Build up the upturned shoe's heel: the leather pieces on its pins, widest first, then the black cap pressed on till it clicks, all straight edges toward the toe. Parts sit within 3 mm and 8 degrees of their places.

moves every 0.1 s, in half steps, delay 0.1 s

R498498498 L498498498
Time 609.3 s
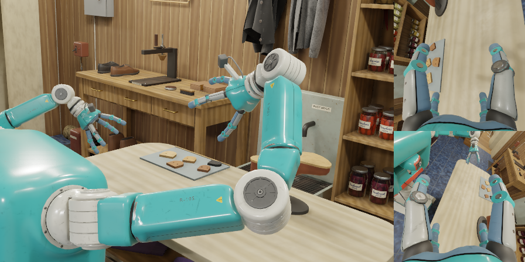C517 R512569519442556560580525554126t500427623i572500623m500572623r428500623e530590437 L429627635574566489487499401126t500573623i573500623m500427623r427500623e327623623

R498494498 L498494498
R498484498e503496508 L500484498e500488500
R498470498e503488514 L500470500e500476500
R498462498e501478514 L498460500e500466498
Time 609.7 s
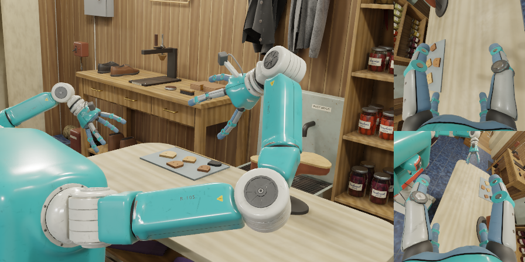C517 R512566519442555560580525555126t500427623i572500623m500572623r428500623e530589438 L429624635574566489487499401126t500573623i573500623m500427623r427500623e327621623

R498454498e501470514 L498454498e500458498
R498444498e499460514 L498446498e500450500
R498448498e499460512 L498448500e500454500
R498452500e499462510 L500450500e500456500
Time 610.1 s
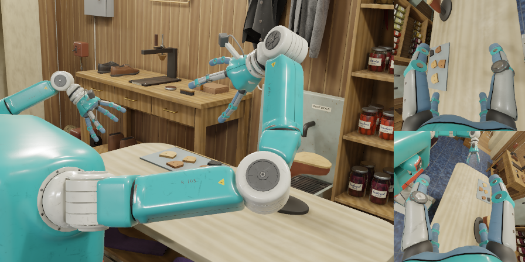C517 R512555518442556560580525554126t500427623i572500623m500572623r428500623e530581441 L429613635574566489487499401126t500573623i573500623m500427623r427500623e327610623

R500454500e498462506 L500454498e500458498
R500456500e498462504 L500456498e498458498
R498456498e498464504 L498456498e498458498
R498456498e498464504 L498456500e498458498
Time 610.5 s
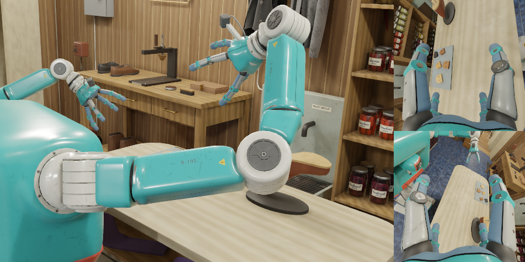C517 R512545518442556560580525554126t500427623i572500623m500572623r428500623e530572443 L429604635574566489487499401126t500573623i573500623m500427623r427500623e327601623

R500458500e498464504 L500458500e498458498
R500456500e498462504 L500454500e500458500
R500460498e498466504 L498460498e500462498
R498456498e498464504 L498458498e498460498
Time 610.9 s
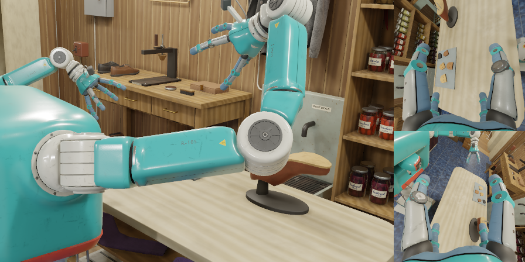C517 R512536518442556560580525554126t500427623i572500623m500572623r428500623e529564444 L429595635574566489487499401126t500573623i573500623m500427623r427500623e327591622

R498456500e498464506 L500458500e500460500
R498462500e500468504 L500462500e500464500
R500464500e500470504 L498462500e498464498
R500464498e500470502 L498464498e496462498
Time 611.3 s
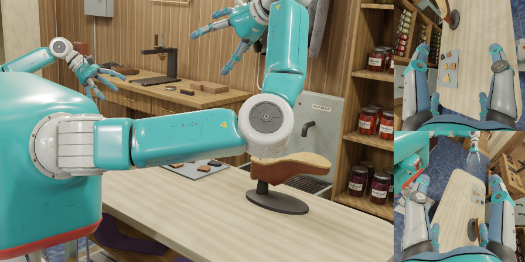C517 R512528519442555560580525554126t500427623i572500623m500572623r428500623e529556445 L429587635574566489487499401126t500573623i573500623m500427623r427500623e327583622

R498472498e500476502 L498472498e496468496
R498484498 L500484498e498480498
L500494500
hold
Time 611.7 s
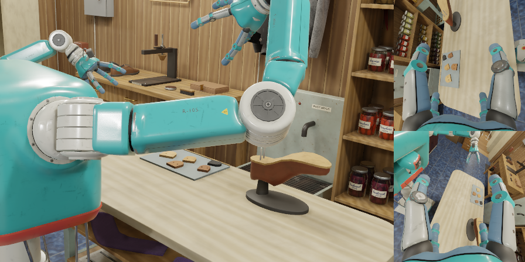C517 R512525519442556560580525554126t500427623i572500623m500572623r428500623e529553445 L429584635574566489487499401126t500573623i573500623m500427623r427500623e327578622

hold
hold
hold
B500500498
B501500491
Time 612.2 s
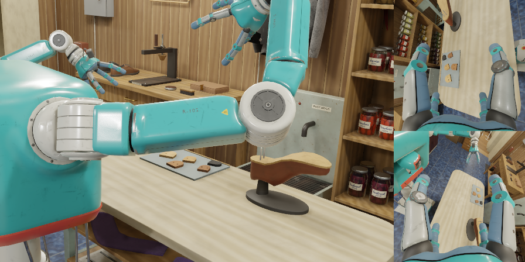C517 R512525519442556560580525554126t500427623i572500623m500572623r428500623e529553445 L429583635574566489487499401126t500573623i573500623m500427623r427500623e327578622

B501500481
B502500470
L500496496 B503499462
R500498498 B503497455
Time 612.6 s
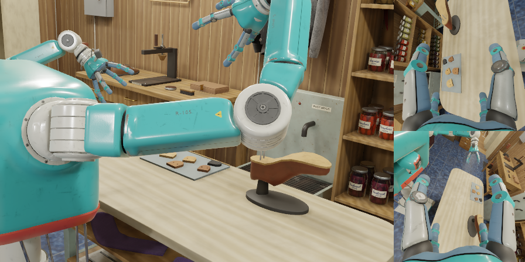C517 R514524511447556564584525548126t500427623i572500623m500572623r428500623e526553436 L440583634573566483479499402126t500573623i573500623m500427623r427500623e337578629

B503496447
R500498498 B504495439
L500496498 B505493436
B506491434
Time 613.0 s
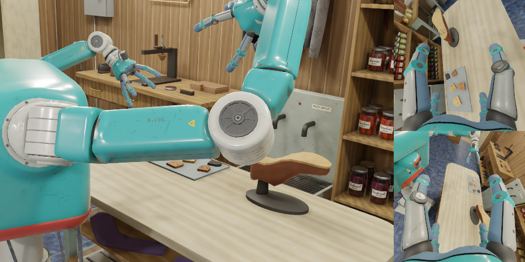C517 R516525492460556573592525532126t500427623i572500623m500572623r428500623e513553416 L466583626569566470461499408126t500573623i573500623m500427623r427500623e364578640

R502498500 L502498500 B506489431
B506487429
B507484428
B508482427
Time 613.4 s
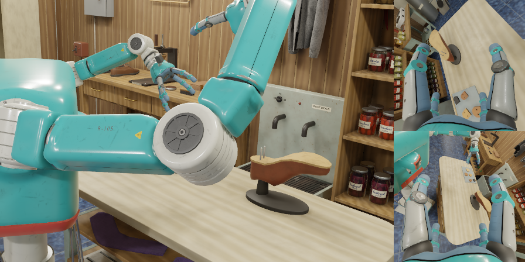C517 R512524465481556581597525506126t500427623i572500623m500572623r428500623e493553395 L500583608558566453438499421126t500573623i573500623m500427623r427500623e401578648

L502498498 B509480431
R500498500 B509478435
B509475443
B508473452
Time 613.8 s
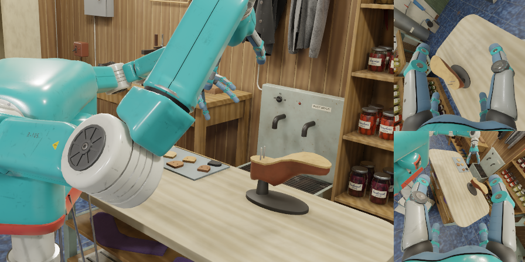C517 R506524444499556583596525485126t500427623i572500623m500572623r428500623e469553379 L525583586547566442423499437126t500573623i573500623m500427623r427500623e442578647

B506471458
B505469465
B504467470
B504465478
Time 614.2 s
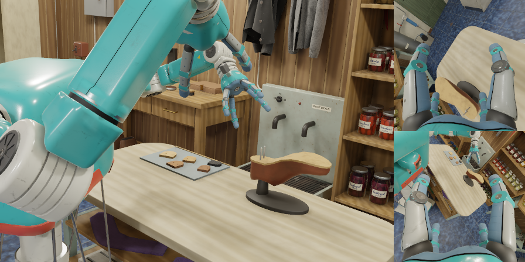C517 R498525429513555582592525468126t500427623i572500623m500572623r428500623e451553372 L542583565536566434413499451126t500573623i573500623m500427623r427500623e468578640

B503464485
L498498502 B501463495
R500498504 B499462502
hold
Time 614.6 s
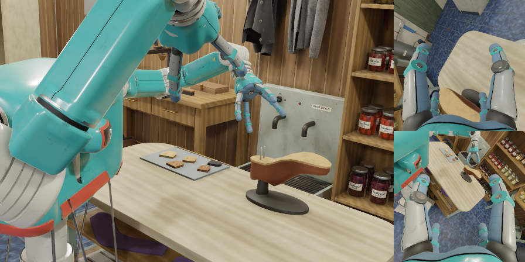C517 R498525426516556582590525466126t500427623i572500623m500572623r428500623e447553370 L546584561533566433411498454126t500573623i573500623m500427623r427500623e476578638

hold
hold
hold
hold
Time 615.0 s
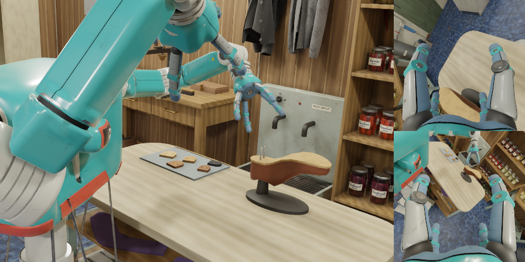C517 R498525426516556582591525466126t500427623i572500623m500572623r428500623e448553370 L546583562534566433411499454126t500573623i573500623m500427623r427500623e476578638

hold
hold
hold
L497502508t500497500i497500500m500503500r503500500 B500500500
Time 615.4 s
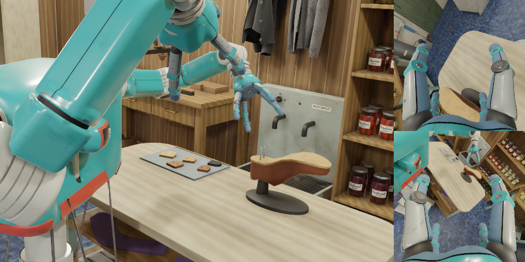C517 R498525426516556582591525466126t500427623i572500623m500572623r428500623e448553370 L545583562534566433411499454126t500573623i573500623m500427623r427500623e476578638

L489504519t500489500i489500500m500511500r511500500
L480512533t500488500i488500500m500512500r512500500
R492496499 L473516544502498502500t500490500i489500500m500511500r511500500
L460522561504496506500t500493500i489500500m500511500r511500500
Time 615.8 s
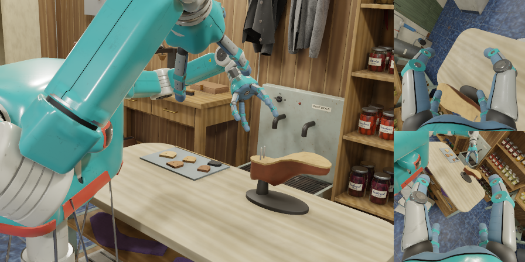C517 R499525426515555582591525466126t500427623i572500623m500572623r428500623e448553370 L542586569534567434412498453108t500561623i561500623m500439623r440500623e469580641

L455530577507494510500t500494500i496500500m500504500r504500500
R502500502 L454534587511492513500t500495500i496500500m500504500r504500500
L454534587515488515500t500495500i496500500m500504500r504500500
L453532583521486515500t500498501i487500500m500513500r513500500
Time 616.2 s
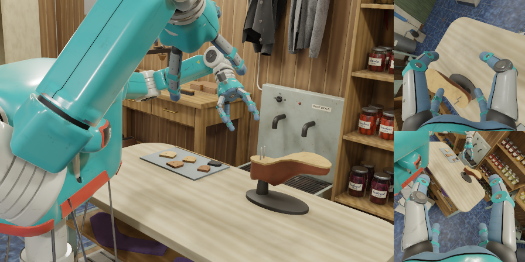C517 R498525426516556582591525466126t500427623i572500623m500572623r428500623e447553370 L531595589531576443416494446093t500553624i553500623m500447623r447500623e455583645

R496496502 L453530579525486514500t500502500i498500500m500502500r502500500
L459526573529486514500t500500499i497500500m500503500r503500500
L462526569531486514500t500498499i504500499m500496499r496500499
R502498500 L464526564533486512500
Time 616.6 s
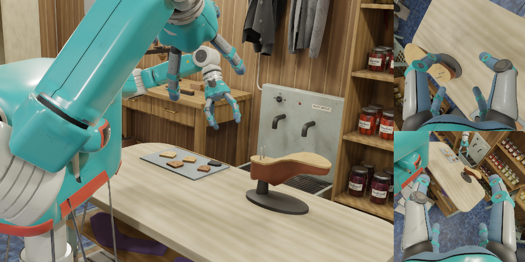C517 R498525426516556582591525466126t500427623i572500623m500572623r428500623e447553370 L523601604528588461422498438089t500553623i549500623m500451623r451500623e445581647

L464526562533486510500i502500500m500498500r498500500
L466524560533484508500i501500500m500499500r499500500
L466526562532484506500
L464528564532484506500
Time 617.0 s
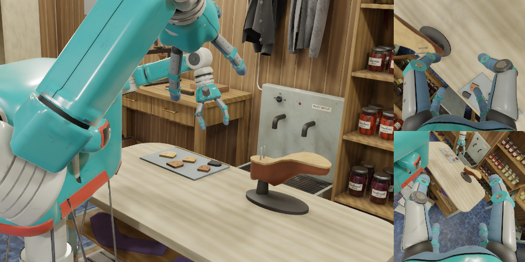C517 R498525426516556582591525466126t500427623i572500623m500572623r428500623e448553370 L515607618526596488429510430090t500551623i551500623m500449623r449500623e438579648

L460528567532484506500
L459530571530484504500
L459534575528484504500
L457536579524482502500
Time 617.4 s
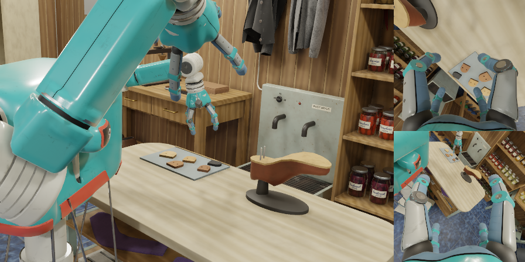C517 R498525426516556582591525466126t500427623i572500623m500572623r428500623e448553370 L507614634522597513438524426090t500551623i551500623m500449623r449500623e428580648

L453536581520482503500
L453538585514484501500
L454540587508484501500
L453540585500484502500
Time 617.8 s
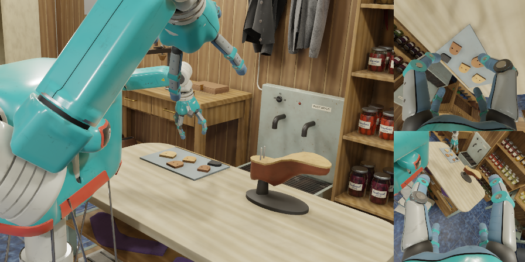C517 R498525426516556582591525466126t500427623i572500623m500572623r428500623e448553370 L497623653518595526447532421090t500551623i551500623m500449623r449500623e415583645

L453540585494484504500
L453542585492484507500
L455542585492486507500
L457544583494488506500
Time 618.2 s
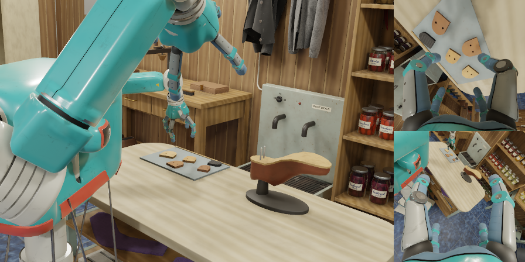C517 R498525426516555582591525466126t500427623i572500623m500572623r428500623e448553370 L486633672512597523456525414090t500551623i551500623m500449623r449500623e410585643

L459546579496490506500
L466542564498492504500e504518496
L475534550
R498498500 L486526531
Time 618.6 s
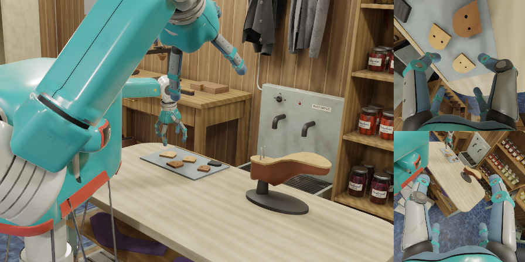C517 R498525426516556582591525466126t500427623i572500623m500572623r428500623e448553370 L479642686507598521460522411090t500551623i551500623m500449623r449500623e410588643

L493518516
hold
hold
L500498500
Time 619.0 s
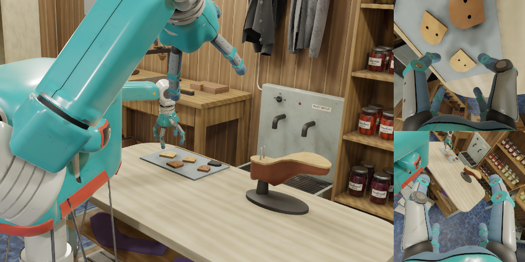C517 R498525426516556582591525466126t500427623i572500623m500572623r428500623e447553370 L478645689507597521460522411090t500551623i551500623m500449623r449500623e411588643

hold
L500500500t500496500i496500500m500504500r504500500
L500502502t500489500i488500500m500512500r511500500
L500508504496498502500t500491500i487500500m500513500r512500500
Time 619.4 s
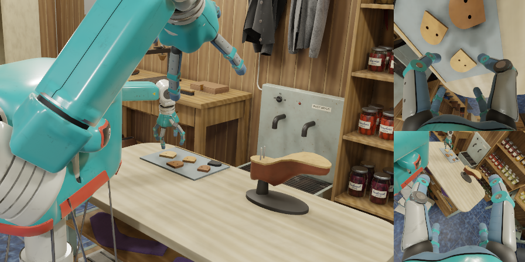C517 R498525426516556582591525466126t500427623i572500623m500572623r428500623e447553370 L478645689507597521460522411082t500547623i548500623m500452623r452500623e411589643

L501516510490498503500t500501500i498500500m500502500r502500500
L501522514484500505500t500497500i497500500m500503500r504500500
L501526514482500507500t500489498i485500497m500515497r515500497
L501528512482498507500t500497500i497500500m500502500r503500500
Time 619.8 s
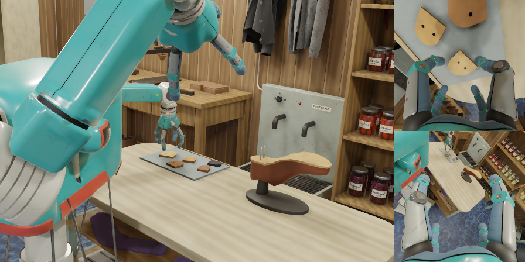C517 R498525426516556582591525466126t500427623i572500623m500572623r428500623e447553370 L478650691503599511460512409066t500541623i539500623m500461623r461500623e417590644

L499528510482498505500t500493499i491500498m500509498r510500498
L499528508484498505500t500503501i506500501m500494501r494500501
L500526504490498503500
L500524502
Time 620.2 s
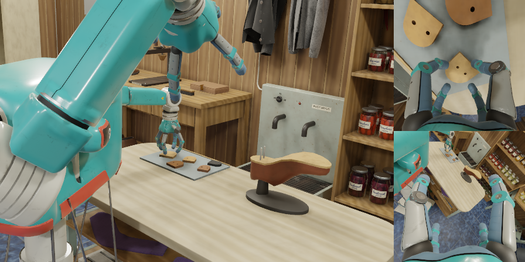C517 R498525426516556582591525466126t500427623i572500623m500572623r428500623e447553370 L478657693500600500461500408062t500539623i537500623m500463623r463500623e425592645

L498518500
L498510500
hold
L500502500
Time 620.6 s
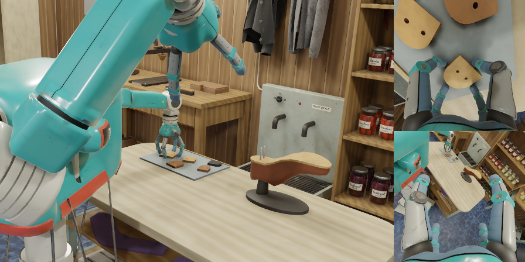C517 R498525426516555582591525466126t500427623i572500623m500572623r428500623e447553370 L478659692500600500461500408066t500540623i540500623m500460623r460500623e426593644

hold
hold
Lt500495500i495500500m500505500r505500500
hold
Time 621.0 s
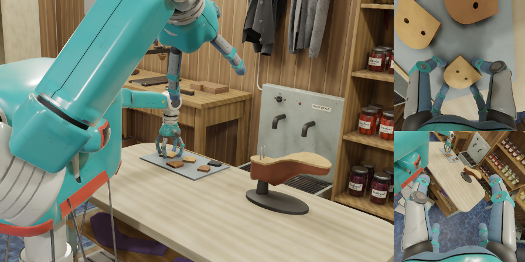C517 R498525426516555582591525466126t500427623i572500623m500572623r428500623e447553370 L478659692500600500461500408065t500539623i539500623m500461623r460500623e426593644

Lt500495500
Lt500495500i495500500m500505500
Lt500495500i495500500m500505500r505500500
Lt500494500i495500500
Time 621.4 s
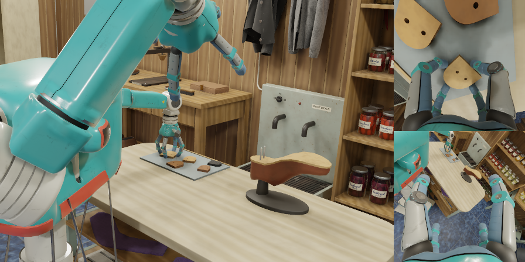C517 R498525426516555582591525466126t500427623i572500623m500572623r428500623e447553370 L478659692500600500461500408058t500535624i534500623m500464623r463500623e426593644

Lt500499499i499500500m500501500r505500500
Lt500494498i493500498m500508498r507500499
Lt500488496i485500495m500516495r514500496
Lt500484495i478500492m500522493r521500493
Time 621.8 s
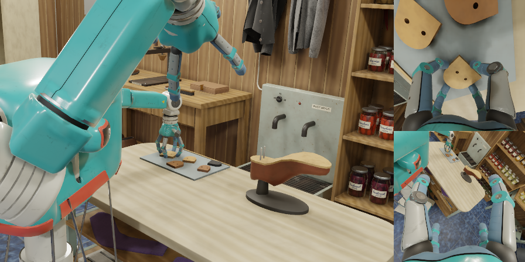C517 R498525426516555582591525466126t500427623i572500623m500572623r428500623e447553370 L478659693500600500461500408055t500533623i533500623m500465623r465500623e426593644

L500496500i480500493
L500484500
L502464496502500500500
L505444490504498498500e480480505
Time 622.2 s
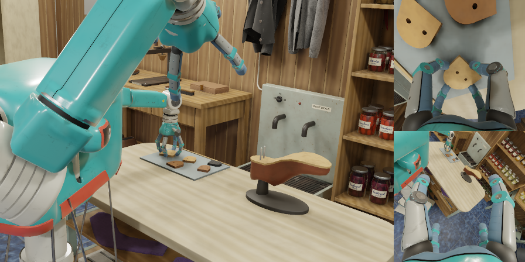C517 R498525426516556582591525466126t500427623i572500623m500572623r428500623e447553370 L478656692500600501462500408054t500533623i532500622m500466622r465500622e425591645

L515430477512492495500e464480500
L525420460523484488500e450482497
L536420443531474482500e447490491
L544428433531468478500e463502490
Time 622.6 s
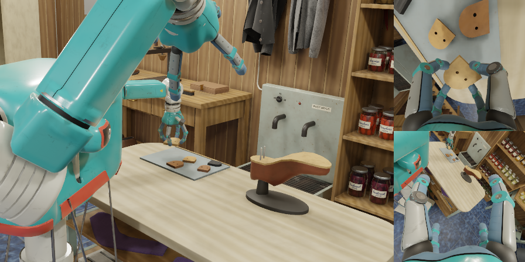C517 R498525426516556582591525466126t500427623i572500623m500572623r428500623e448553370 L484640684507598517473518405054t500533623i532500622m500466622r465500622e415588644

L551438424523464476500
L557446420508462475500
L561450416497462478500
L560454414491462481500
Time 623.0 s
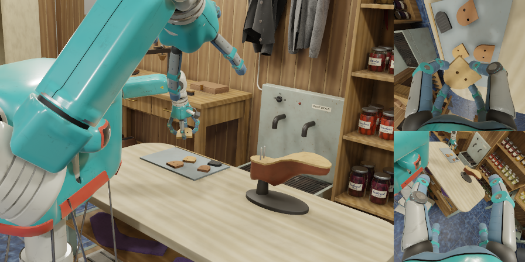C517 R498525426516556582591525466126t500427623i572500623m500572623r428500623e448553370 L496628667517594529504529404054t500533623i532500622m500466622r465500622e417590644

L560458414487464481500
L562460414485464481500
L562464412483462483500e567484512
L564466410481462485500e569460516
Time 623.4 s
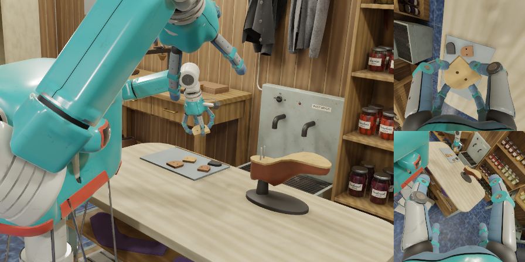C517 R498525426516556582591525466126t500427623i572500623m500572623r428500623e448553370 L510620648522594525534517407054t500533623i532500622m500466622r465500622e430590646

L562470410481464485500e573462509
L562472412479464485500
L564474412476462494500e592470496
L566476411472462506500e604456491
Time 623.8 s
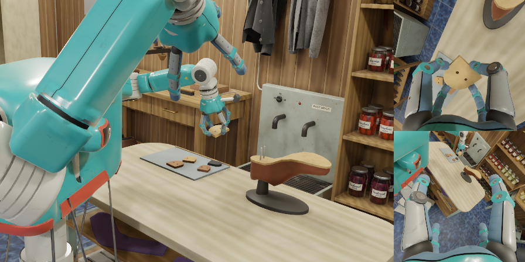C517 R498525426516556582591525466126t500427623i572500623m500572623r428500623e447553370 L525614628524596517559500419054t500533623i532500622m500466622r465500622e448582647

L561480418473466516500
L553484428475472522500
L550486435479476521500e590462470
L546492439485482519500e582468467
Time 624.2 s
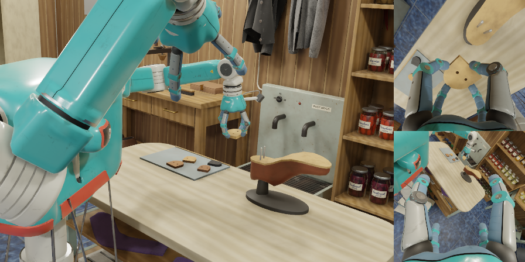C517 R498525426516556582591525466126t500427623i572500623m500572623r428500623e448553370 L537611611507600504576497436054t500533623i532500622m500466622r465500622e470573641

L540496445491488515500e566486468
L527502460e544502475
L513508479
L503506492
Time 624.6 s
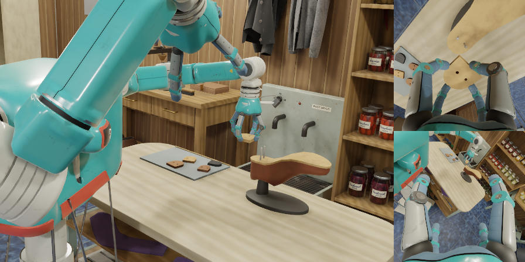C517 R498525426516556582591525466126t500427623i572500623m500572623r428500623e448553370 L543612602500600500580500440054t500533623i532500622m500466622r465500622e480572636

hold
L500496500500500500500
hold
hold
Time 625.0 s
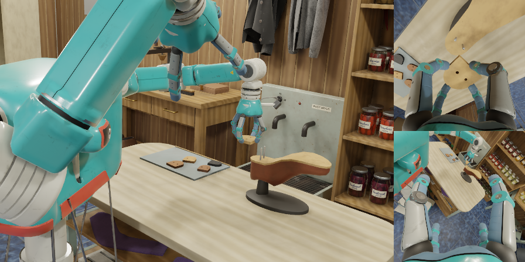C517 R498525426516556582591525466126t500427623i572500623m500572623r428500623e448553370 L543612602500600500580500440054t500533623i532500622m500466622r465500622e481573636

hold
hold
L496496500
hold
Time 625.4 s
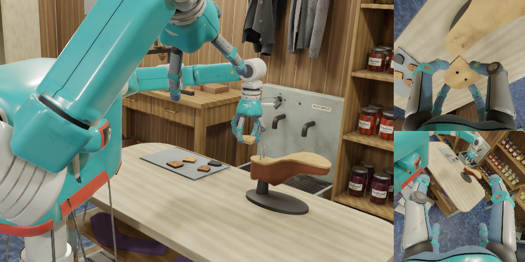C517 R498525426516556582591525466126t500427623i572500623m500572623r428500623e448553370 L543612602500600500580500440054t500533623i532500622m500466622r465500622e481573636

hold
L498496500
hold
hold
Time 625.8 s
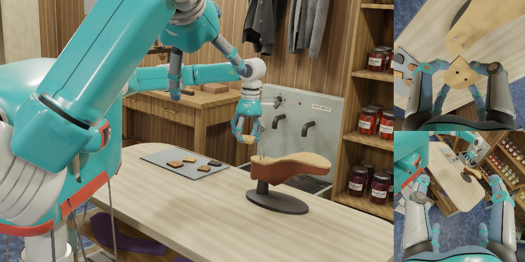C517 R498525426516556582591525466126t500427623i572500623m500572623r428500623e448553370 L543612602500600500580500440054t500533623i532500622m500466622r465500622e481573636

L506498502
L516502505e512496493
L528504506e519490489
L537506508
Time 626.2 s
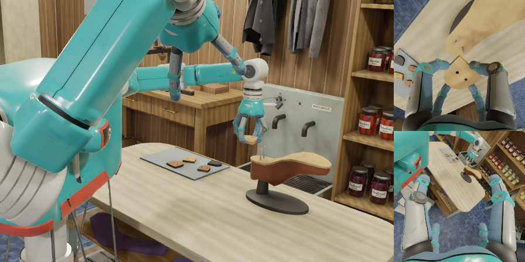C517 R498525426516556582591525466126t500427623i572500623m500572623r428500623e448553370 L547613603500600500580500440054t500533623i532500622m500466622r465500622e483572634

L539508509
L537510510
L526508506
L514506503
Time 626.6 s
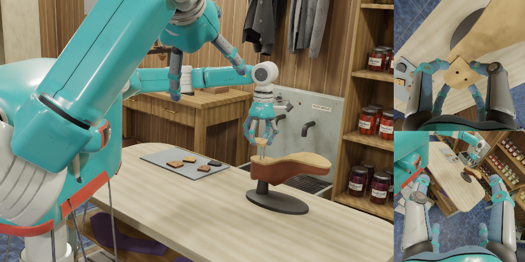C517 R498525426516556582591525466126t500427623i572500623m500572623r428500623e448553370 L555615605499600500580500440054t500533623i532500622m500466622r465500622e488574630

L506504502
L502504502
L498506502
L498508500
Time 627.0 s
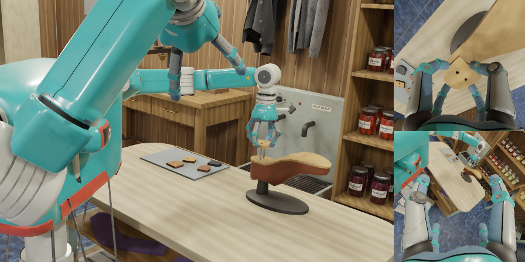C517 R498525426516556582591525466126t500427623i572500623m500572623r428500623e448553370 L556618605500600500580500440054t500533623i532500622m500466622r465500622e489575630

L498510500
L498510500
L498506500500502500500
hold
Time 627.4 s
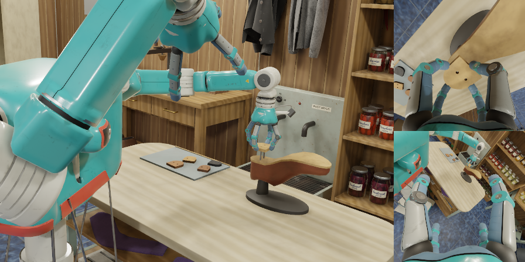C517 R498525426516556582591525466126t500427623i572500623m500572623r428500623e448553370 L556620605500600500580500440054t500533623i532500622m500466622r465500622e489576630

hold
hold
L498504500
L498514500
L498522500
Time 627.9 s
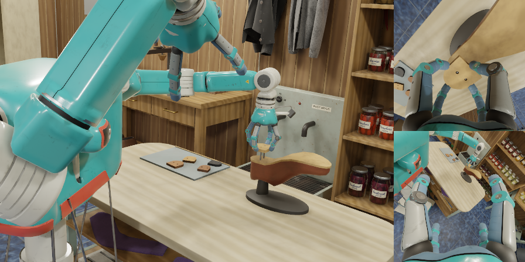C517 R498525426516556582591525466126t500427623i572500623m500572623r428500623e448553370 L556621605500600500580500439054t500533623i532500622m500466622r465500622e488576630

L498526500
L498526500
L498522500
L498514500
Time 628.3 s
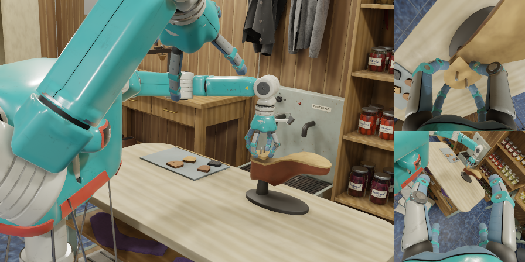C517 R498525426516556582591525466126t500427623i572500623m500572623r428500623e448553370 L556627605500600500580500439054t500533623i532500622m500466622r465500622e488579630

L498508500
hold
hold
hold
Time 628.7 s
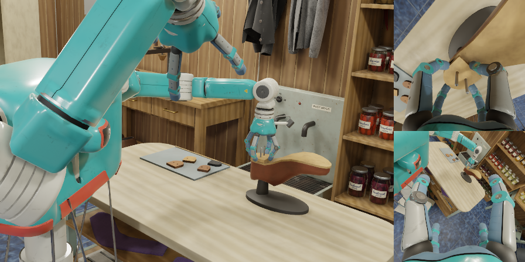C517 R498525426516555582591525466126t500427623i572500623m500572623r428500623e448553370 L556628605500600500580499439054t500532623i532500622m500465623r465500622e488579630

L498502500t500493499i490499498m500511498r511499498
L498500500t500501500i499500500m500501500r501500500
Lt500502500i501500500m500499500r499500500
L500498500t500503500i502500500m500498500r497500500
L500492500t500504500i503500500m500497500r497500500
L498482500t500510500i509500500m500492500r492500500
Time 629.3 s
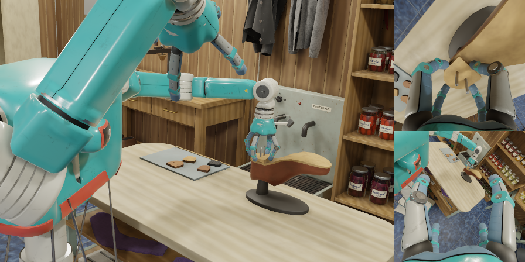C517 R498525426516556582591525466126t500427623i572500623m500572623r428500623e448553370 L556628605500600500580500439058t500534623i535500623m500463623r463500623e488579630

L494462502502500498500t500511500i510500500m500491500
L490442507504500494500t500507500m500494500
L479430517507500484500
L468430526510502475500
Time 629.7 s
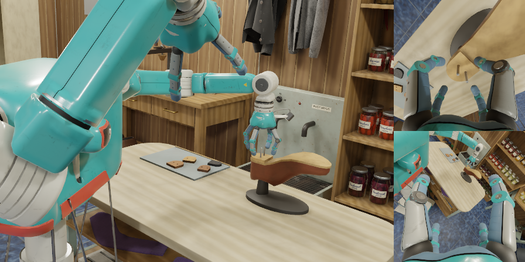C517 R498525426516556582591525466126t500427623i572500623m500572623r428500623e448553370 L555619606504600502580498439076t500545623i544500623m500455623r456500623e484573633

L454448535512504471500
L445468542512504473500
L446484540511504481500e415374522
L454498533509504489500
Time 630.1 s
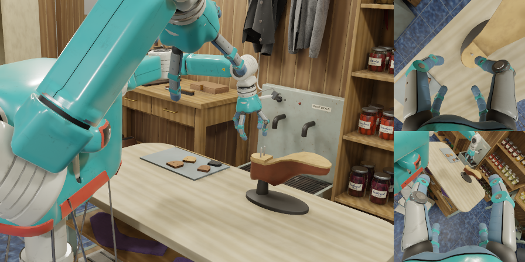C517 R498525426516556582591525466126t500427623i572500623m500572623r428500623e448553370 L545609614524597511576488437076t500545623i545500623m500455623r456500623e466552642

L460504529508502493500e465346458
L462506529508502495500e477380451
L451510543506502498500
L432522557506504504500
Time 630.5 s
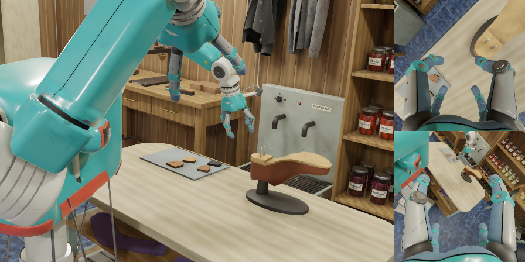C517 R498525426516555582591525466126t500427623i572500623m500572623r428500623e448553370 L536611621529594516574489434076t500545623i545500623m500455623r456500623e459524632

L424528563506504506500
L424536561509504507500
L426542561509504507500
L426546561509504507500
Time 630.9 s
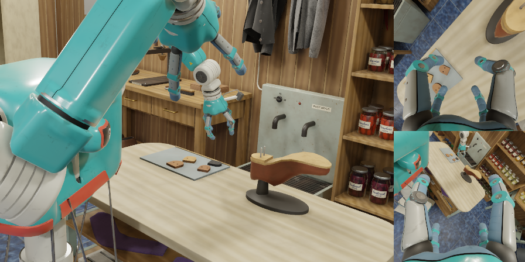C517 R498525426516556582591525466126t500427623i572500623m500572623r428500623e448553370 L520618634525594521573496431076t500545623i545500623m500455623r456500623e455516627

L426546559507504510500
L428548557507506510500
L430552559505506510500
L432556557499504514500
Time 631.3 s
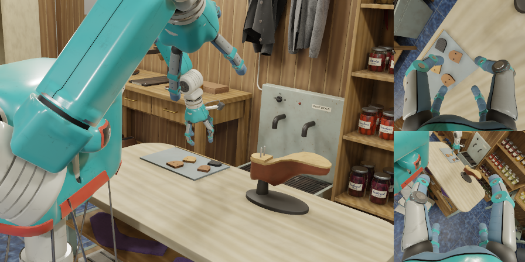C517 R498525426516555582591525466126t500427623i572500623m500572623r428500623e448553370 L502631649519595525570505428076t500545623i545500623m500455623r456500623e456517628

L436556556495504516500
L437558554493504514500
L445554546493504511500
L458548535494502506500
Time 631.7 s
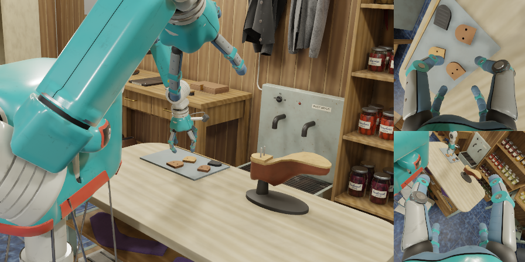C517 R498525426516555582591525466126t500427623i572500623m500572623r428500623e448553370 L490642659510597520567508426076t500545623i545500623m500455623r456500623e457526634

L475538524
L489526513
L494512506
hold
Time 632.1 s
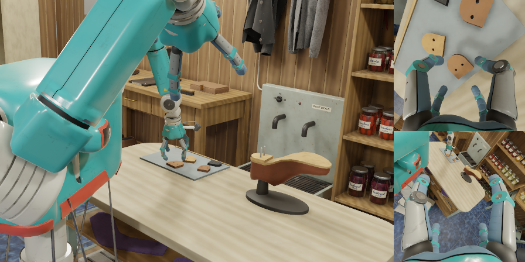C517 R498525426516556582591525466126t500427623i572500623m500572623r428500623e448553370 L485650664508598518566508426076t500545623i545500623m500455623r456500623e458531637

L498498502
hold
Lt500499500i499500500m500501500r501500500
L500500504498500502500t500495500i495500500m500505500r505500500
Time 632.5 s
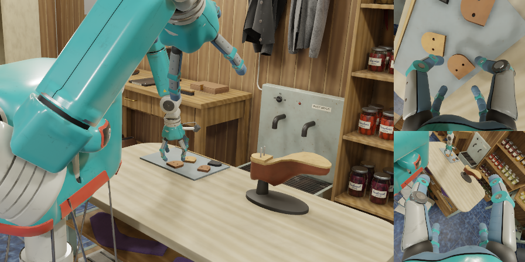C517 R498525426516556582591525466126t500427623i572500623m500572623r428500623e448553370 L485650664508598519567508426076t500545623i545500623m500455623r456500623e458531637

L503504508494500504500
L505514512486500507500t500495500i495500500m500505500r505500500
L505524514477500510500i496500500m500504500r504500500
L507528508477502510500t500492499i489500498m500511498r511500498
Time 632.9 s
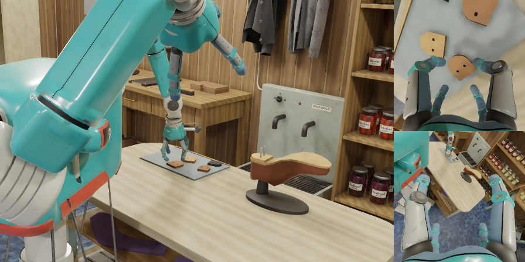C517 R498525426516555582591525466126t500427623i572500623m500572623r428500623e448553370 L485653666504599511567506426066t500539623i540500623m500460623r460500623e456537640

L506530502482502507500t500497500i496500500m500505500r504500500
L502524500t500501501i501500501m500499501r498500501
L500516500m500495501r495500501
L498508500500500500500
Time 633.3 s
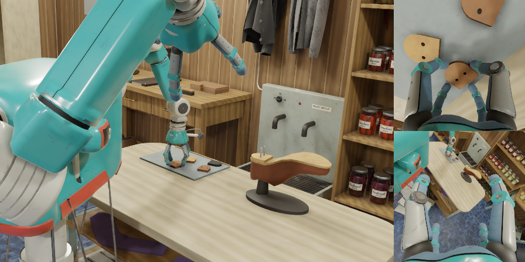C517 R498525426516556582591525466126t500427623i572500623m500572623r428500623e448553370 L486659666500600500566500425059t500537623i536500623m500464623r464500623e458543642

Lt500501500i502500500m500498500
Lm500498500
Lm500498500
Lt500499499i501500500m500499500r500500501
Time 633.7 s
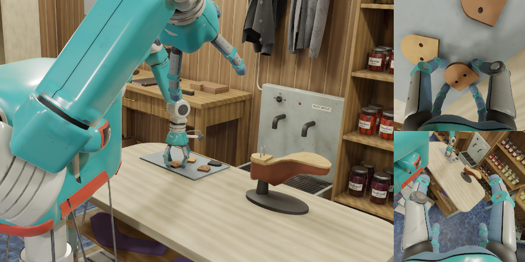C517 R498525426516555582591525466126t500427623i572500623m500572623r428500623e448553370 L486659666500600500566501425062t500538623i537500623m500463623r462500623e458543642

Lt500495500i496500500m500504500r504500500
hold
Lt500495500i495500500m500505500r505500500
Lt500495500i495500500m500504500
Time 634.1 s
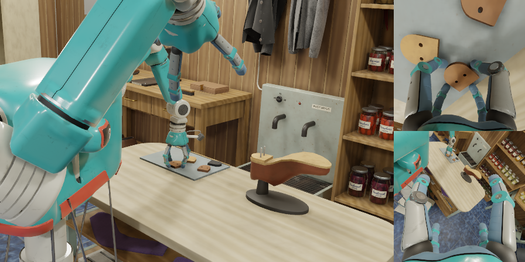C517 R498525426516555582591525466126t500427623i572500623m500572623r428500623e448553370 L486659666500600500566500425055t500534623i536500623m500466623r463500623e458543642

Lt500495500m500504500r505500500
Lt500498500i495500500m500504500r505500500
Lt500501500i495500500m500499500r505500500
Li495500500r505500500
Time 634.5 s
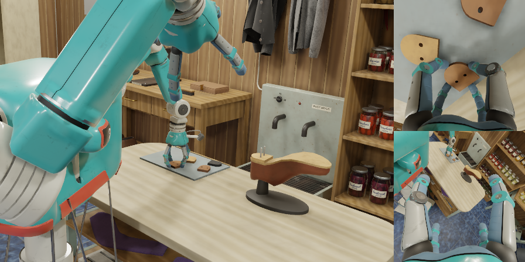C517 R498525426516555582591525466126t500427623i572500623m500572623r428500623e448553370 L486659666500600500566500425051t500532624i534500623m500467623r465500623e458543642

Li499500500r506500500
hold
Lt500498499i497500499m500502499r503500499
Lt500492498i488500497m500510498r510500497
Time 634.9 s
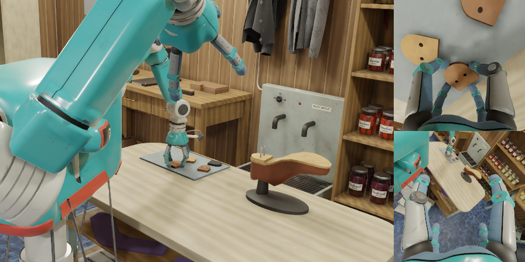C517 R498525426516555582591525466126t500427623i572500623m500572623r428500623e448553370 L486659666500600500566500425053t500532623i535500624m500466623r466500624e458543642

Lt500487496i481500494m500517495r518500494
Lt500486495i477500492m500521493r522500492
L498494500
L498482500r520500493
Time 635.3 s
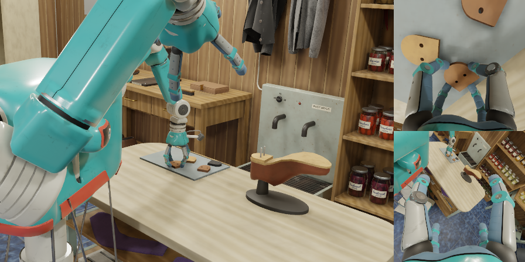C517 R498525426516556582591525466126t500427623i572500623m500572623r428500623e448553370 L486659666500600500566500425048t500530623i533500623m500469623r468500623e458543642

L502460498502498498500i479500493
L507440491504496498500
L515428481512488493500
L524426470519476487500
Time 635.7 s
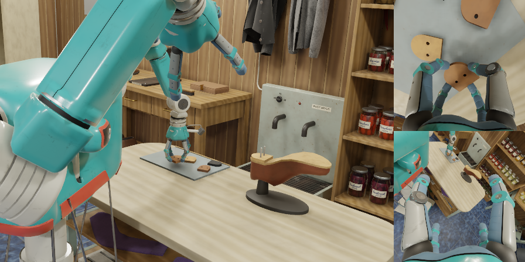C517 R498525426516556582591525466126t500427623i572500623m500572623r428500623e448553370 L488650665501600503568501427048t500530623i532500623m500469623r468500623e455533639

L530430466521472483500
L530446468517472483500e510446463
L528462470511474483500
L526466472509474483500
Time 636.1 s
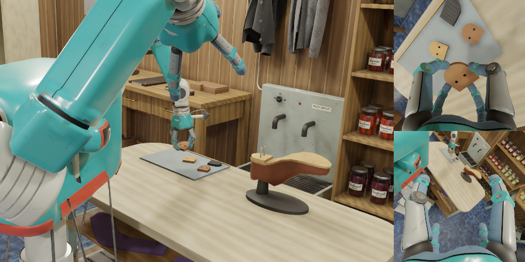C517 R498525426516556582591525466126t500427623i572500623m500572623r428500623e448553370 L494637658511598518581502441048t500530623i532500623m500469623r468500623e457521631

L532464464505470482500e535462454
L547454447499460478500e504470470
L560448436490452477500e477480489
L566448434485448479500e478488497
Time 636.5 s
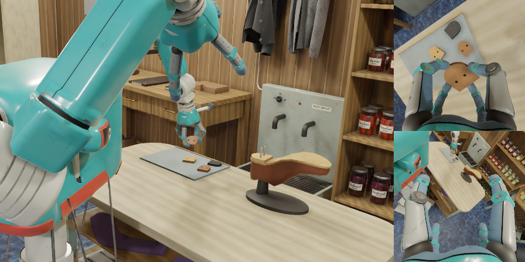C517 R498525426516555582591525466126t500427623i572500623m500572623r428500623e448553370 L504628648520595524593490464048t500530623i532500623m500469623r468500623e459514624

L566452434483448481500e492494499
L568456431481448483500
L570460429479450483500e499518518
L572464429479450483500e504530526
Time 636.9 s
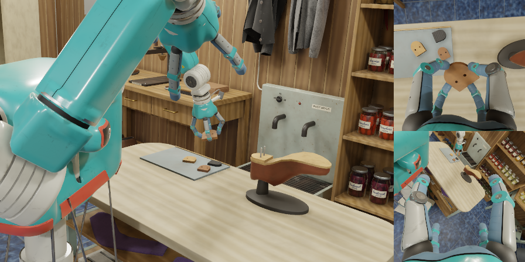C517 R498525426516555582591525466126t500427623i572500623m500572623r428500623e448553370 L519618633525595521597474504048t500530623i532500623m500469623r468500623e457514625

L572466429477450483500
L572470429477450485500e531536518
L566474434478454493500e543536509
L555480446480462503500e546530499
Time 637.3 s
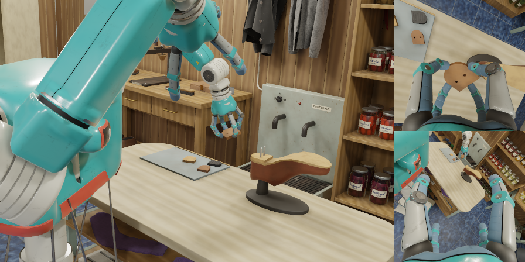C517 R498525426516556582591525466126t500427623i572500623m500572623r428500623e448553370 L535612617528595515584468543048t500530623i532500623m500469623r468500623e464522629

L547482457480468507500e551514481
L547484457481470511500
L553486448481468519500
L558492442484468525500
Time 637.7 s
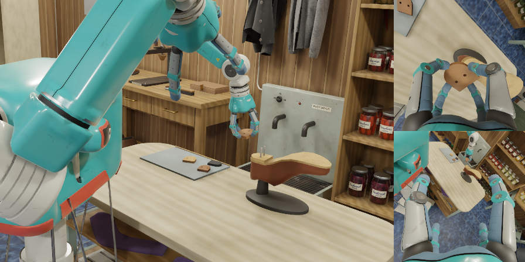C517 R498525426516556582591525466126t500427623i572500623m500572623r428500623e447553370 L545609607517598507572482567048t500530623i532500623m500469623r468500623e477522620

L556504444487474523500
L547516453491482519500
L528520470495492510500
L511518487e519524491
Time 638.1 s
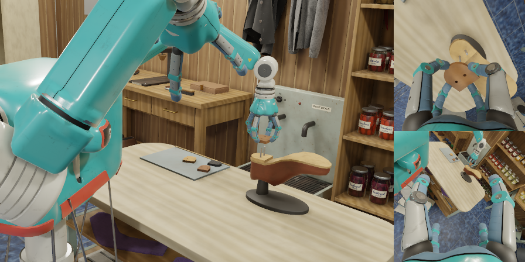C517 R498525426516556582591525466126t500427623i572500623m500572623r428500623e447553370 L557612595500600501561499580048t500530623i532500623m500469623r468500623e492527605

L502510498498498500500e506514504
Le502506504
hold
L498496500
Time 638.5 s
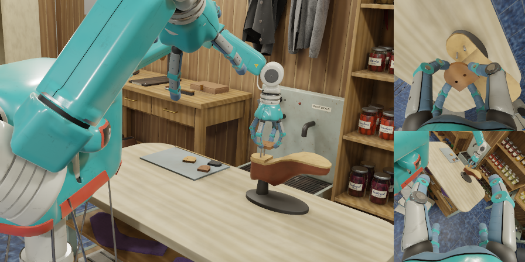C517 R498525426516556582591525466126t500427623i572500623m500572623r428500623e448553370 L557614594499600499560501580048t500530623i532500623m500469623r468500623e493529606

hold
L498498506
L497498514
L495498522
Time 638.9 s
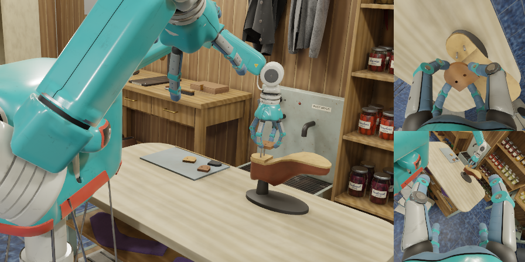C517 R498525426516556582591525466126t500427623i572500623m500572623r428500623e448553370 L557614596499600500560501580048t500530623i532500623m500469623r468500623e493529606

L494498530502502500500
L492500535
L494502532
L496502524
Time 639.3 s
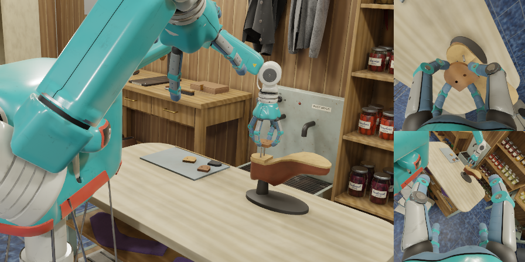C517 R498525426516556582591525466126t500427623i572500623m500572623r428500623e448553370 L556614602499600500560500580048t500530623i532500623m500469623r468500623e491530609

L497502514
L496504506i479499493r519499494
L498506502
L498508500
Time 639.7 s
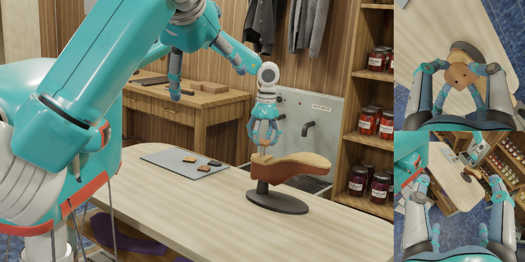C517 R498525426516556582591525466126t500427623i572500623m500572623r428500623e448553370 L556616604499600500560500580048t500530623i532500623m500469623r468500623e491530610

L498508500
L498508500
L498510500
L498506500
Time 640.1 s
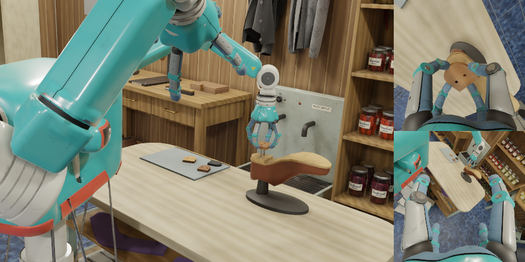C517 R498525426516556582591525466126t500427623i572500623m500572623r428500623e448553370 L556619604499600500560500580048t500530623i532500623m500469623r468500623e492531610

hold
hold
hold
L498506500
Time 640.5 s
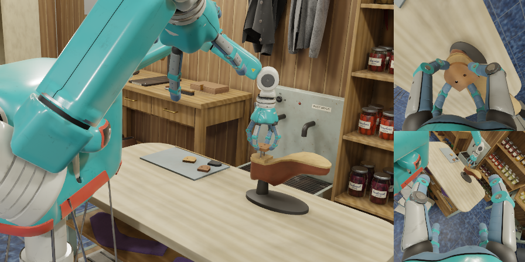C517 R498525426516556582591525466126t500427623i572500623m500572623r428500623e448553370 L556619604499600500560500580048t500530623i532500623m500469623r468500623e492532610

L498516500i479499493m499520492r519499494
L498522500i479499493m499520492r519499494e509506489
L498522502i479499493m499520492r519499494e511502483
L496516502500500498500i479499493m499520493r519499494e507500488
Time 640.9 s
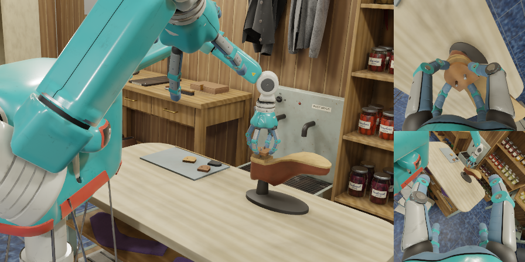C517 R498525426516556582591525466126t500427623i572500623m500572623r428500623e448553370 L556624604499600500561500580047t500530623i532500623m500469622r468500623e494533608

L496508500i479499493m499520493r519499494
L496502500i480499493m499520493r520499494
Li480499494m499520493r520499494
Li480499493m499520492r520499493
L496498502i480499493m499520492r520499493
Lt500490497i484499496m499515495r515499496
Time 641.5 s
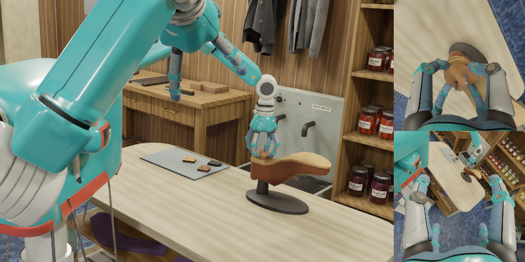C517 R498525426516556582591525466126t500427623i572500623m500572623r428500623e448553370 L556625604500600500561500580048t500530623i533500623m500468622r467500623e494533607

Lt500497499i495500499m500505499r505500499
L498496502t500501500i501500500m500499500r499500500
L498494502t500502500i502500500m500498500r498500500
Lt500503500i503500500m500497500r497500500
L500488500t500504500i504500500m500497500r497500500
L500480502t500511500i509500500m500490500r490500500
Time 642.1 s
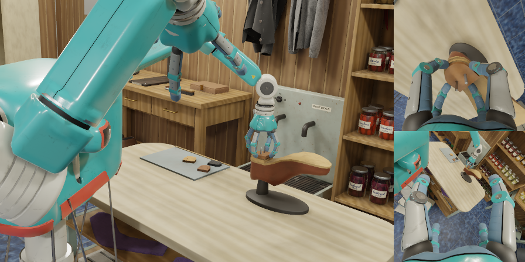C517 R498525426516556582591525466126t500427623i572500623m500572623r428500623e448553370 L556624605500600500561500580055t500534623i536500623m500465623r464500623e494532607

L494460506500502498500m500492500r492500500
L487442513503506492500
L474440532509512481500m500497500r498500500e441458548
L459450547514518473500e418464569
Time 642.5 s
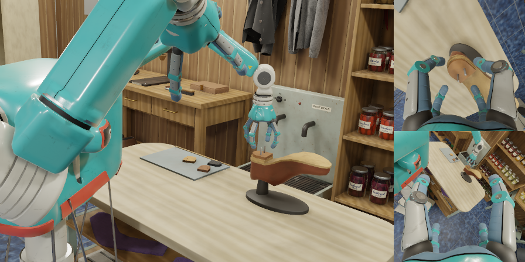C517 R498525426516555582591525466126t500427623i572500623m500572623r428500623e448553370 L554614608507600504564493576072t500543623i543500623m500458623r457500623e486526613

L453470551516520473500
L455490551517522479500
L459500549519524483500
L454508555519528489500
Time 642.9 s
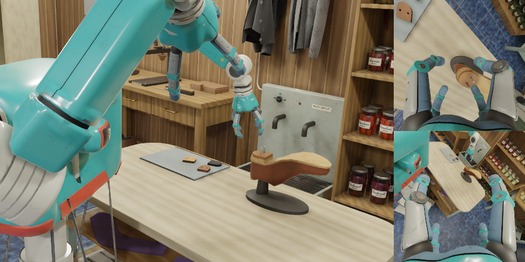C517 R498525426516556582591525466126t500427623i572500623m500572623r428500623e448553370 L544611620526596513573472563073t500543623i543500623m500457623r457500623e469523626

L440518570520532499500
L433526583520536507500
L433532585521536511500
L433538585519536515500
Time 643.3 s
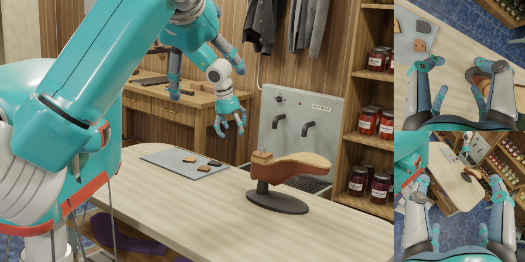C517 R498525426516555582591525466126t500427623i572500623m500572623r428500623e448553370 L529618639527594520589467533073t500543623i543500623m500457623r457500623e461520628

L435544582519536515500
L435546582519536515500
L435548580517536517500
L439550578513536517500
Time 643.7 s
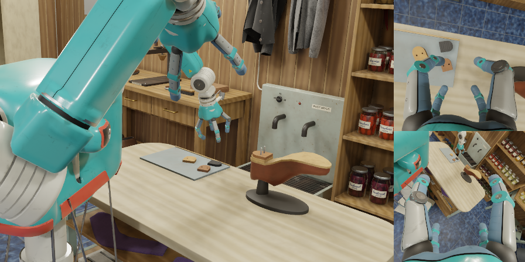C517 R498525426516555582591525466126t500427623i572500623m500572623r428500623e448553370 L517627654523594525596475507073t500543623i543500623m500457623r457500623e459521630

L441552576509536521500
L443554574504536524500
L445556572499534522500
L452554563497528518500
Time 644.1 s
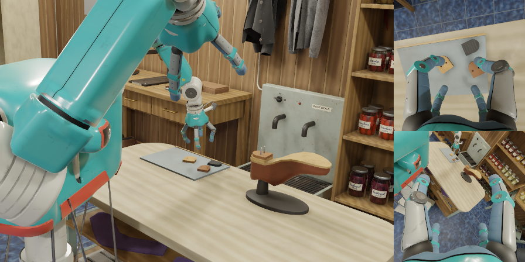C517 R498525426516555582591525466126t500427623i572500623m500572623r428500623e448553370 L504640671514596523598491481073t500543623i543500623m500457623r457500623e458531637

L461550551497520512500
L474540536496512506500
L485528521
L495514510
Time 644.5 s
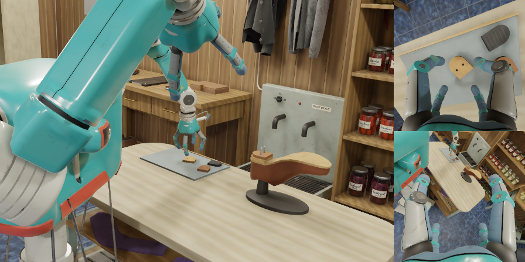C517 R498525426516556582591525466126t500427623i572500623m500572623r428500623e448553370 L498649679510598519596496471073t500543623i543500623m500457623r457500623e458540641

hold
hold
L500498500
hold
L500502502498500502500t500495500i495500500m500505500r505500500
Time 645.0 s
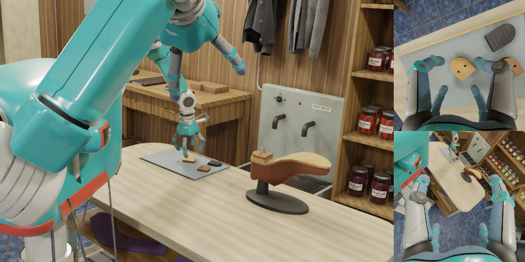C517 R498525426516556582591525466126t500427623i572500623m500572623r428500623e448553370 L498650679510598519596496471073t500543623i543500623m500457623r457500623e459540641

L500506504494500502500
L501514508486498507500i495500500r505500500
L503522510477498514500m500503500r504500499
L504528506475500512500t500493499i490500498m500510499r510500498
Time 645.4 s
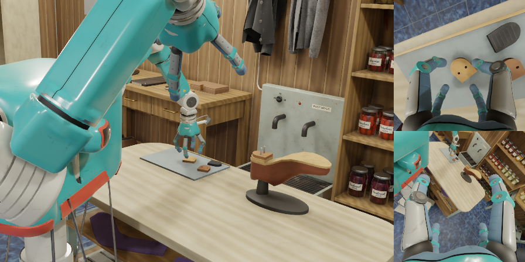C517 R498525426516555582591525466126t500427623i572500623m500572623r428500623e448553370 L498653681504599509596499473064t500538623i538500623m500461623r462500623e460547643

L504530502480500507500t500498500i496500499m500504500r504500499
L500526500490500505500t500492499i489500498m500511498r511500498
L498516500t500502501i504500501m500497501r496500501
L498508502
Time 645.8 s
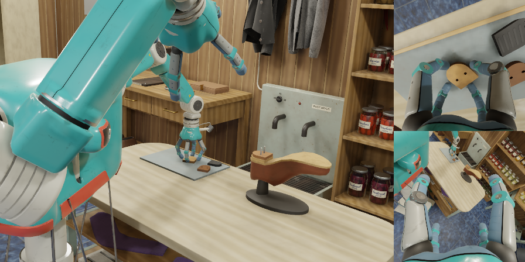C517 R498525426516555582591525466126t500427623i572500623m500572623r428500623e448553370 L499659681500600500596500473050t500533622i532500622m500469622r468500622e462555644

Li506500501r494500501
Lm500495501r497500501
Li503500501r497500501
Li503500501m500494501
Lt500495500i496500501m500504501r504500501
Li495500500m500504500r505500500
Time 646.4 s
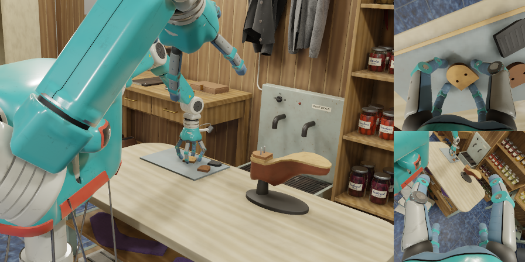C517 R498525426516555582591525466126t500427623i572500623m500572623r428500623e448553370 L499659681500600500596500473058t500536623i536500623m500465623r464500623e462556644

Lt500495500i495500500m500505500
Lt500495500i494500500m500506500r506500500
Lt500495500i494500500
Lt500497500m500506500r503500500
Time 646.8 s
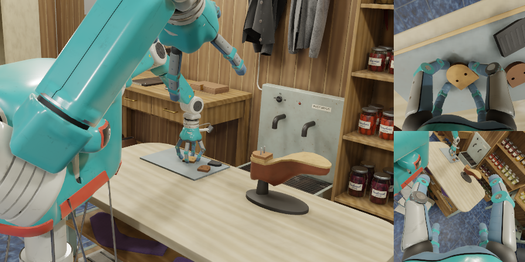C517 R498525426516555582591525466126t500427623i572500623m500572623r428500623e448553370 L499659681500600500596500473050t500530623i532500624m500467624r466500624e462556644

Lt500500499i499500499m500507499r501500499
Li500500499m500507499
Lm500506499
Lt500493499i491500498m500507498r508500498
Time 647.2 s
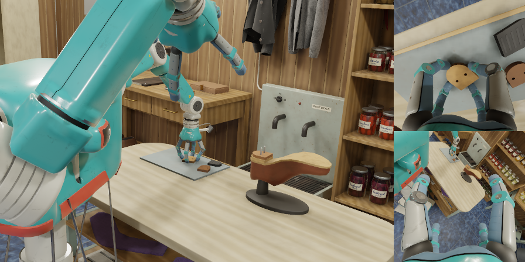C517 R498525426516555582591525466126t500427623i572500623m500572623r428500623e448553370 L499659681500600500596500473045t500530623i532500623m500472623r466500623e462556644

Lt500488497i483500495m500514495r516500496
Lt500484495i477500492m500521492r522500493
L502496498m500521492
L500486498m500520492
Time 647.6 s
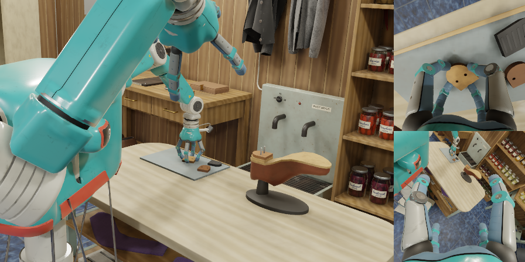C517 R498525426516556582591525466126t500427623i572500623m500572623r428500623e448553370 L499659681500600500596500473042t500528623i529500623m500473623r468500623e462556644

L502466496i479500492
L503444492504498498500m500519492
L511428481512492493500
L520418465521484485500
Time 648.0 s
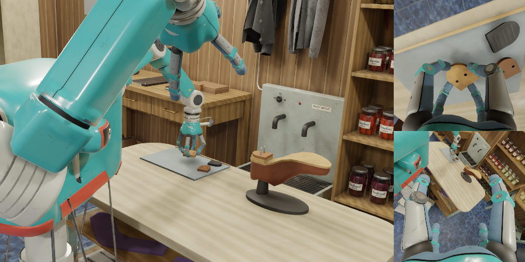C517 R498525426516556582591525466126t500427623i572500623m500572623r428500623e448553370 L500649679502600504597499475042t500528623i529500623m500473623r468500623e460545642

L527422452527478478500
L529436448523476476500
L533446448519476477500
L540448437509472477500
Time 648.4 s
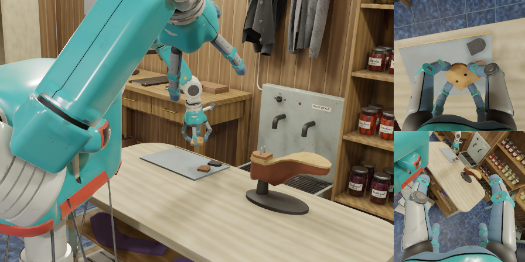C517 R498525426516556582591525466126t500427623i572500623m500572623r428500623e448553370 L507634668516596524598486490042t500528623i529500623m500473623r468500623e458527634

L547446425499468478500
L553446418491464481500
L555450418487464485500
L555454418483466487500
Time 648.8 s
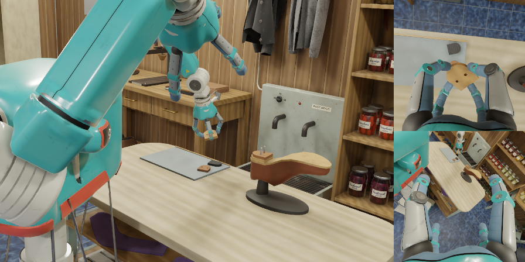C517 R498525426516556582591525466126t500427623i572500623m500572623r428500623e448553370 L519623651524594525595472515042t500528623i529500623m500473623r468500623e462517625

L555458416483466485500
L556460412481466485500e502500500
L558462412481466487500e501512512
L558466414481466489500
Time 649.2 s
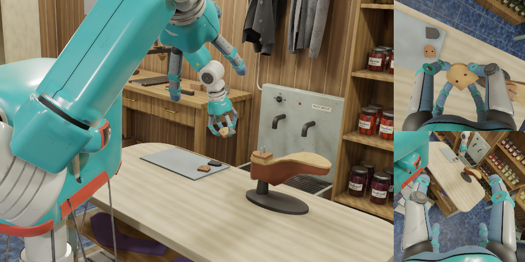C517 R498525426516556582591525466126t500427623i572500623m500572623r428500623e448553370 L532615631528594519584466542042t500528623i529500623m500473623r468500623e463516624

L559472416479466491500
L559474416478468501500
L557476422477468514500e557522480
L555482426475470522500e573514453
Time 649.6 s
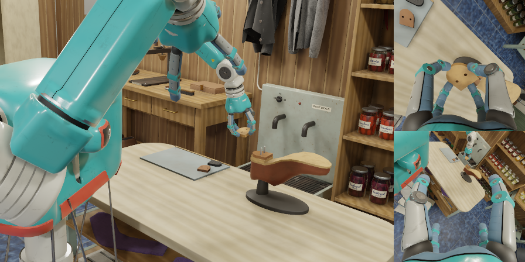C517 R498525426516556582591525466126t500427623i572500623m500572623r428500623e448553370 L544610613522597511570476567042t500528623i529500623m500473623r468500623e472520621

L557486420478474528500e582520440
L551496422484480527500e580530441
L542512435489488521500e568532441
L527520456495494512500e547528457
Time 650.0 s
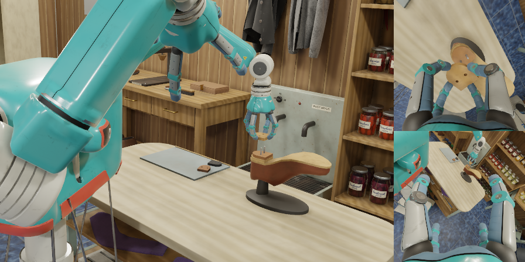C517 R498525426516556582591525466126t500427623i572500623m500572623r428500623e447553370 L556611596501600501561499579042t500528623i529500623m500473623r468500623e489525608

L513518479e525522482
L504512494498498500500e510514497
Le502506502
hold
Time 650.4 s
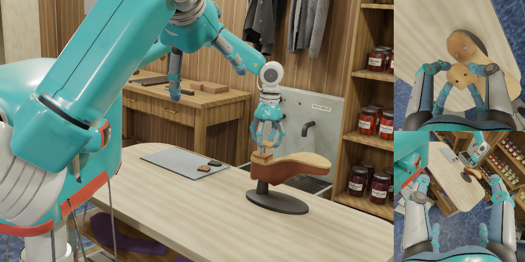C517 R498525426516556582591525466126t500427623i572500623m500572623r428500623e448553370 L557614594500600499560500580042t500528623i529500623m500473623r468500623e493528606

hold
L497498508
L497498516
L496500524t500485494i479501492m501519492r520501493
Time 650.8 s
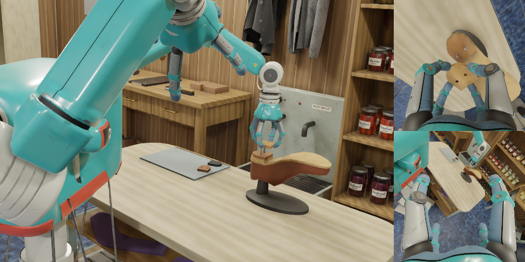C517 R498525426516556582591525466126t500427623i572500623m500572623r428500623e448553370 L557614595500600500560500580042t500528623i529500623m500473623r468500623e492528606

L492502531i479501492m501519492r520501493
L492502535i479501492m501519492r520501493
L494502532i479501492m501519492r521501493
L496502524i479501492m501519492r521501493
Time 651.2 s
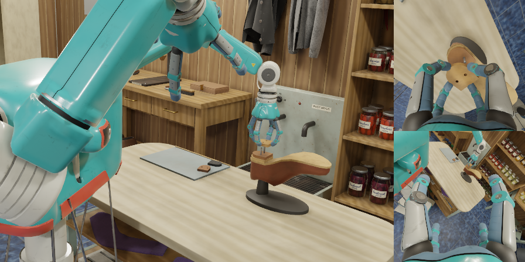C517 R498525426516556582591525466126t500427623i572500623m500572623r428500623e448553370 L556615602500600499560500580041t500528623i529500623m500473623r468500623e491529610

L497502514502502500500i479501492m501519492r520501493
L498504506i479501492m501519492r520501493
L498506502500500500500i479501492m501519492r520501493
L498506500i479501492m501519492r520502493
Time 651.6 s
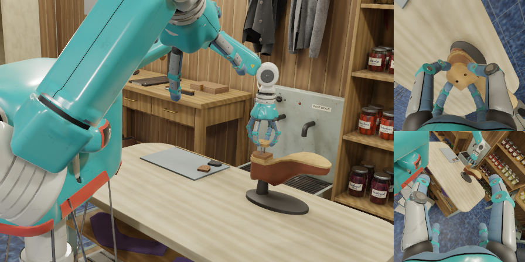C517 R498525426516556582591525466126t500427623i572500623m500572623r428500623e448553370 L556616604500600500560500580041t500528623i529500623m500473623r468500623e491530610

L498508500i479502492m501519492r520502493
L498510500i479502492m501519492r520502493
L498510500i479502492m501519492r520502493
L498506500i479502492m501519492r521502493
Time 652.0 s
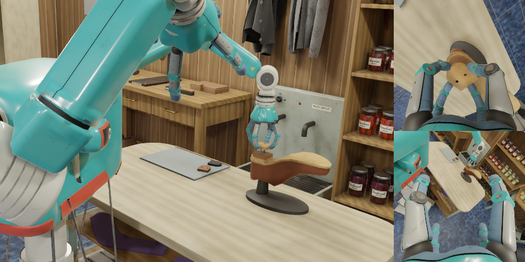C517 R498525426516556582591525466126t500427623i572500623m500572623r428500623e448553370 L556619604500600500560500580041t500528623i529500623m500473623r468500623e491531610

Li479502492m501519492r521502493
Li479502492m501519492r520502493
Li479502492m501519492r520502493
Li479502492m501519492r520502493
L498502500i479502492m501519492r521502493
L498508500i479502492m501519492r521502493
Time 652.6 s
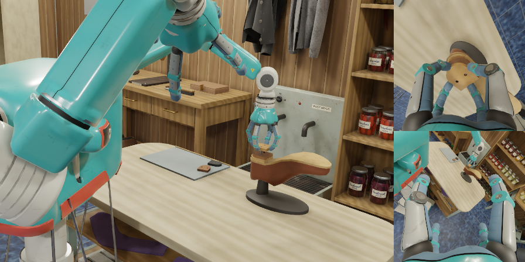C517 R498525426516556582591525466126t500427623i572500623m500572623r428500623e448553370 L556619604500600500560500580041t500528623i529500623m500473623r468500623e492531610

L498514502i479502492m501519492r520502493
L498516502i479502492m501519492r520502493
L498510502i479502492m501519492r521502493
L498506500i479502492m501519492r521502493
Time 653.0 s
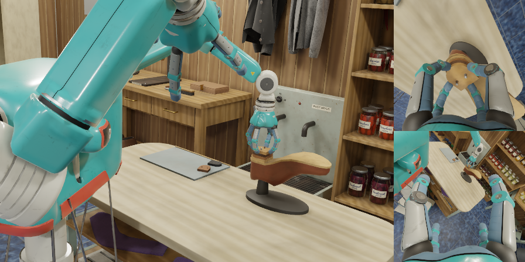C517 R498525426516556582591525466126t500427623i572500623m500572623r428500623e448553370 L556623604500600500560500580041t500528623i529500623m500473623r468500623e493533609

Li479502492m501519492r521502493
Li479502492m501519492r520502493
Li479502492m501519492r520502493
Li479502492m501519492r520502493
Lt500489496i484502495m501515495r516502496
Lt500496499i494501499m500505499r505501499
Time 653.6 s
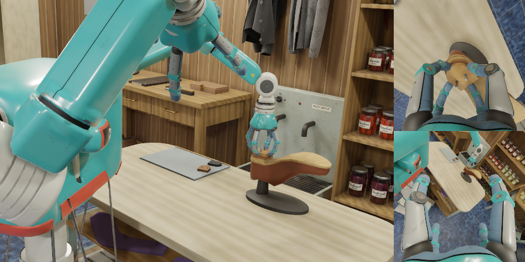C517 R498525426516556582591525466126t500427623i572500623m500572623r428500623e448553370 L556624604500600500560500580041t500528623i529500623m500473623r468500623e493533609

L498494500t500501500i501500500m500499500r499500500
L498492500t500502500i502500500m500498500r498500500
L498492502t500503500i503500500m500497500r497500500
L498488502t500504500i504500500m500496500r496500500
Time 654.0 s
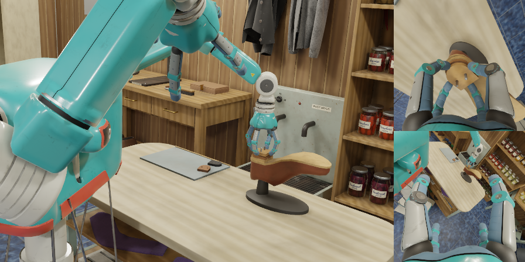C517 R498525426516556582591525466126t500427623i572500623m500572623r428500623e448553370 L556623604500600500560500580046t500530623i532500623m500471623r466500623e493533609

L496482504t500511500i510500500m500488500r490500500
L487464511502502496500r492500500
L477448522505506488500m500491500r496500500
L462452539513516477500
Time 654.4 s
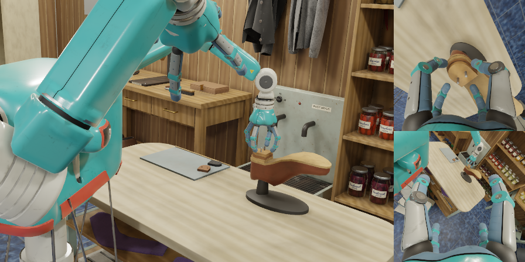C517 R498525426516556582591525466126t500427623i572500623m500572623r428500623e448553370 L554617606503600501561498579066t500540623i540500623m500461623r458500623e487528613

L449464549518524469500e405482584
L454480539514526475500e413514586
L468492528513522485500e438540570
L474496528513518489500e448558566
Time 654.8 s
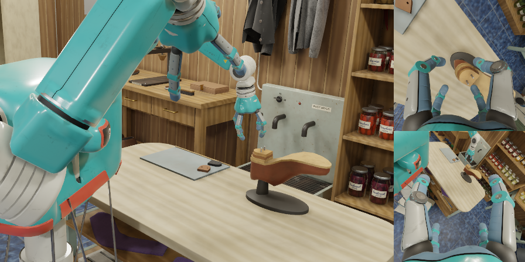C517 R498525427516556582591525466126t500427623i572500623m500572623r428500623e448553370 L546611615522597509571477567070t500542623i541500623m500458623r458500623e470530631

L476498526513518491500
L472500526514520493500e445630572
L455504545516530499500e434644560
L438512568520538507500e426616539
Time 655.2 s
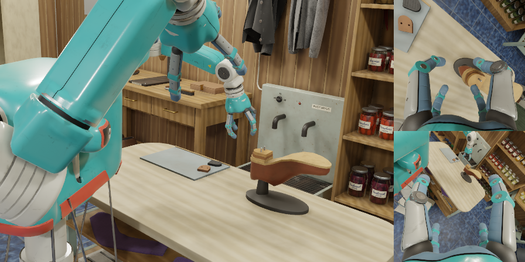C517 R498525426516556582591525466126t500427623i572500623m500572623r428500623e448553370 L540611621530594515579467552070t500542623i542500623m500458623r458500623e457555645

L429520577523544513500e423578523
L431528573523546515500e425554515
L434540568521546515500e428532509
L438550564519546517500e434524504
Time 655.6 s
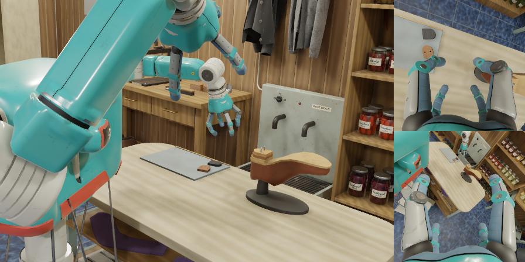C517 R498525426516556582591525466126t500427623i572500623m500572623r428500623e448553370 L525617637527594521594469518070t500542623i542500623m500458623r458500623e440568649

L446560558517546519500
L453570551513546519500
L463580545505546522500
L474582536499542522500
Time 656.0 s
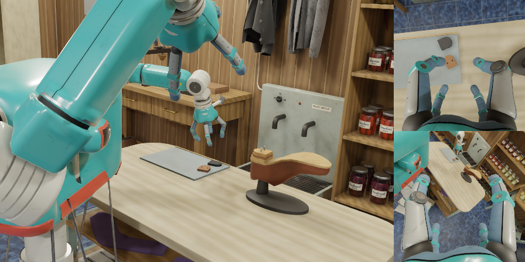C517 R498525426516556582591525466126t500427623i572500623m500572623r428500623e448553370 L514631650521595522597483481070t500542623i542500623m500458623r458500623e431572649

L490576527497532516500
L497564516497520510500
L501544510498510506500
L500526506
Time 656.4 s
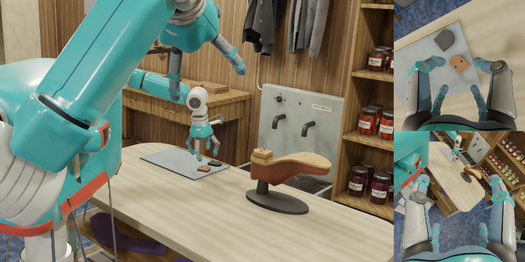C517 R498525426516556582591525466126t500427623i572500623m500572623r428500623e448553370 L511647655514598517592493462070t500542623i542500623m500458623r458500623e435574649

L500510502
hold
hold
L500502504496500502500t500496500i496500500m500504500r504500500
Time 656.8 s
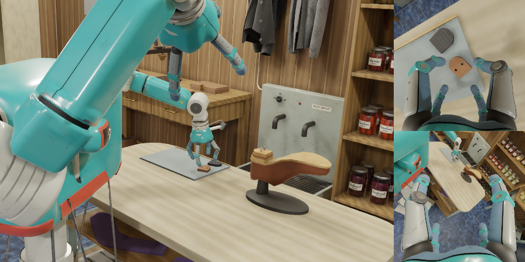C517 R498525426516556582591525466126t500427623i572500623m500572623r428500623e448553370 L512650655514598516592494461070t500542623i542500623m500458623r458500623e435575649

L503510510490500507500t500495500i495500500m500505500r505500500
L505518514483498513500t500495500i495500500m500505500r505500500
L505526514479496517500i497500499m500503499
L505528508481496515500t500493499i490500498m500510498r510500498
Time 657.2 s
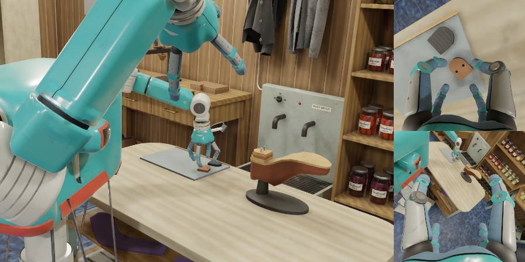C517 R498525426516556582591525466126t500427623i572500623m500572623r428500623e448553370 L512654657505600505593498463060t500537623i537500623m500463623r462500623e441578648

L502528504487498509500t500497499i496500499m500504499r504500499
L500522502494500504500t500501500i500500501m500500501r501500500
L498514500t500503501r497500501
L498506500i503500501m500497501
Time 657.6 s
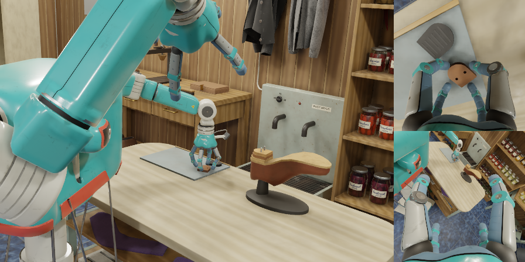C517 R498525426516556582591525466126t500427623i572500623m500572623r428500623e448553370 L512659658500600499593500464055t500534623i533500623m500467623r467500623e445582647

hold
Li502500500m500498500
hold
Lt500495500i496500500m500504500r504500500
Lt500494500r505500500
Lt500494500
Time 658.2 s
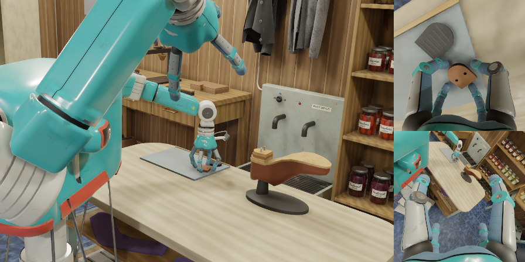C517 R498525426516555582591525466126t500427623i572500623m500572623r428500623e448553370 L512659658500600500593500464054t500534624i534500623m500466623r466500623e445582647

Lt500494500i495500500m500505500r505500500
Lt500494500i495500500m500505500r505500500
Lt500494500i495500500m500505500r505500500
Lt500499500i499500500m500505500r500500499
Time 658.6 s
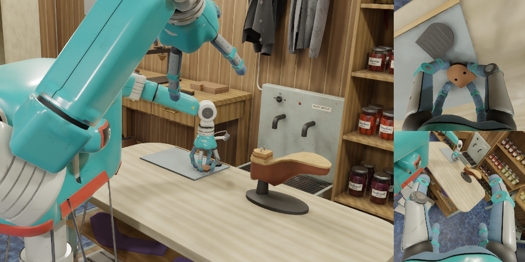C517 R498525426516555582591525466126t500427623i572500623m500572623r428500623e448553370 L512659658500600500593500464043t500527624i532500624m500470623r470500624e445582647

Lt500500499m500505500
Lm500505500
Lm500505500
Lm500506500
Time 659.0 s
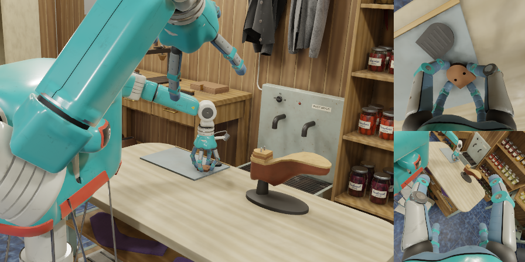C517 R498525426516555582591525466126t500427623i572500623m500572623r428500623e448553370 L512659658500600500593500464041t500527623i532500623m500473623r469500623e445582647

Lr500500501
Lm500506500
L502502498m500507499
hold
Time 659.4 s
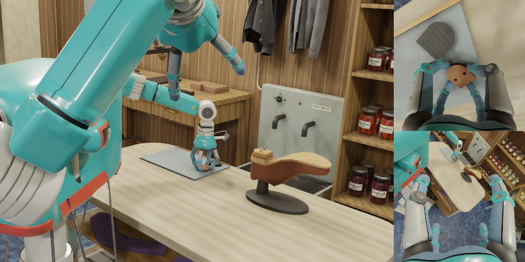C517 R498525426516555582591525466126t500427623i572500623m500572623r428500623e448553370 L512659658499600500593501464040t500528623i532500623m500474624r469500624e445582647

Lt500496499i494500498m500508497r506500498
Lt500490497i486500496m500516494r514500495
Lt500486494i479500492m500522490r521500492
L502500500t500486494i479500492m500522490r520500492
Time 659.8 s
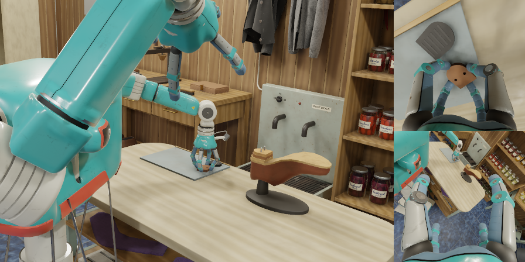C517 R498525426516556582591525466126t500427623i572500623m500572623r428500623e448553370 L512659658499600500593501464037t500526623i530500623m500476623r471500623e445582647

L502490500
L502476498
L500454496502498496500
L502436494508494493500
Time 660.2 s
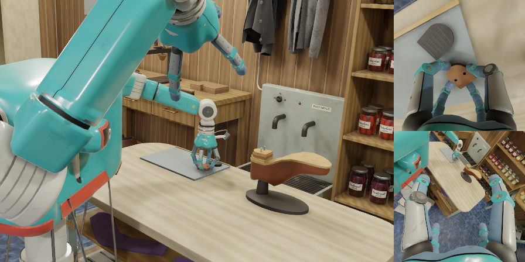C517 R498525426516556582591525466126t500427623i572500623m500572623r428500623e448553370 L513656657500600500593500464036t500526623i530500623m500477623r472500623e444579648

L507422488517484485500
L513416477522476474500
L518416465522468468500e462472504
L525420456516462467500e476490502
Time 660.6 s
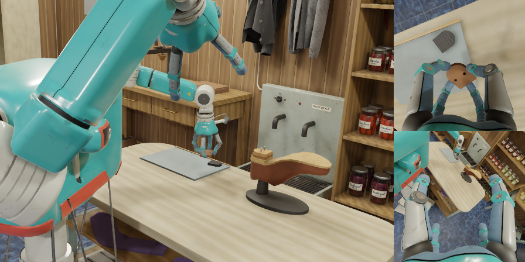C517 R498525426516556582591525466126t500427623i572500623m500572623r428500623e448553370 L515640654514598514597490476036t500526623i530500623m500477623r472500623e437569649

L535426448504460474500e506496500
L544430439493458480500e534492498
L550436431485458485500e548482499
L549442427481460485500e556472494
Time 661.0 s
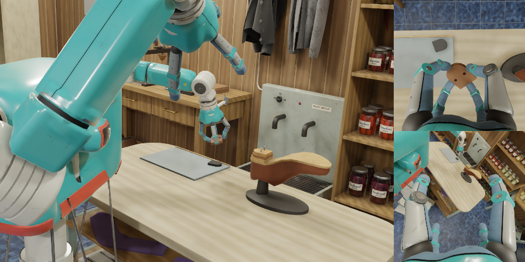C517 R498524426516555582591525466126t500427623i572500623m500572623r428500623e447553370 L524624642526594521596472506036t500526623i530500623m500477623r472500623e442567649

L551448424481460487500
L553452422479460487500
L555462420479460489500
L551468424479462491500e568394461
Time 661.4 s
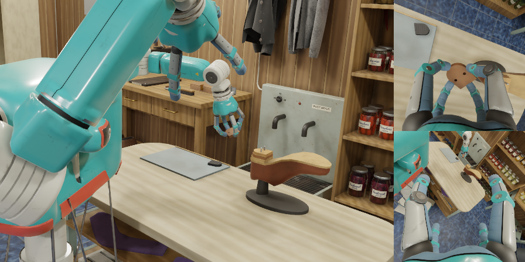C517 R498525426516556582591525466126t500427623i572500623m500572623r428500623e447553370 L536614624529594516586467538036t500526623i530500623m500477623r472500623e457556645

L539472447482468495500e556370442
L528482462486476503500e548384437
L524488466486482507500e546422441
L522494466487486509500
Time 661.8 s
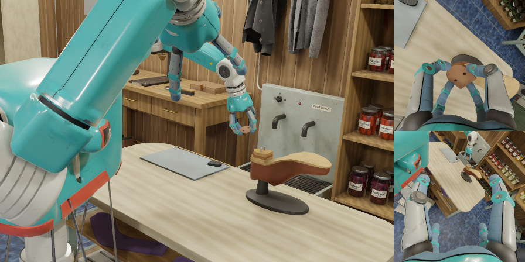C517 R498525426516556582591525466126t500427623i572500623m500572623r428500623e447553370 L544609613527596512575472560036t500526623i530500623m500477623r472500623e468532633

L528490466487484511500
L537490453485476521500
L544496439484472529500
L542510439486480527500
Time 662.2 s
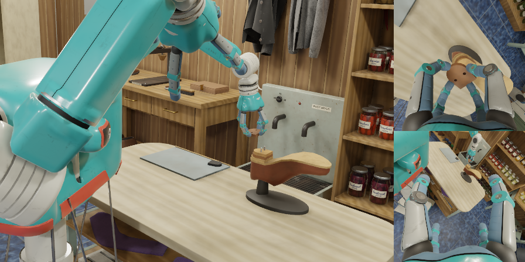C517 R498525426516556582591525466126t500427623i572500623m500572623r428500623e447553370 L551608603513599505567488573035t500526623i530500623m500477623r472500623e483525616

L533522452491488521500
L516522475495494510500
L503516490
L498506498
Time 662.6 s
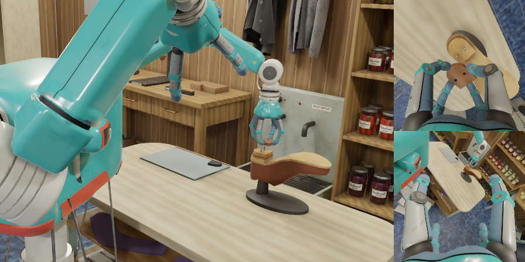C517 R498525426516556582591525466126t500427623i572500623m500572623r428500623e447553370 L557613594500600499561501579035t500526623i530500623m500477623r472500623e492529607

L498500500500500500500
hold
hold
L499498508
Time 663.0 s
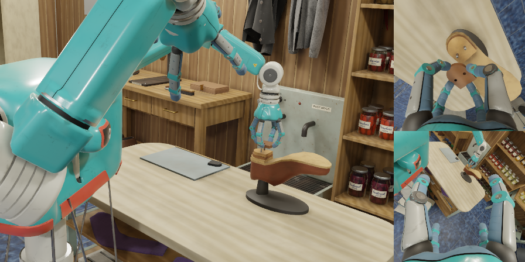C517 R498525426516556582591525466126t500427623i572500623m500572623r428500623e448553370 L557614594500600499561501579035t500526623i530500623m500477623r472500623e492529607

L497498514
L495500522500498500500
L496502528500496500500
L496504532500494500500
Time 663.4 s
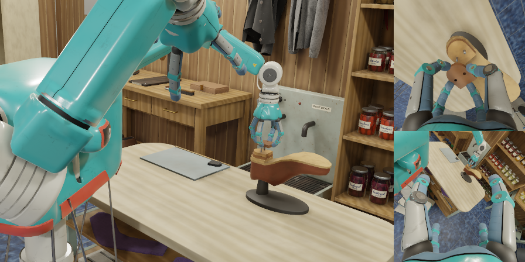C517 R498525426516556582591525466126t500427623i572500623m500572623r428500623e448553370 L557614598500600499560501580035t500526623i530500623m500477623r472500623e491530609

L496504530500494500500
L497502522500494500500
L497502512
L496504504
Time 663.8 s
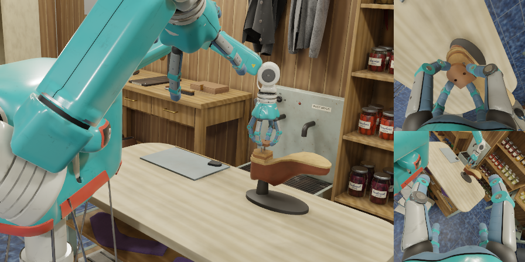C517 R498525426516556582591525466126t500427623i572500623m500572623r428500623e448553370 L556615603500600499557501582035t500526623i530500623m500477623r472500623e491531611

L498506502
L498508500
L498508500
L498510500
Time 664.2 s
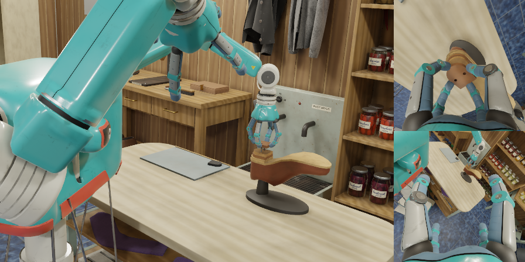C517 R498525426516556582591525466126t500427623i572500623m500572623r428500623e448553370 L556617603500600499557501582035t500526623i530500623m500477623r472500623e491531610

L498510500
L498506500
hold
hold
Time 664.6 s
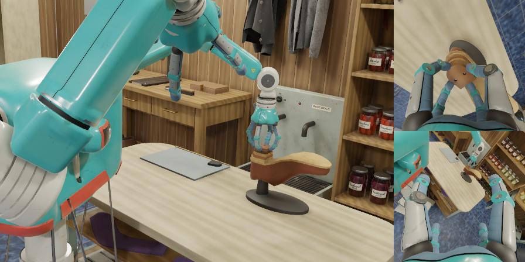C517 R498525426516556582591525466126t500427623i572500623m500572623r428500623e447553370 L556620603500600499557501582035t500526623i530500623m500477623r472500623e492532610

L498502500
L498506500t500486494m501520491r519501493
L498508500
L498506502
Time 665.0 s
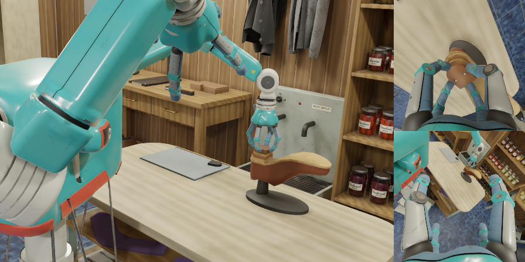C517 R498525426516556582591525466126t500427623i572500623m500572623r428500623e447553370 L556621603500600499557501582035t500525623i530500623m500477623r472500623e492533610

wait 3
L498496500t500493497i490500497m500511496r510500497
Lt500501500i499500500m500501500r501500500
L498494500t500501500i501500500m500499500r499500500
L498492500t500502500i502500500m500497500r498500500
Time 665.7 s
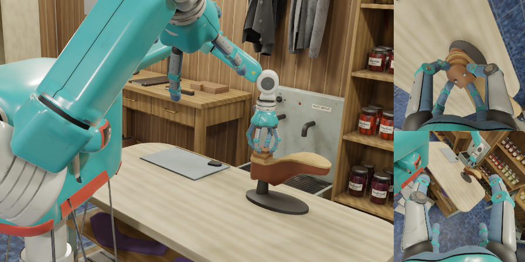C517 R498525426516556582591525466126t500427623i572500623m500572623r428500623e448553370 L556621603500600499557501582039t500527623i531500623m500475624r470500623e492533610

L498490502t500503500i503500500m500496500r497500500
L498484502t500509500i508500500m500488500r492500500
L494466506502500496500t500513500i512500500m500485500r488500500
L489450515503500492500i508500500r492500500
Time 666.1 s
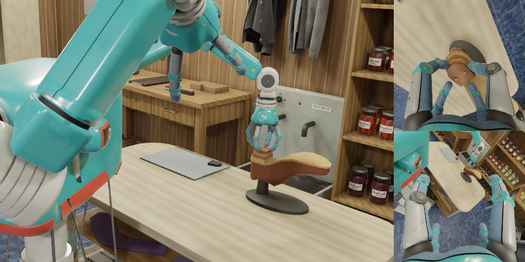C517 R498525426516556582591525466126t500427623i572500623m500572623r428500623e448553370 L556617604501600500557500582056t500536623i538500623m500466624r463500623e491531611

L480450531509498481500i504500500
L471462546512496473500
L467480552514498471500r499500500
L466496556514498471500e433492552
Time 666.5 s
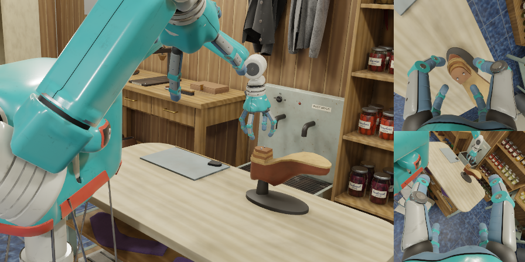C517 R498525426516555582591525466126t500427623i572500623m500572623r428500623e448553370 L551610613519598508554483582069t500541623i542500623m500459624r459500623e477525622

L462510563515496477500e437506552
L458518569513494483500e445514548
L457528575509494491500e458506529
L455534579508496499500
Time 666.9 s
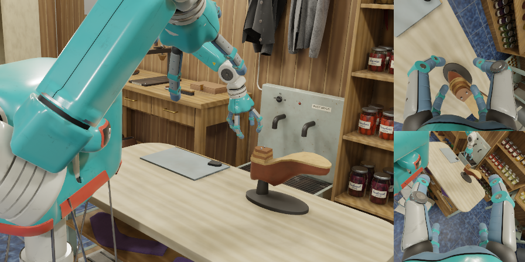C517 R498525426516556582591525466126t500427623i572500623m500572623r428500623e448553370 L543614628531593517548469582069t500541623i542500623m500459624r459500623e465526631

L453540581506494504500
L455542581506492504500
L457546581506494504500
L457550579504494504500
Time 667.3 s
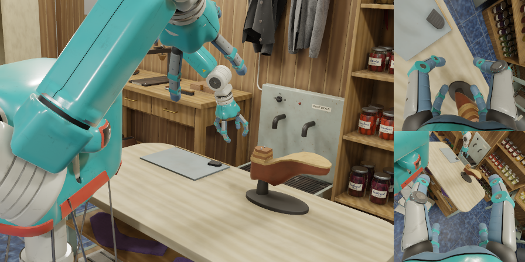C517 R498525426516556582591525466126t500427623i572500623m500572623r428500623e448553370 L534624646528593523545466583069t500541623i542500623m500459624r459500623e463527632

L459554575502494506500
L461558571499494508500
L464562566495494512500
L468562562491494515500
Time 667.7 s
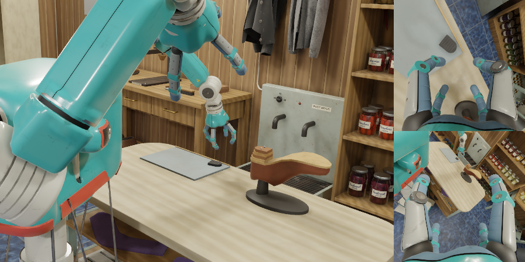C517 R498525426516555582591525466126t500427623i572500623m500572623r428500623e448553370 L525637662521595523543470585069t500541623i542500623m500459624r459500623e462536638

L477558548491496511500
L486552533494498506500
L493538518
L499522510
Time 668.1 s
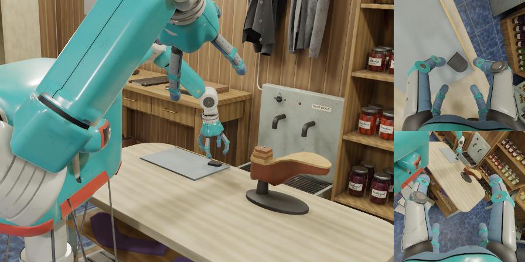C517 R498525426516556582591525466126t500427623i572500623m500572623r428500623e448553370 L521649670515597518543477587069t500541623i542500623m500459624r459500623e461550643

L502508504500500500500
hold
L498498500
hold
L498498500t500497500i497500500m500504500r503500500
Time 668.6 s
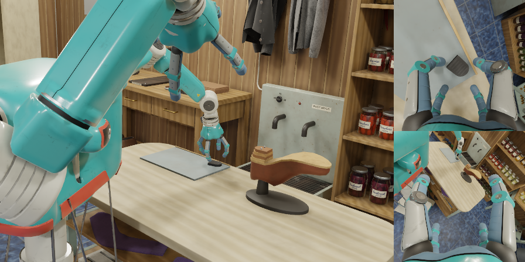C517 R498525426516556582591525466126t500427623i572500623m500572623r428500623e448553370 L522650670514597518543477587069t500541623i542500623m500459624r459500623e460552644

L502502502498500502500t500495500i495500500m500505500r505500500
L504506506494500504500m500505500
L507514508485500511500t500496500i495500500m500504500r504500500
L507520508479500517500t500496499i494500499m500507498r506500499
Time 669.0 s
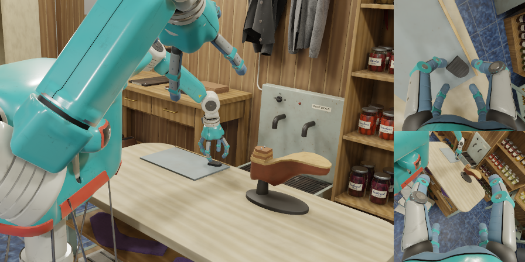C517 R498525426516555582591525466126t500427623i572500623m500572623r428500623e448553370 L522652671510599513544484588060t500537623i537500623m500463624r463500623e461558645

L504526504479500515500t500498500i498500500m500502500r502500500
L504524502483500511500t500496500i494500499m500507499r507500499
L502518502490500507500t500501501i501500501m500498501r499500501
L498510500m500498500r499500500
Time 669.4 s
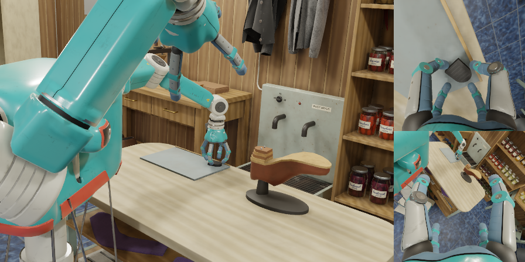C517 R498525426516556582591525466126t500427623i572500623m500572623r428500623e448553370 L523658671501600500544500590053t500534623i533500623m500468623r467500623e464571644

L496504500t500502500
L496500498i501500500
L491498493500500500500r499500500
L485498485
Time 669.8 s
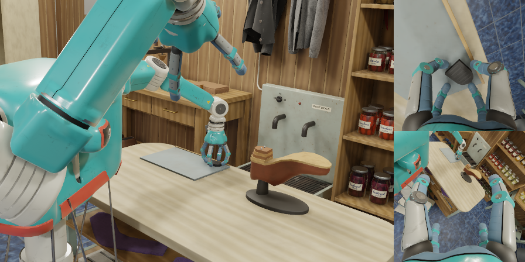C517 R498525426516556582591525466126t500427623i572500623m500572623r428500623e448553370 L522658670500600500544500590057t500535623i535500623m500465623r466500623e464571644

L481498479
L479498479
L489498491
L500498504
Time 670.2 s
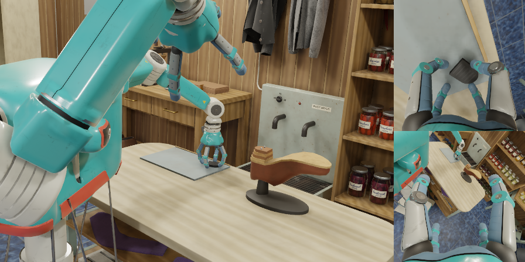C517 R498525426516556582591525466126t500427623i572500623m500572623r428500623e448553370 L519658667501600500544500590057t500535623i535500623m500465623r465500623e461566645

L507504508
L506506506
L502504504
L500502502
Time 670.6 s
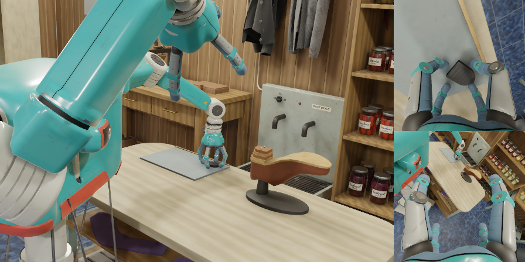C517 R498525426516555582591525466126t500427623i572500623m500572623r428500623e448553370 L520659668500600500544500590057t500535623i535500623m500465623r465500623e462569645

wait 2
Lt500495500i495500500m500505500r505500500
hold
Lt500495500
Lt500495500i495500500m500505500r505500500
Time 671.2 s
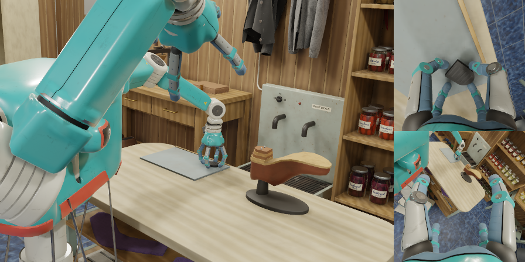C517 R498525426516555582591525466126t500427623i572500623m500572623r428500623e448553370 L520659668500600500544500590047t500530623i534500623m500470623r469500623e462569645

Lt500495500m500505500r505500500
Lt500495500i498500500r505500500
Lt500501500i499500500m500505500r499500500
Lm500505500
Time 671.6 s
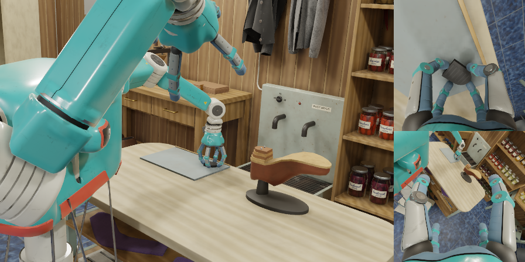C517 R498525426516555582591525466126t500427623i572500623m500572623r428500623e448553370 L520659668500600500544500590039t500527623i534500623m500474623r472500623e462569645

Lm500505500
Li499500500m500505500r499500500
Lm500505500
Lt500499500m500501500r501500500
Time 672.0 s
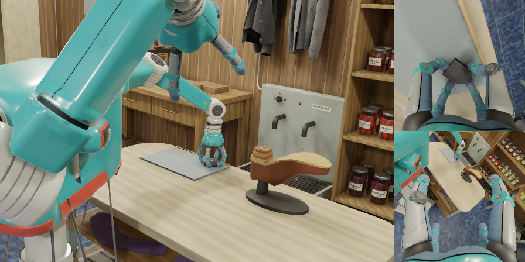C517 R498525426516555582591525466126t500427623i572500623m500572623r428500623e448553370 L520659668500600500544500590038t500530623i534500623m500478623r470500623e462569645

Lt500495498i493500498m500507497r507500498
Lt500491497i487500497m500512495r513500496
Lt500489496i484500495m500516492r515500494
Lm500514494r513500496
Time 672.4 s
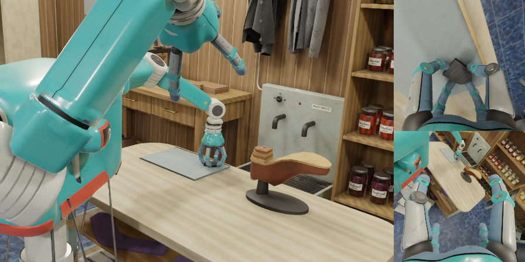C517 R498525426516556582591525466126t500427623i572500623m500572623r428500623e448553370 L520659668500600500544500590034t500528623i532500622m500480622r474500622e462569645

L500496500i486500496r512500496
L500484500r511500496
L500466500502504498500
L502448496506510496500m500512495
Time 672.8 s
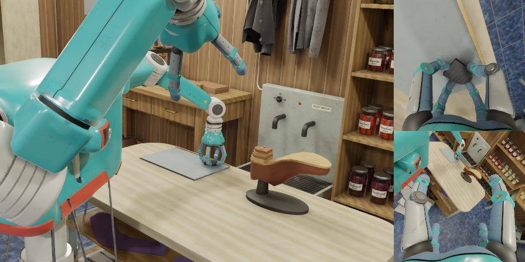C517 R498525426516556582591525466126t500427623i572500623m500572623r428500623e448553370 L520656668501600500545499589034t500528623i531500622m500481622r474500622e462566645

L503438492511520491500
L505440488519534487500
L505448482525546486500
L507456480525552488500
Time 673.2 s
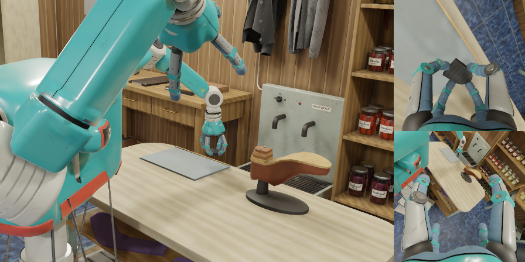C517 R498525426516556582591525466126t500427623i572500623m500572623r428500623e448553370 L522643665513598515568481570034t500528623i531500622m500480622r474500622e461547642

L509462479526554492500
L511464479526554494500
L513464477524556498500
L514464475520558505500
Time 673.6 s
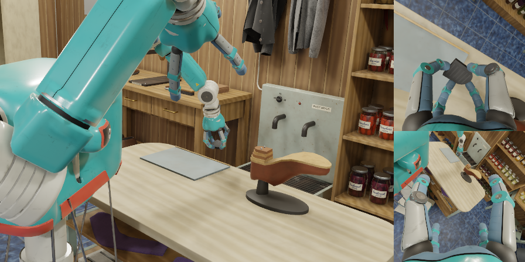C517 R498525426516556582591525466126t500427623i572500623m500572623r428500623e448553370 L525636660523594525590469531034t500528623i531500622m500480622r474500622e463534637

L516466473519558509500
L516466471515556509500
L518468471513556511500
L520470469513558513500
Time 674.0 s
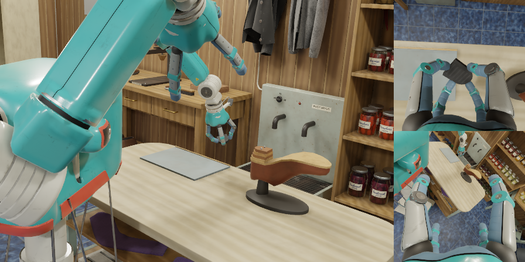C517 R498525426516556582591525466126t500427623i572500623m500572623r428500623e448553370 L529630655527593525596475492034t500528623i531500622m500480622r474500622e463529634

L520472467515558513500
L520472467515558513500
L520472469515558511500
L520474467515558511500
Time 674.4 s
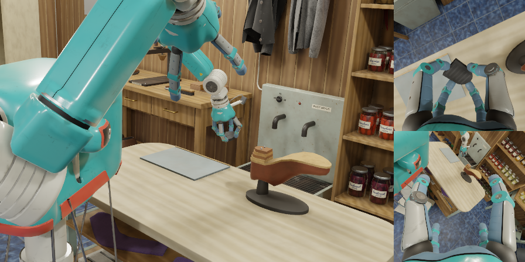C517 R498525426516556582591525466126t500427623i572500623m500572623r428500623e448553370 L533624647528593523585487449034t500528623i531500622m500480622r474500622e463527633

L520476467515560511500
L522478465515560511500
L522478465515558511500
L522478465515558511500
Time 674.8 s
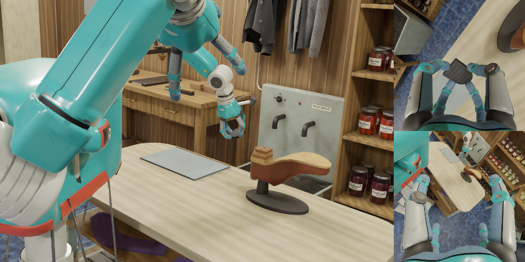C517 R498525426516556582591525466126t500427623i572500623m500572623r428500623e448553370 L539619638530593520550503413034t500528623i531500622m500480622r474500622e463529634

L522480465515558511500
L522482465515558511500
L522484466513558511500
L522484468507554516500
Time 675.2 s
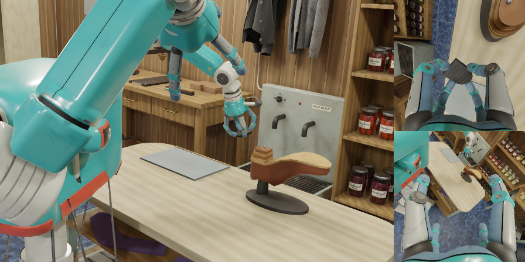C517 R498525426516556582591525466126t500427623i572500623m500572623r428500623e448553370 L543616631530594517513514402034t500528623i531500622m500480622r474500622e463536638

L520484471503552520500
L520486471502554524500i487501496r512501495
L524486464500554526500
L525488460498554526500
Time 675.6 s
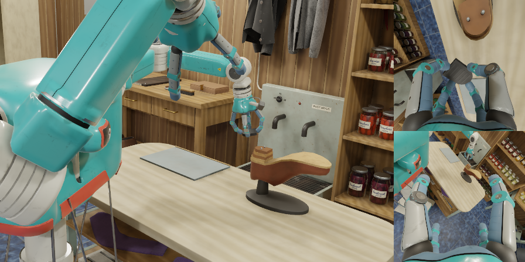C517 R498525426516556582591525466126t500427623i572500623m500572623r428500623e448553370 L548613624518598508471513405034t500528623i531500622m500480622r474500622e470560642

L526490462496550524500
L526492462493540522500
L524496462495528518500
L516504471497516510500
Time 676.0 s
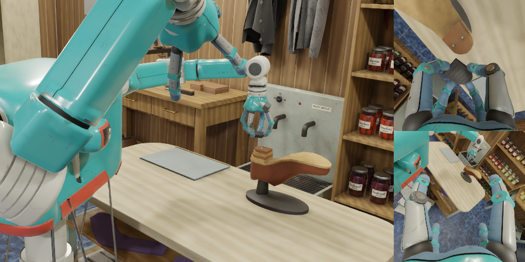C517 R498525426516556582591525466126t500427623i572500623m500572623r428500623e448553370 L554613614501600500441501419034t500528623i531500622m500480622r474500622e483569634

L509508483498506504500
hold
Li487501497m501511496r512501496
hold
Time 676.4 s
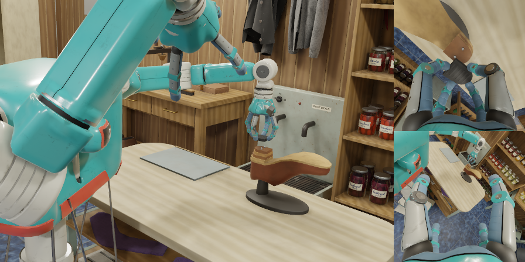C517 R498525426516556582591525466126t500427623i572500623m500572623r428500623e448553370 L555614613500600500440500420034t500528623i531500622m500480622r474500622e486571632

hold
L500498494
L501500484500504500500i487501496m501512495r512501496
L504502470500508500500
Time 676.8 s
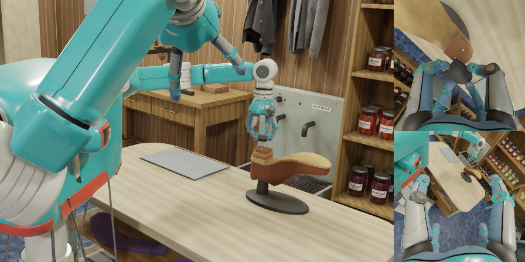C517 R498525426516556582591525466126t500427623i572500623m500572623r428500623e448553370 L555614612500600500439500420034t500528623i531500623m500480623r474500622e486571632

L506504464500512500500
L504506472500512500500
L503506484500508500500
L499506492500504498500
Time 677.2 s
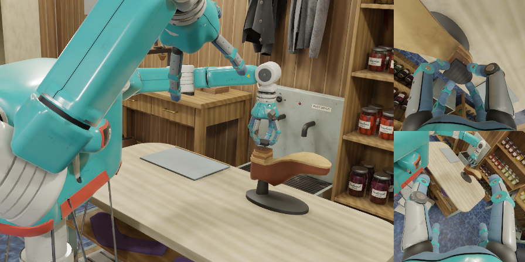C517 R498525426516556582591525466126t500427623i572500623m500572623r428500623e448553370 L556616606500600500433500425034t500528623i531500623m500480623r474500622e489573630

L498506498
L498506502500500500500
L500508500
L500508500
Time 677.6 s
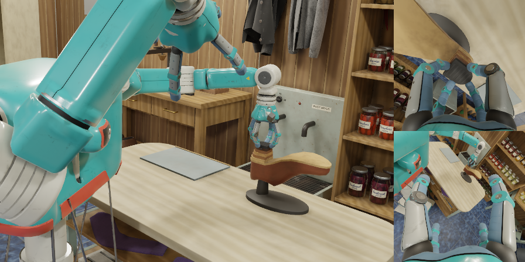C517 R498525426516556582591525466126t500427623i572500623m500572623r428500623e448553370 L557618605500600500433500426034t500528623i531500623m500480623r474500622e489574630

L498506500t500489496i487501496m501512495r512501495
L498502500i487501496m501512495r512501495
Li487501496m501512495r512501495
Li486501496m501512495r512501496
Li486501496m501512495r512501496
Lt500492497i490501497m501509496r509501497
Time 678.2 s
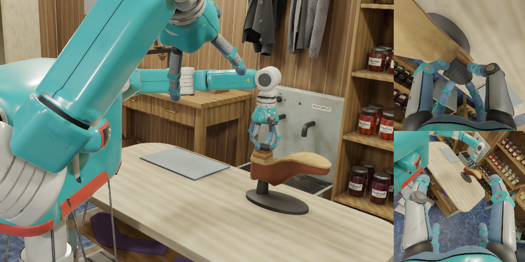C517 R498525426516556582591525466126t500427623i572500623m500572623r428500623e448553370 L557619605500600500433500426036t500528623i532500623m500479623r473500622e489574630

L498498500t500497499i496500499m500503499r503500499
L498496500t500501500i501500500m500499500r499500500
L498494502t500502500i502500500m500498500r498500500
L498492502t500503500i503500500m500497500r497500500
L498490500t500504500i504500500m500496500r496500500
L498488500t500506500i506500500m500486500r493500500
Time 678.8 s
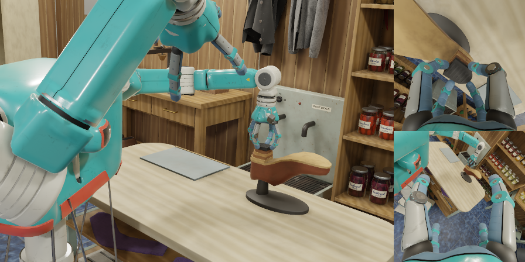C517 R498525426516556582591525466126t500427623i572500623m500572623r428500623e448553370 L556618605500600500433500426043t500532623i536500623m500476623r470500622e489574630

L500486498i503500500
L500486496i499500500r495500501
L500488494i498500500
L498490496
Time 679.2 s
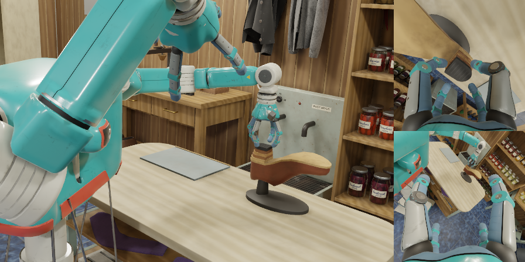C517 R498525426516556582591525466126t500427623i572500623m500572623r428500623e448553370 L557616605500600500433500426058t500536623i537500623m500465623r464500623e489573629

L498492498
hold
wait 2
Lt500492500i492500500m500508500r509500500
L498500500t500489500i488500500m500512500r512500500
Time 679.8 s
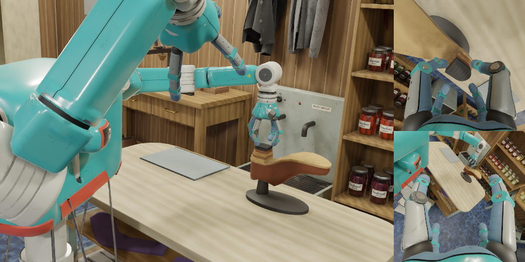C517 R498525426516556582591525466126t500427623i572500623m500572623r428500623e448553370 L557615604500600500433500426059t500536623i536500623m500464623r464500623e490573629

Lt500489500i488500500m500512500r512500500
L498500500t500489500i488500500m500512500r513500500
L500500500t500489500i488500500m500512500r512500500
Lt500497499i495500498m500505498r506500498
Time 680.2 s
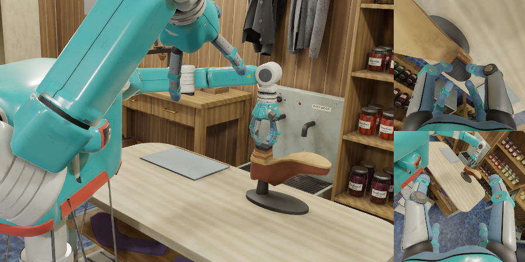C517 R498525426516556582591525466126t500427623i572500623m500572623r428500623e448553370 L557615604500600500433500426031t500522623i523500623m500477623r478500624e490573629

L498500500t500488495i481500491m500520491r520500490
Lt500497500i497500499m500503499r502500499
L498500502t500490496i486500494m500515494r515500493
L498500502t500503503i505500504m500495504r494500504
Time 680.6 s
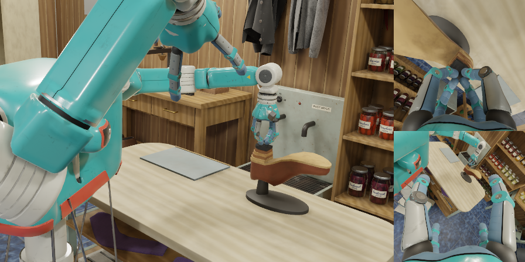C517 R498525426516556582591525466126t500427623i572500623m500572623r428500623e448553370 L557616604500600500433500426010t500513621i511500619m500490620r490500619e490573629

L498506500t500497499i496500499m500504499r504500499
L498508500t500489494i485500491m500516490r516500490
L498510500t500499500i499500500m500501500r501500500
L498512500t500506504i508500504m500493504r492500504
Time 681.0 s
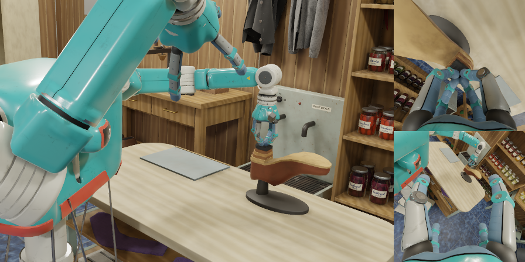C517 R498525426516555582591525466126t500427623i572500623m500572623r428500623e448553370 L557617604500600500433500426002t500508619i506500618m500493619r494500619e489574629

L500516500t500508505
L500520500t500509505m500492504
L498524502t500510505i506500503m500491504r493500504
L498526502t500511505i507500503m500490504r492500504
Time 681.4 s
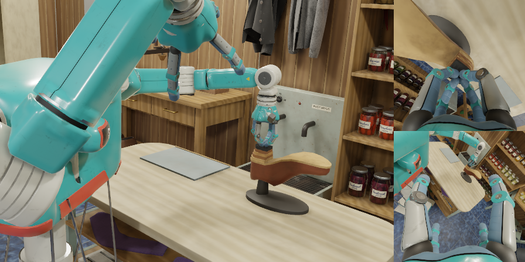C517 R497525426516555582591525466126t500427623i572500623m500572623r428500623e448553370 L557617604501600500433501426005t500509620i510500621m500491620r491500620e489574629

Lt500512506i508500504m500489505r491500505
Lt500513506m500489505r489500505
Lt500515506i509500505m500488505r488500505
Lt500516507i510500506m500487506r487500506
L500524502t500521506i515500505m500482505r482500505
L498516502t500531505i527500504m500471504r471500504
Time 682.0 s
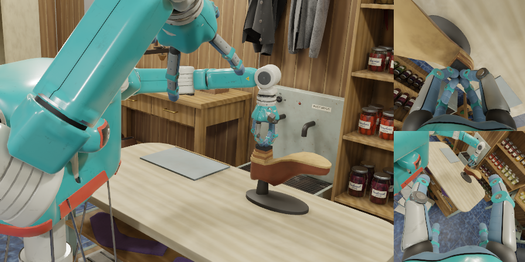C517 R497525426516555582591525466126t500427623i572500623m500572623r428500623e448553370 L557617604502600500433501426009t500511621i511500622m500489622r489500621e489574629

L498506500t500541502i538500501m500461501r461500501
L498498500t500545497i543500497m500457496r456500497
L496488500t500513497i532500496m500486497r460500495
L496480500t500494499i505500499m500502499r492500499
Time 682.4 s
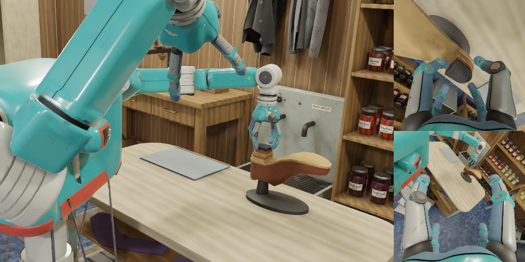C517 R498525426516556582591525466126t500427623i572500623m500572623r428500623e448553370 L557617604500600500433500426093t500555623i548500623m500449623r451500623e490573629

L498482500t500486501i491500501m500510501r510500501
L500486500t500490501i488500502m500508501r516500503
L500490500i492500501r512500501
L498490500t500498500
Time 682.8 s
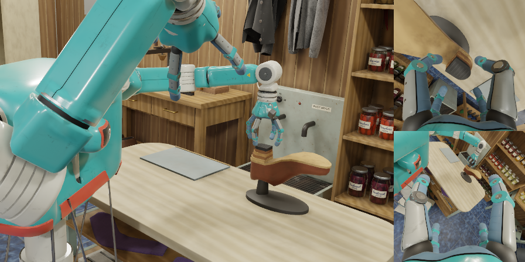C517 R498525426516556582591525466126t500427623i572500623m500572623r428500623e448553370 L557614604500600500433500426073t500543623i545500623m500457623r454500623e490572629

Lr503500500
hold
hold
L498484500t500505500i503500500m500496500r496500500
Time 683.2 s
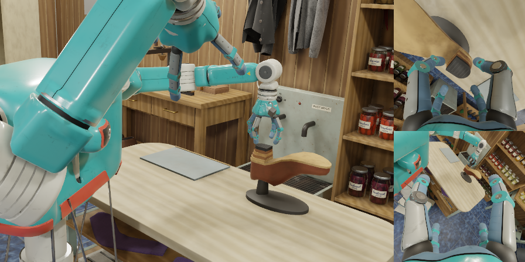C517 R498525426516556582591525466126t500427623i572500623m500572623r428500623e448553370 L557613604500600500433500426070t500541623i543500623m500458623r458500623e490572629

L494466500t500513500i512500500m500488500r488500500
L484442497501500492500t500519500i519500500m500481500r481500500
L471424492505500486500
L453422487507500480500
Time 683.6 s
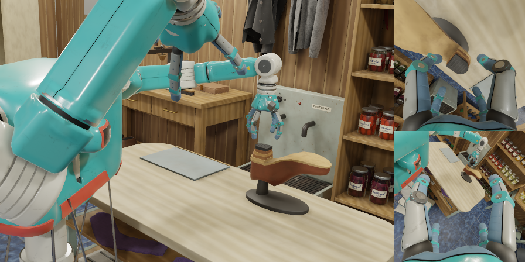C517 R498525426516556582591525466126t500427623i572500623m500572623r428500623e448553370 L555604604504600501433504426098t500556624i555500624m500445624r445500624e487566632

L439428484506500476500
L429440483506500476500
L425452481507500478500
L435468482505500484500m500499500
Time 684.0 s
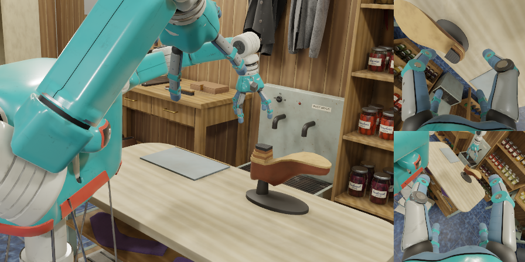C517 R498525426516556582591525466126t500427623i572500623m500572623r428500623e448553370 L542590600522597507435520427109t500561623i561500624m500439623r439500623e471551640

L449480483501500490500e421366485
L463486486500500494500e434372468
L471488492500500496500e456422473
L482492497e477468487
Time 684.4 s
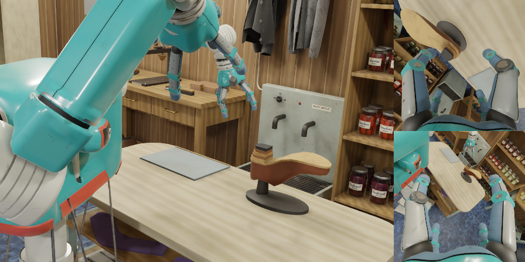C517 R498525426516555582591525466126t500427623i572500623m500572623r428500623e448553370 L531586596530595509437527427110t500561623i561500624m500438623r439500623e457527635

Le492490497
hold
hold
hold
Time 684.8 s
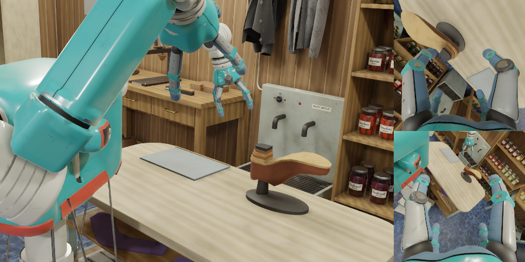C517 R498525426516556582591525466126t500427623i572500623m500572623r428500623e448553370 L530585596530595508437526427110t500561623i561500624m500438623r439500623e456526635

hold
hold
hold
hold
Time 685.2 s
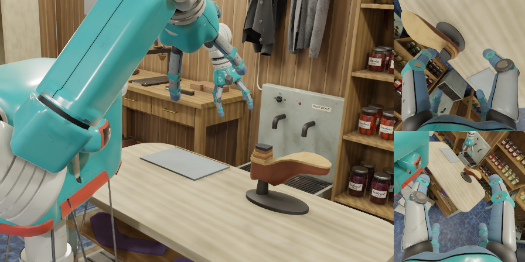C517 R498525426516556582591525466126t500427623i572500623m500572623r428500623e448553370 L530585597530595508437526427110t500561623i561500624m500438623r439500623e456526635

hold
hold
hold
hold
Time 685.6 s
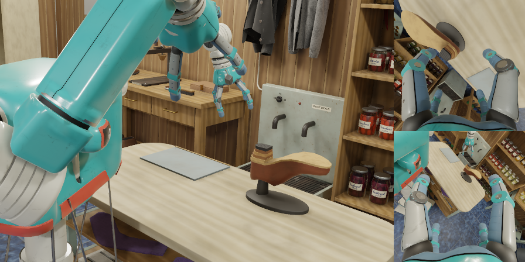C517 R498525426516556582591525466126t500427623i572500623m500572623r428500623e448553370 L530585597530595508437526427110t500561623i561500624m500438623r439500623e456526635

done
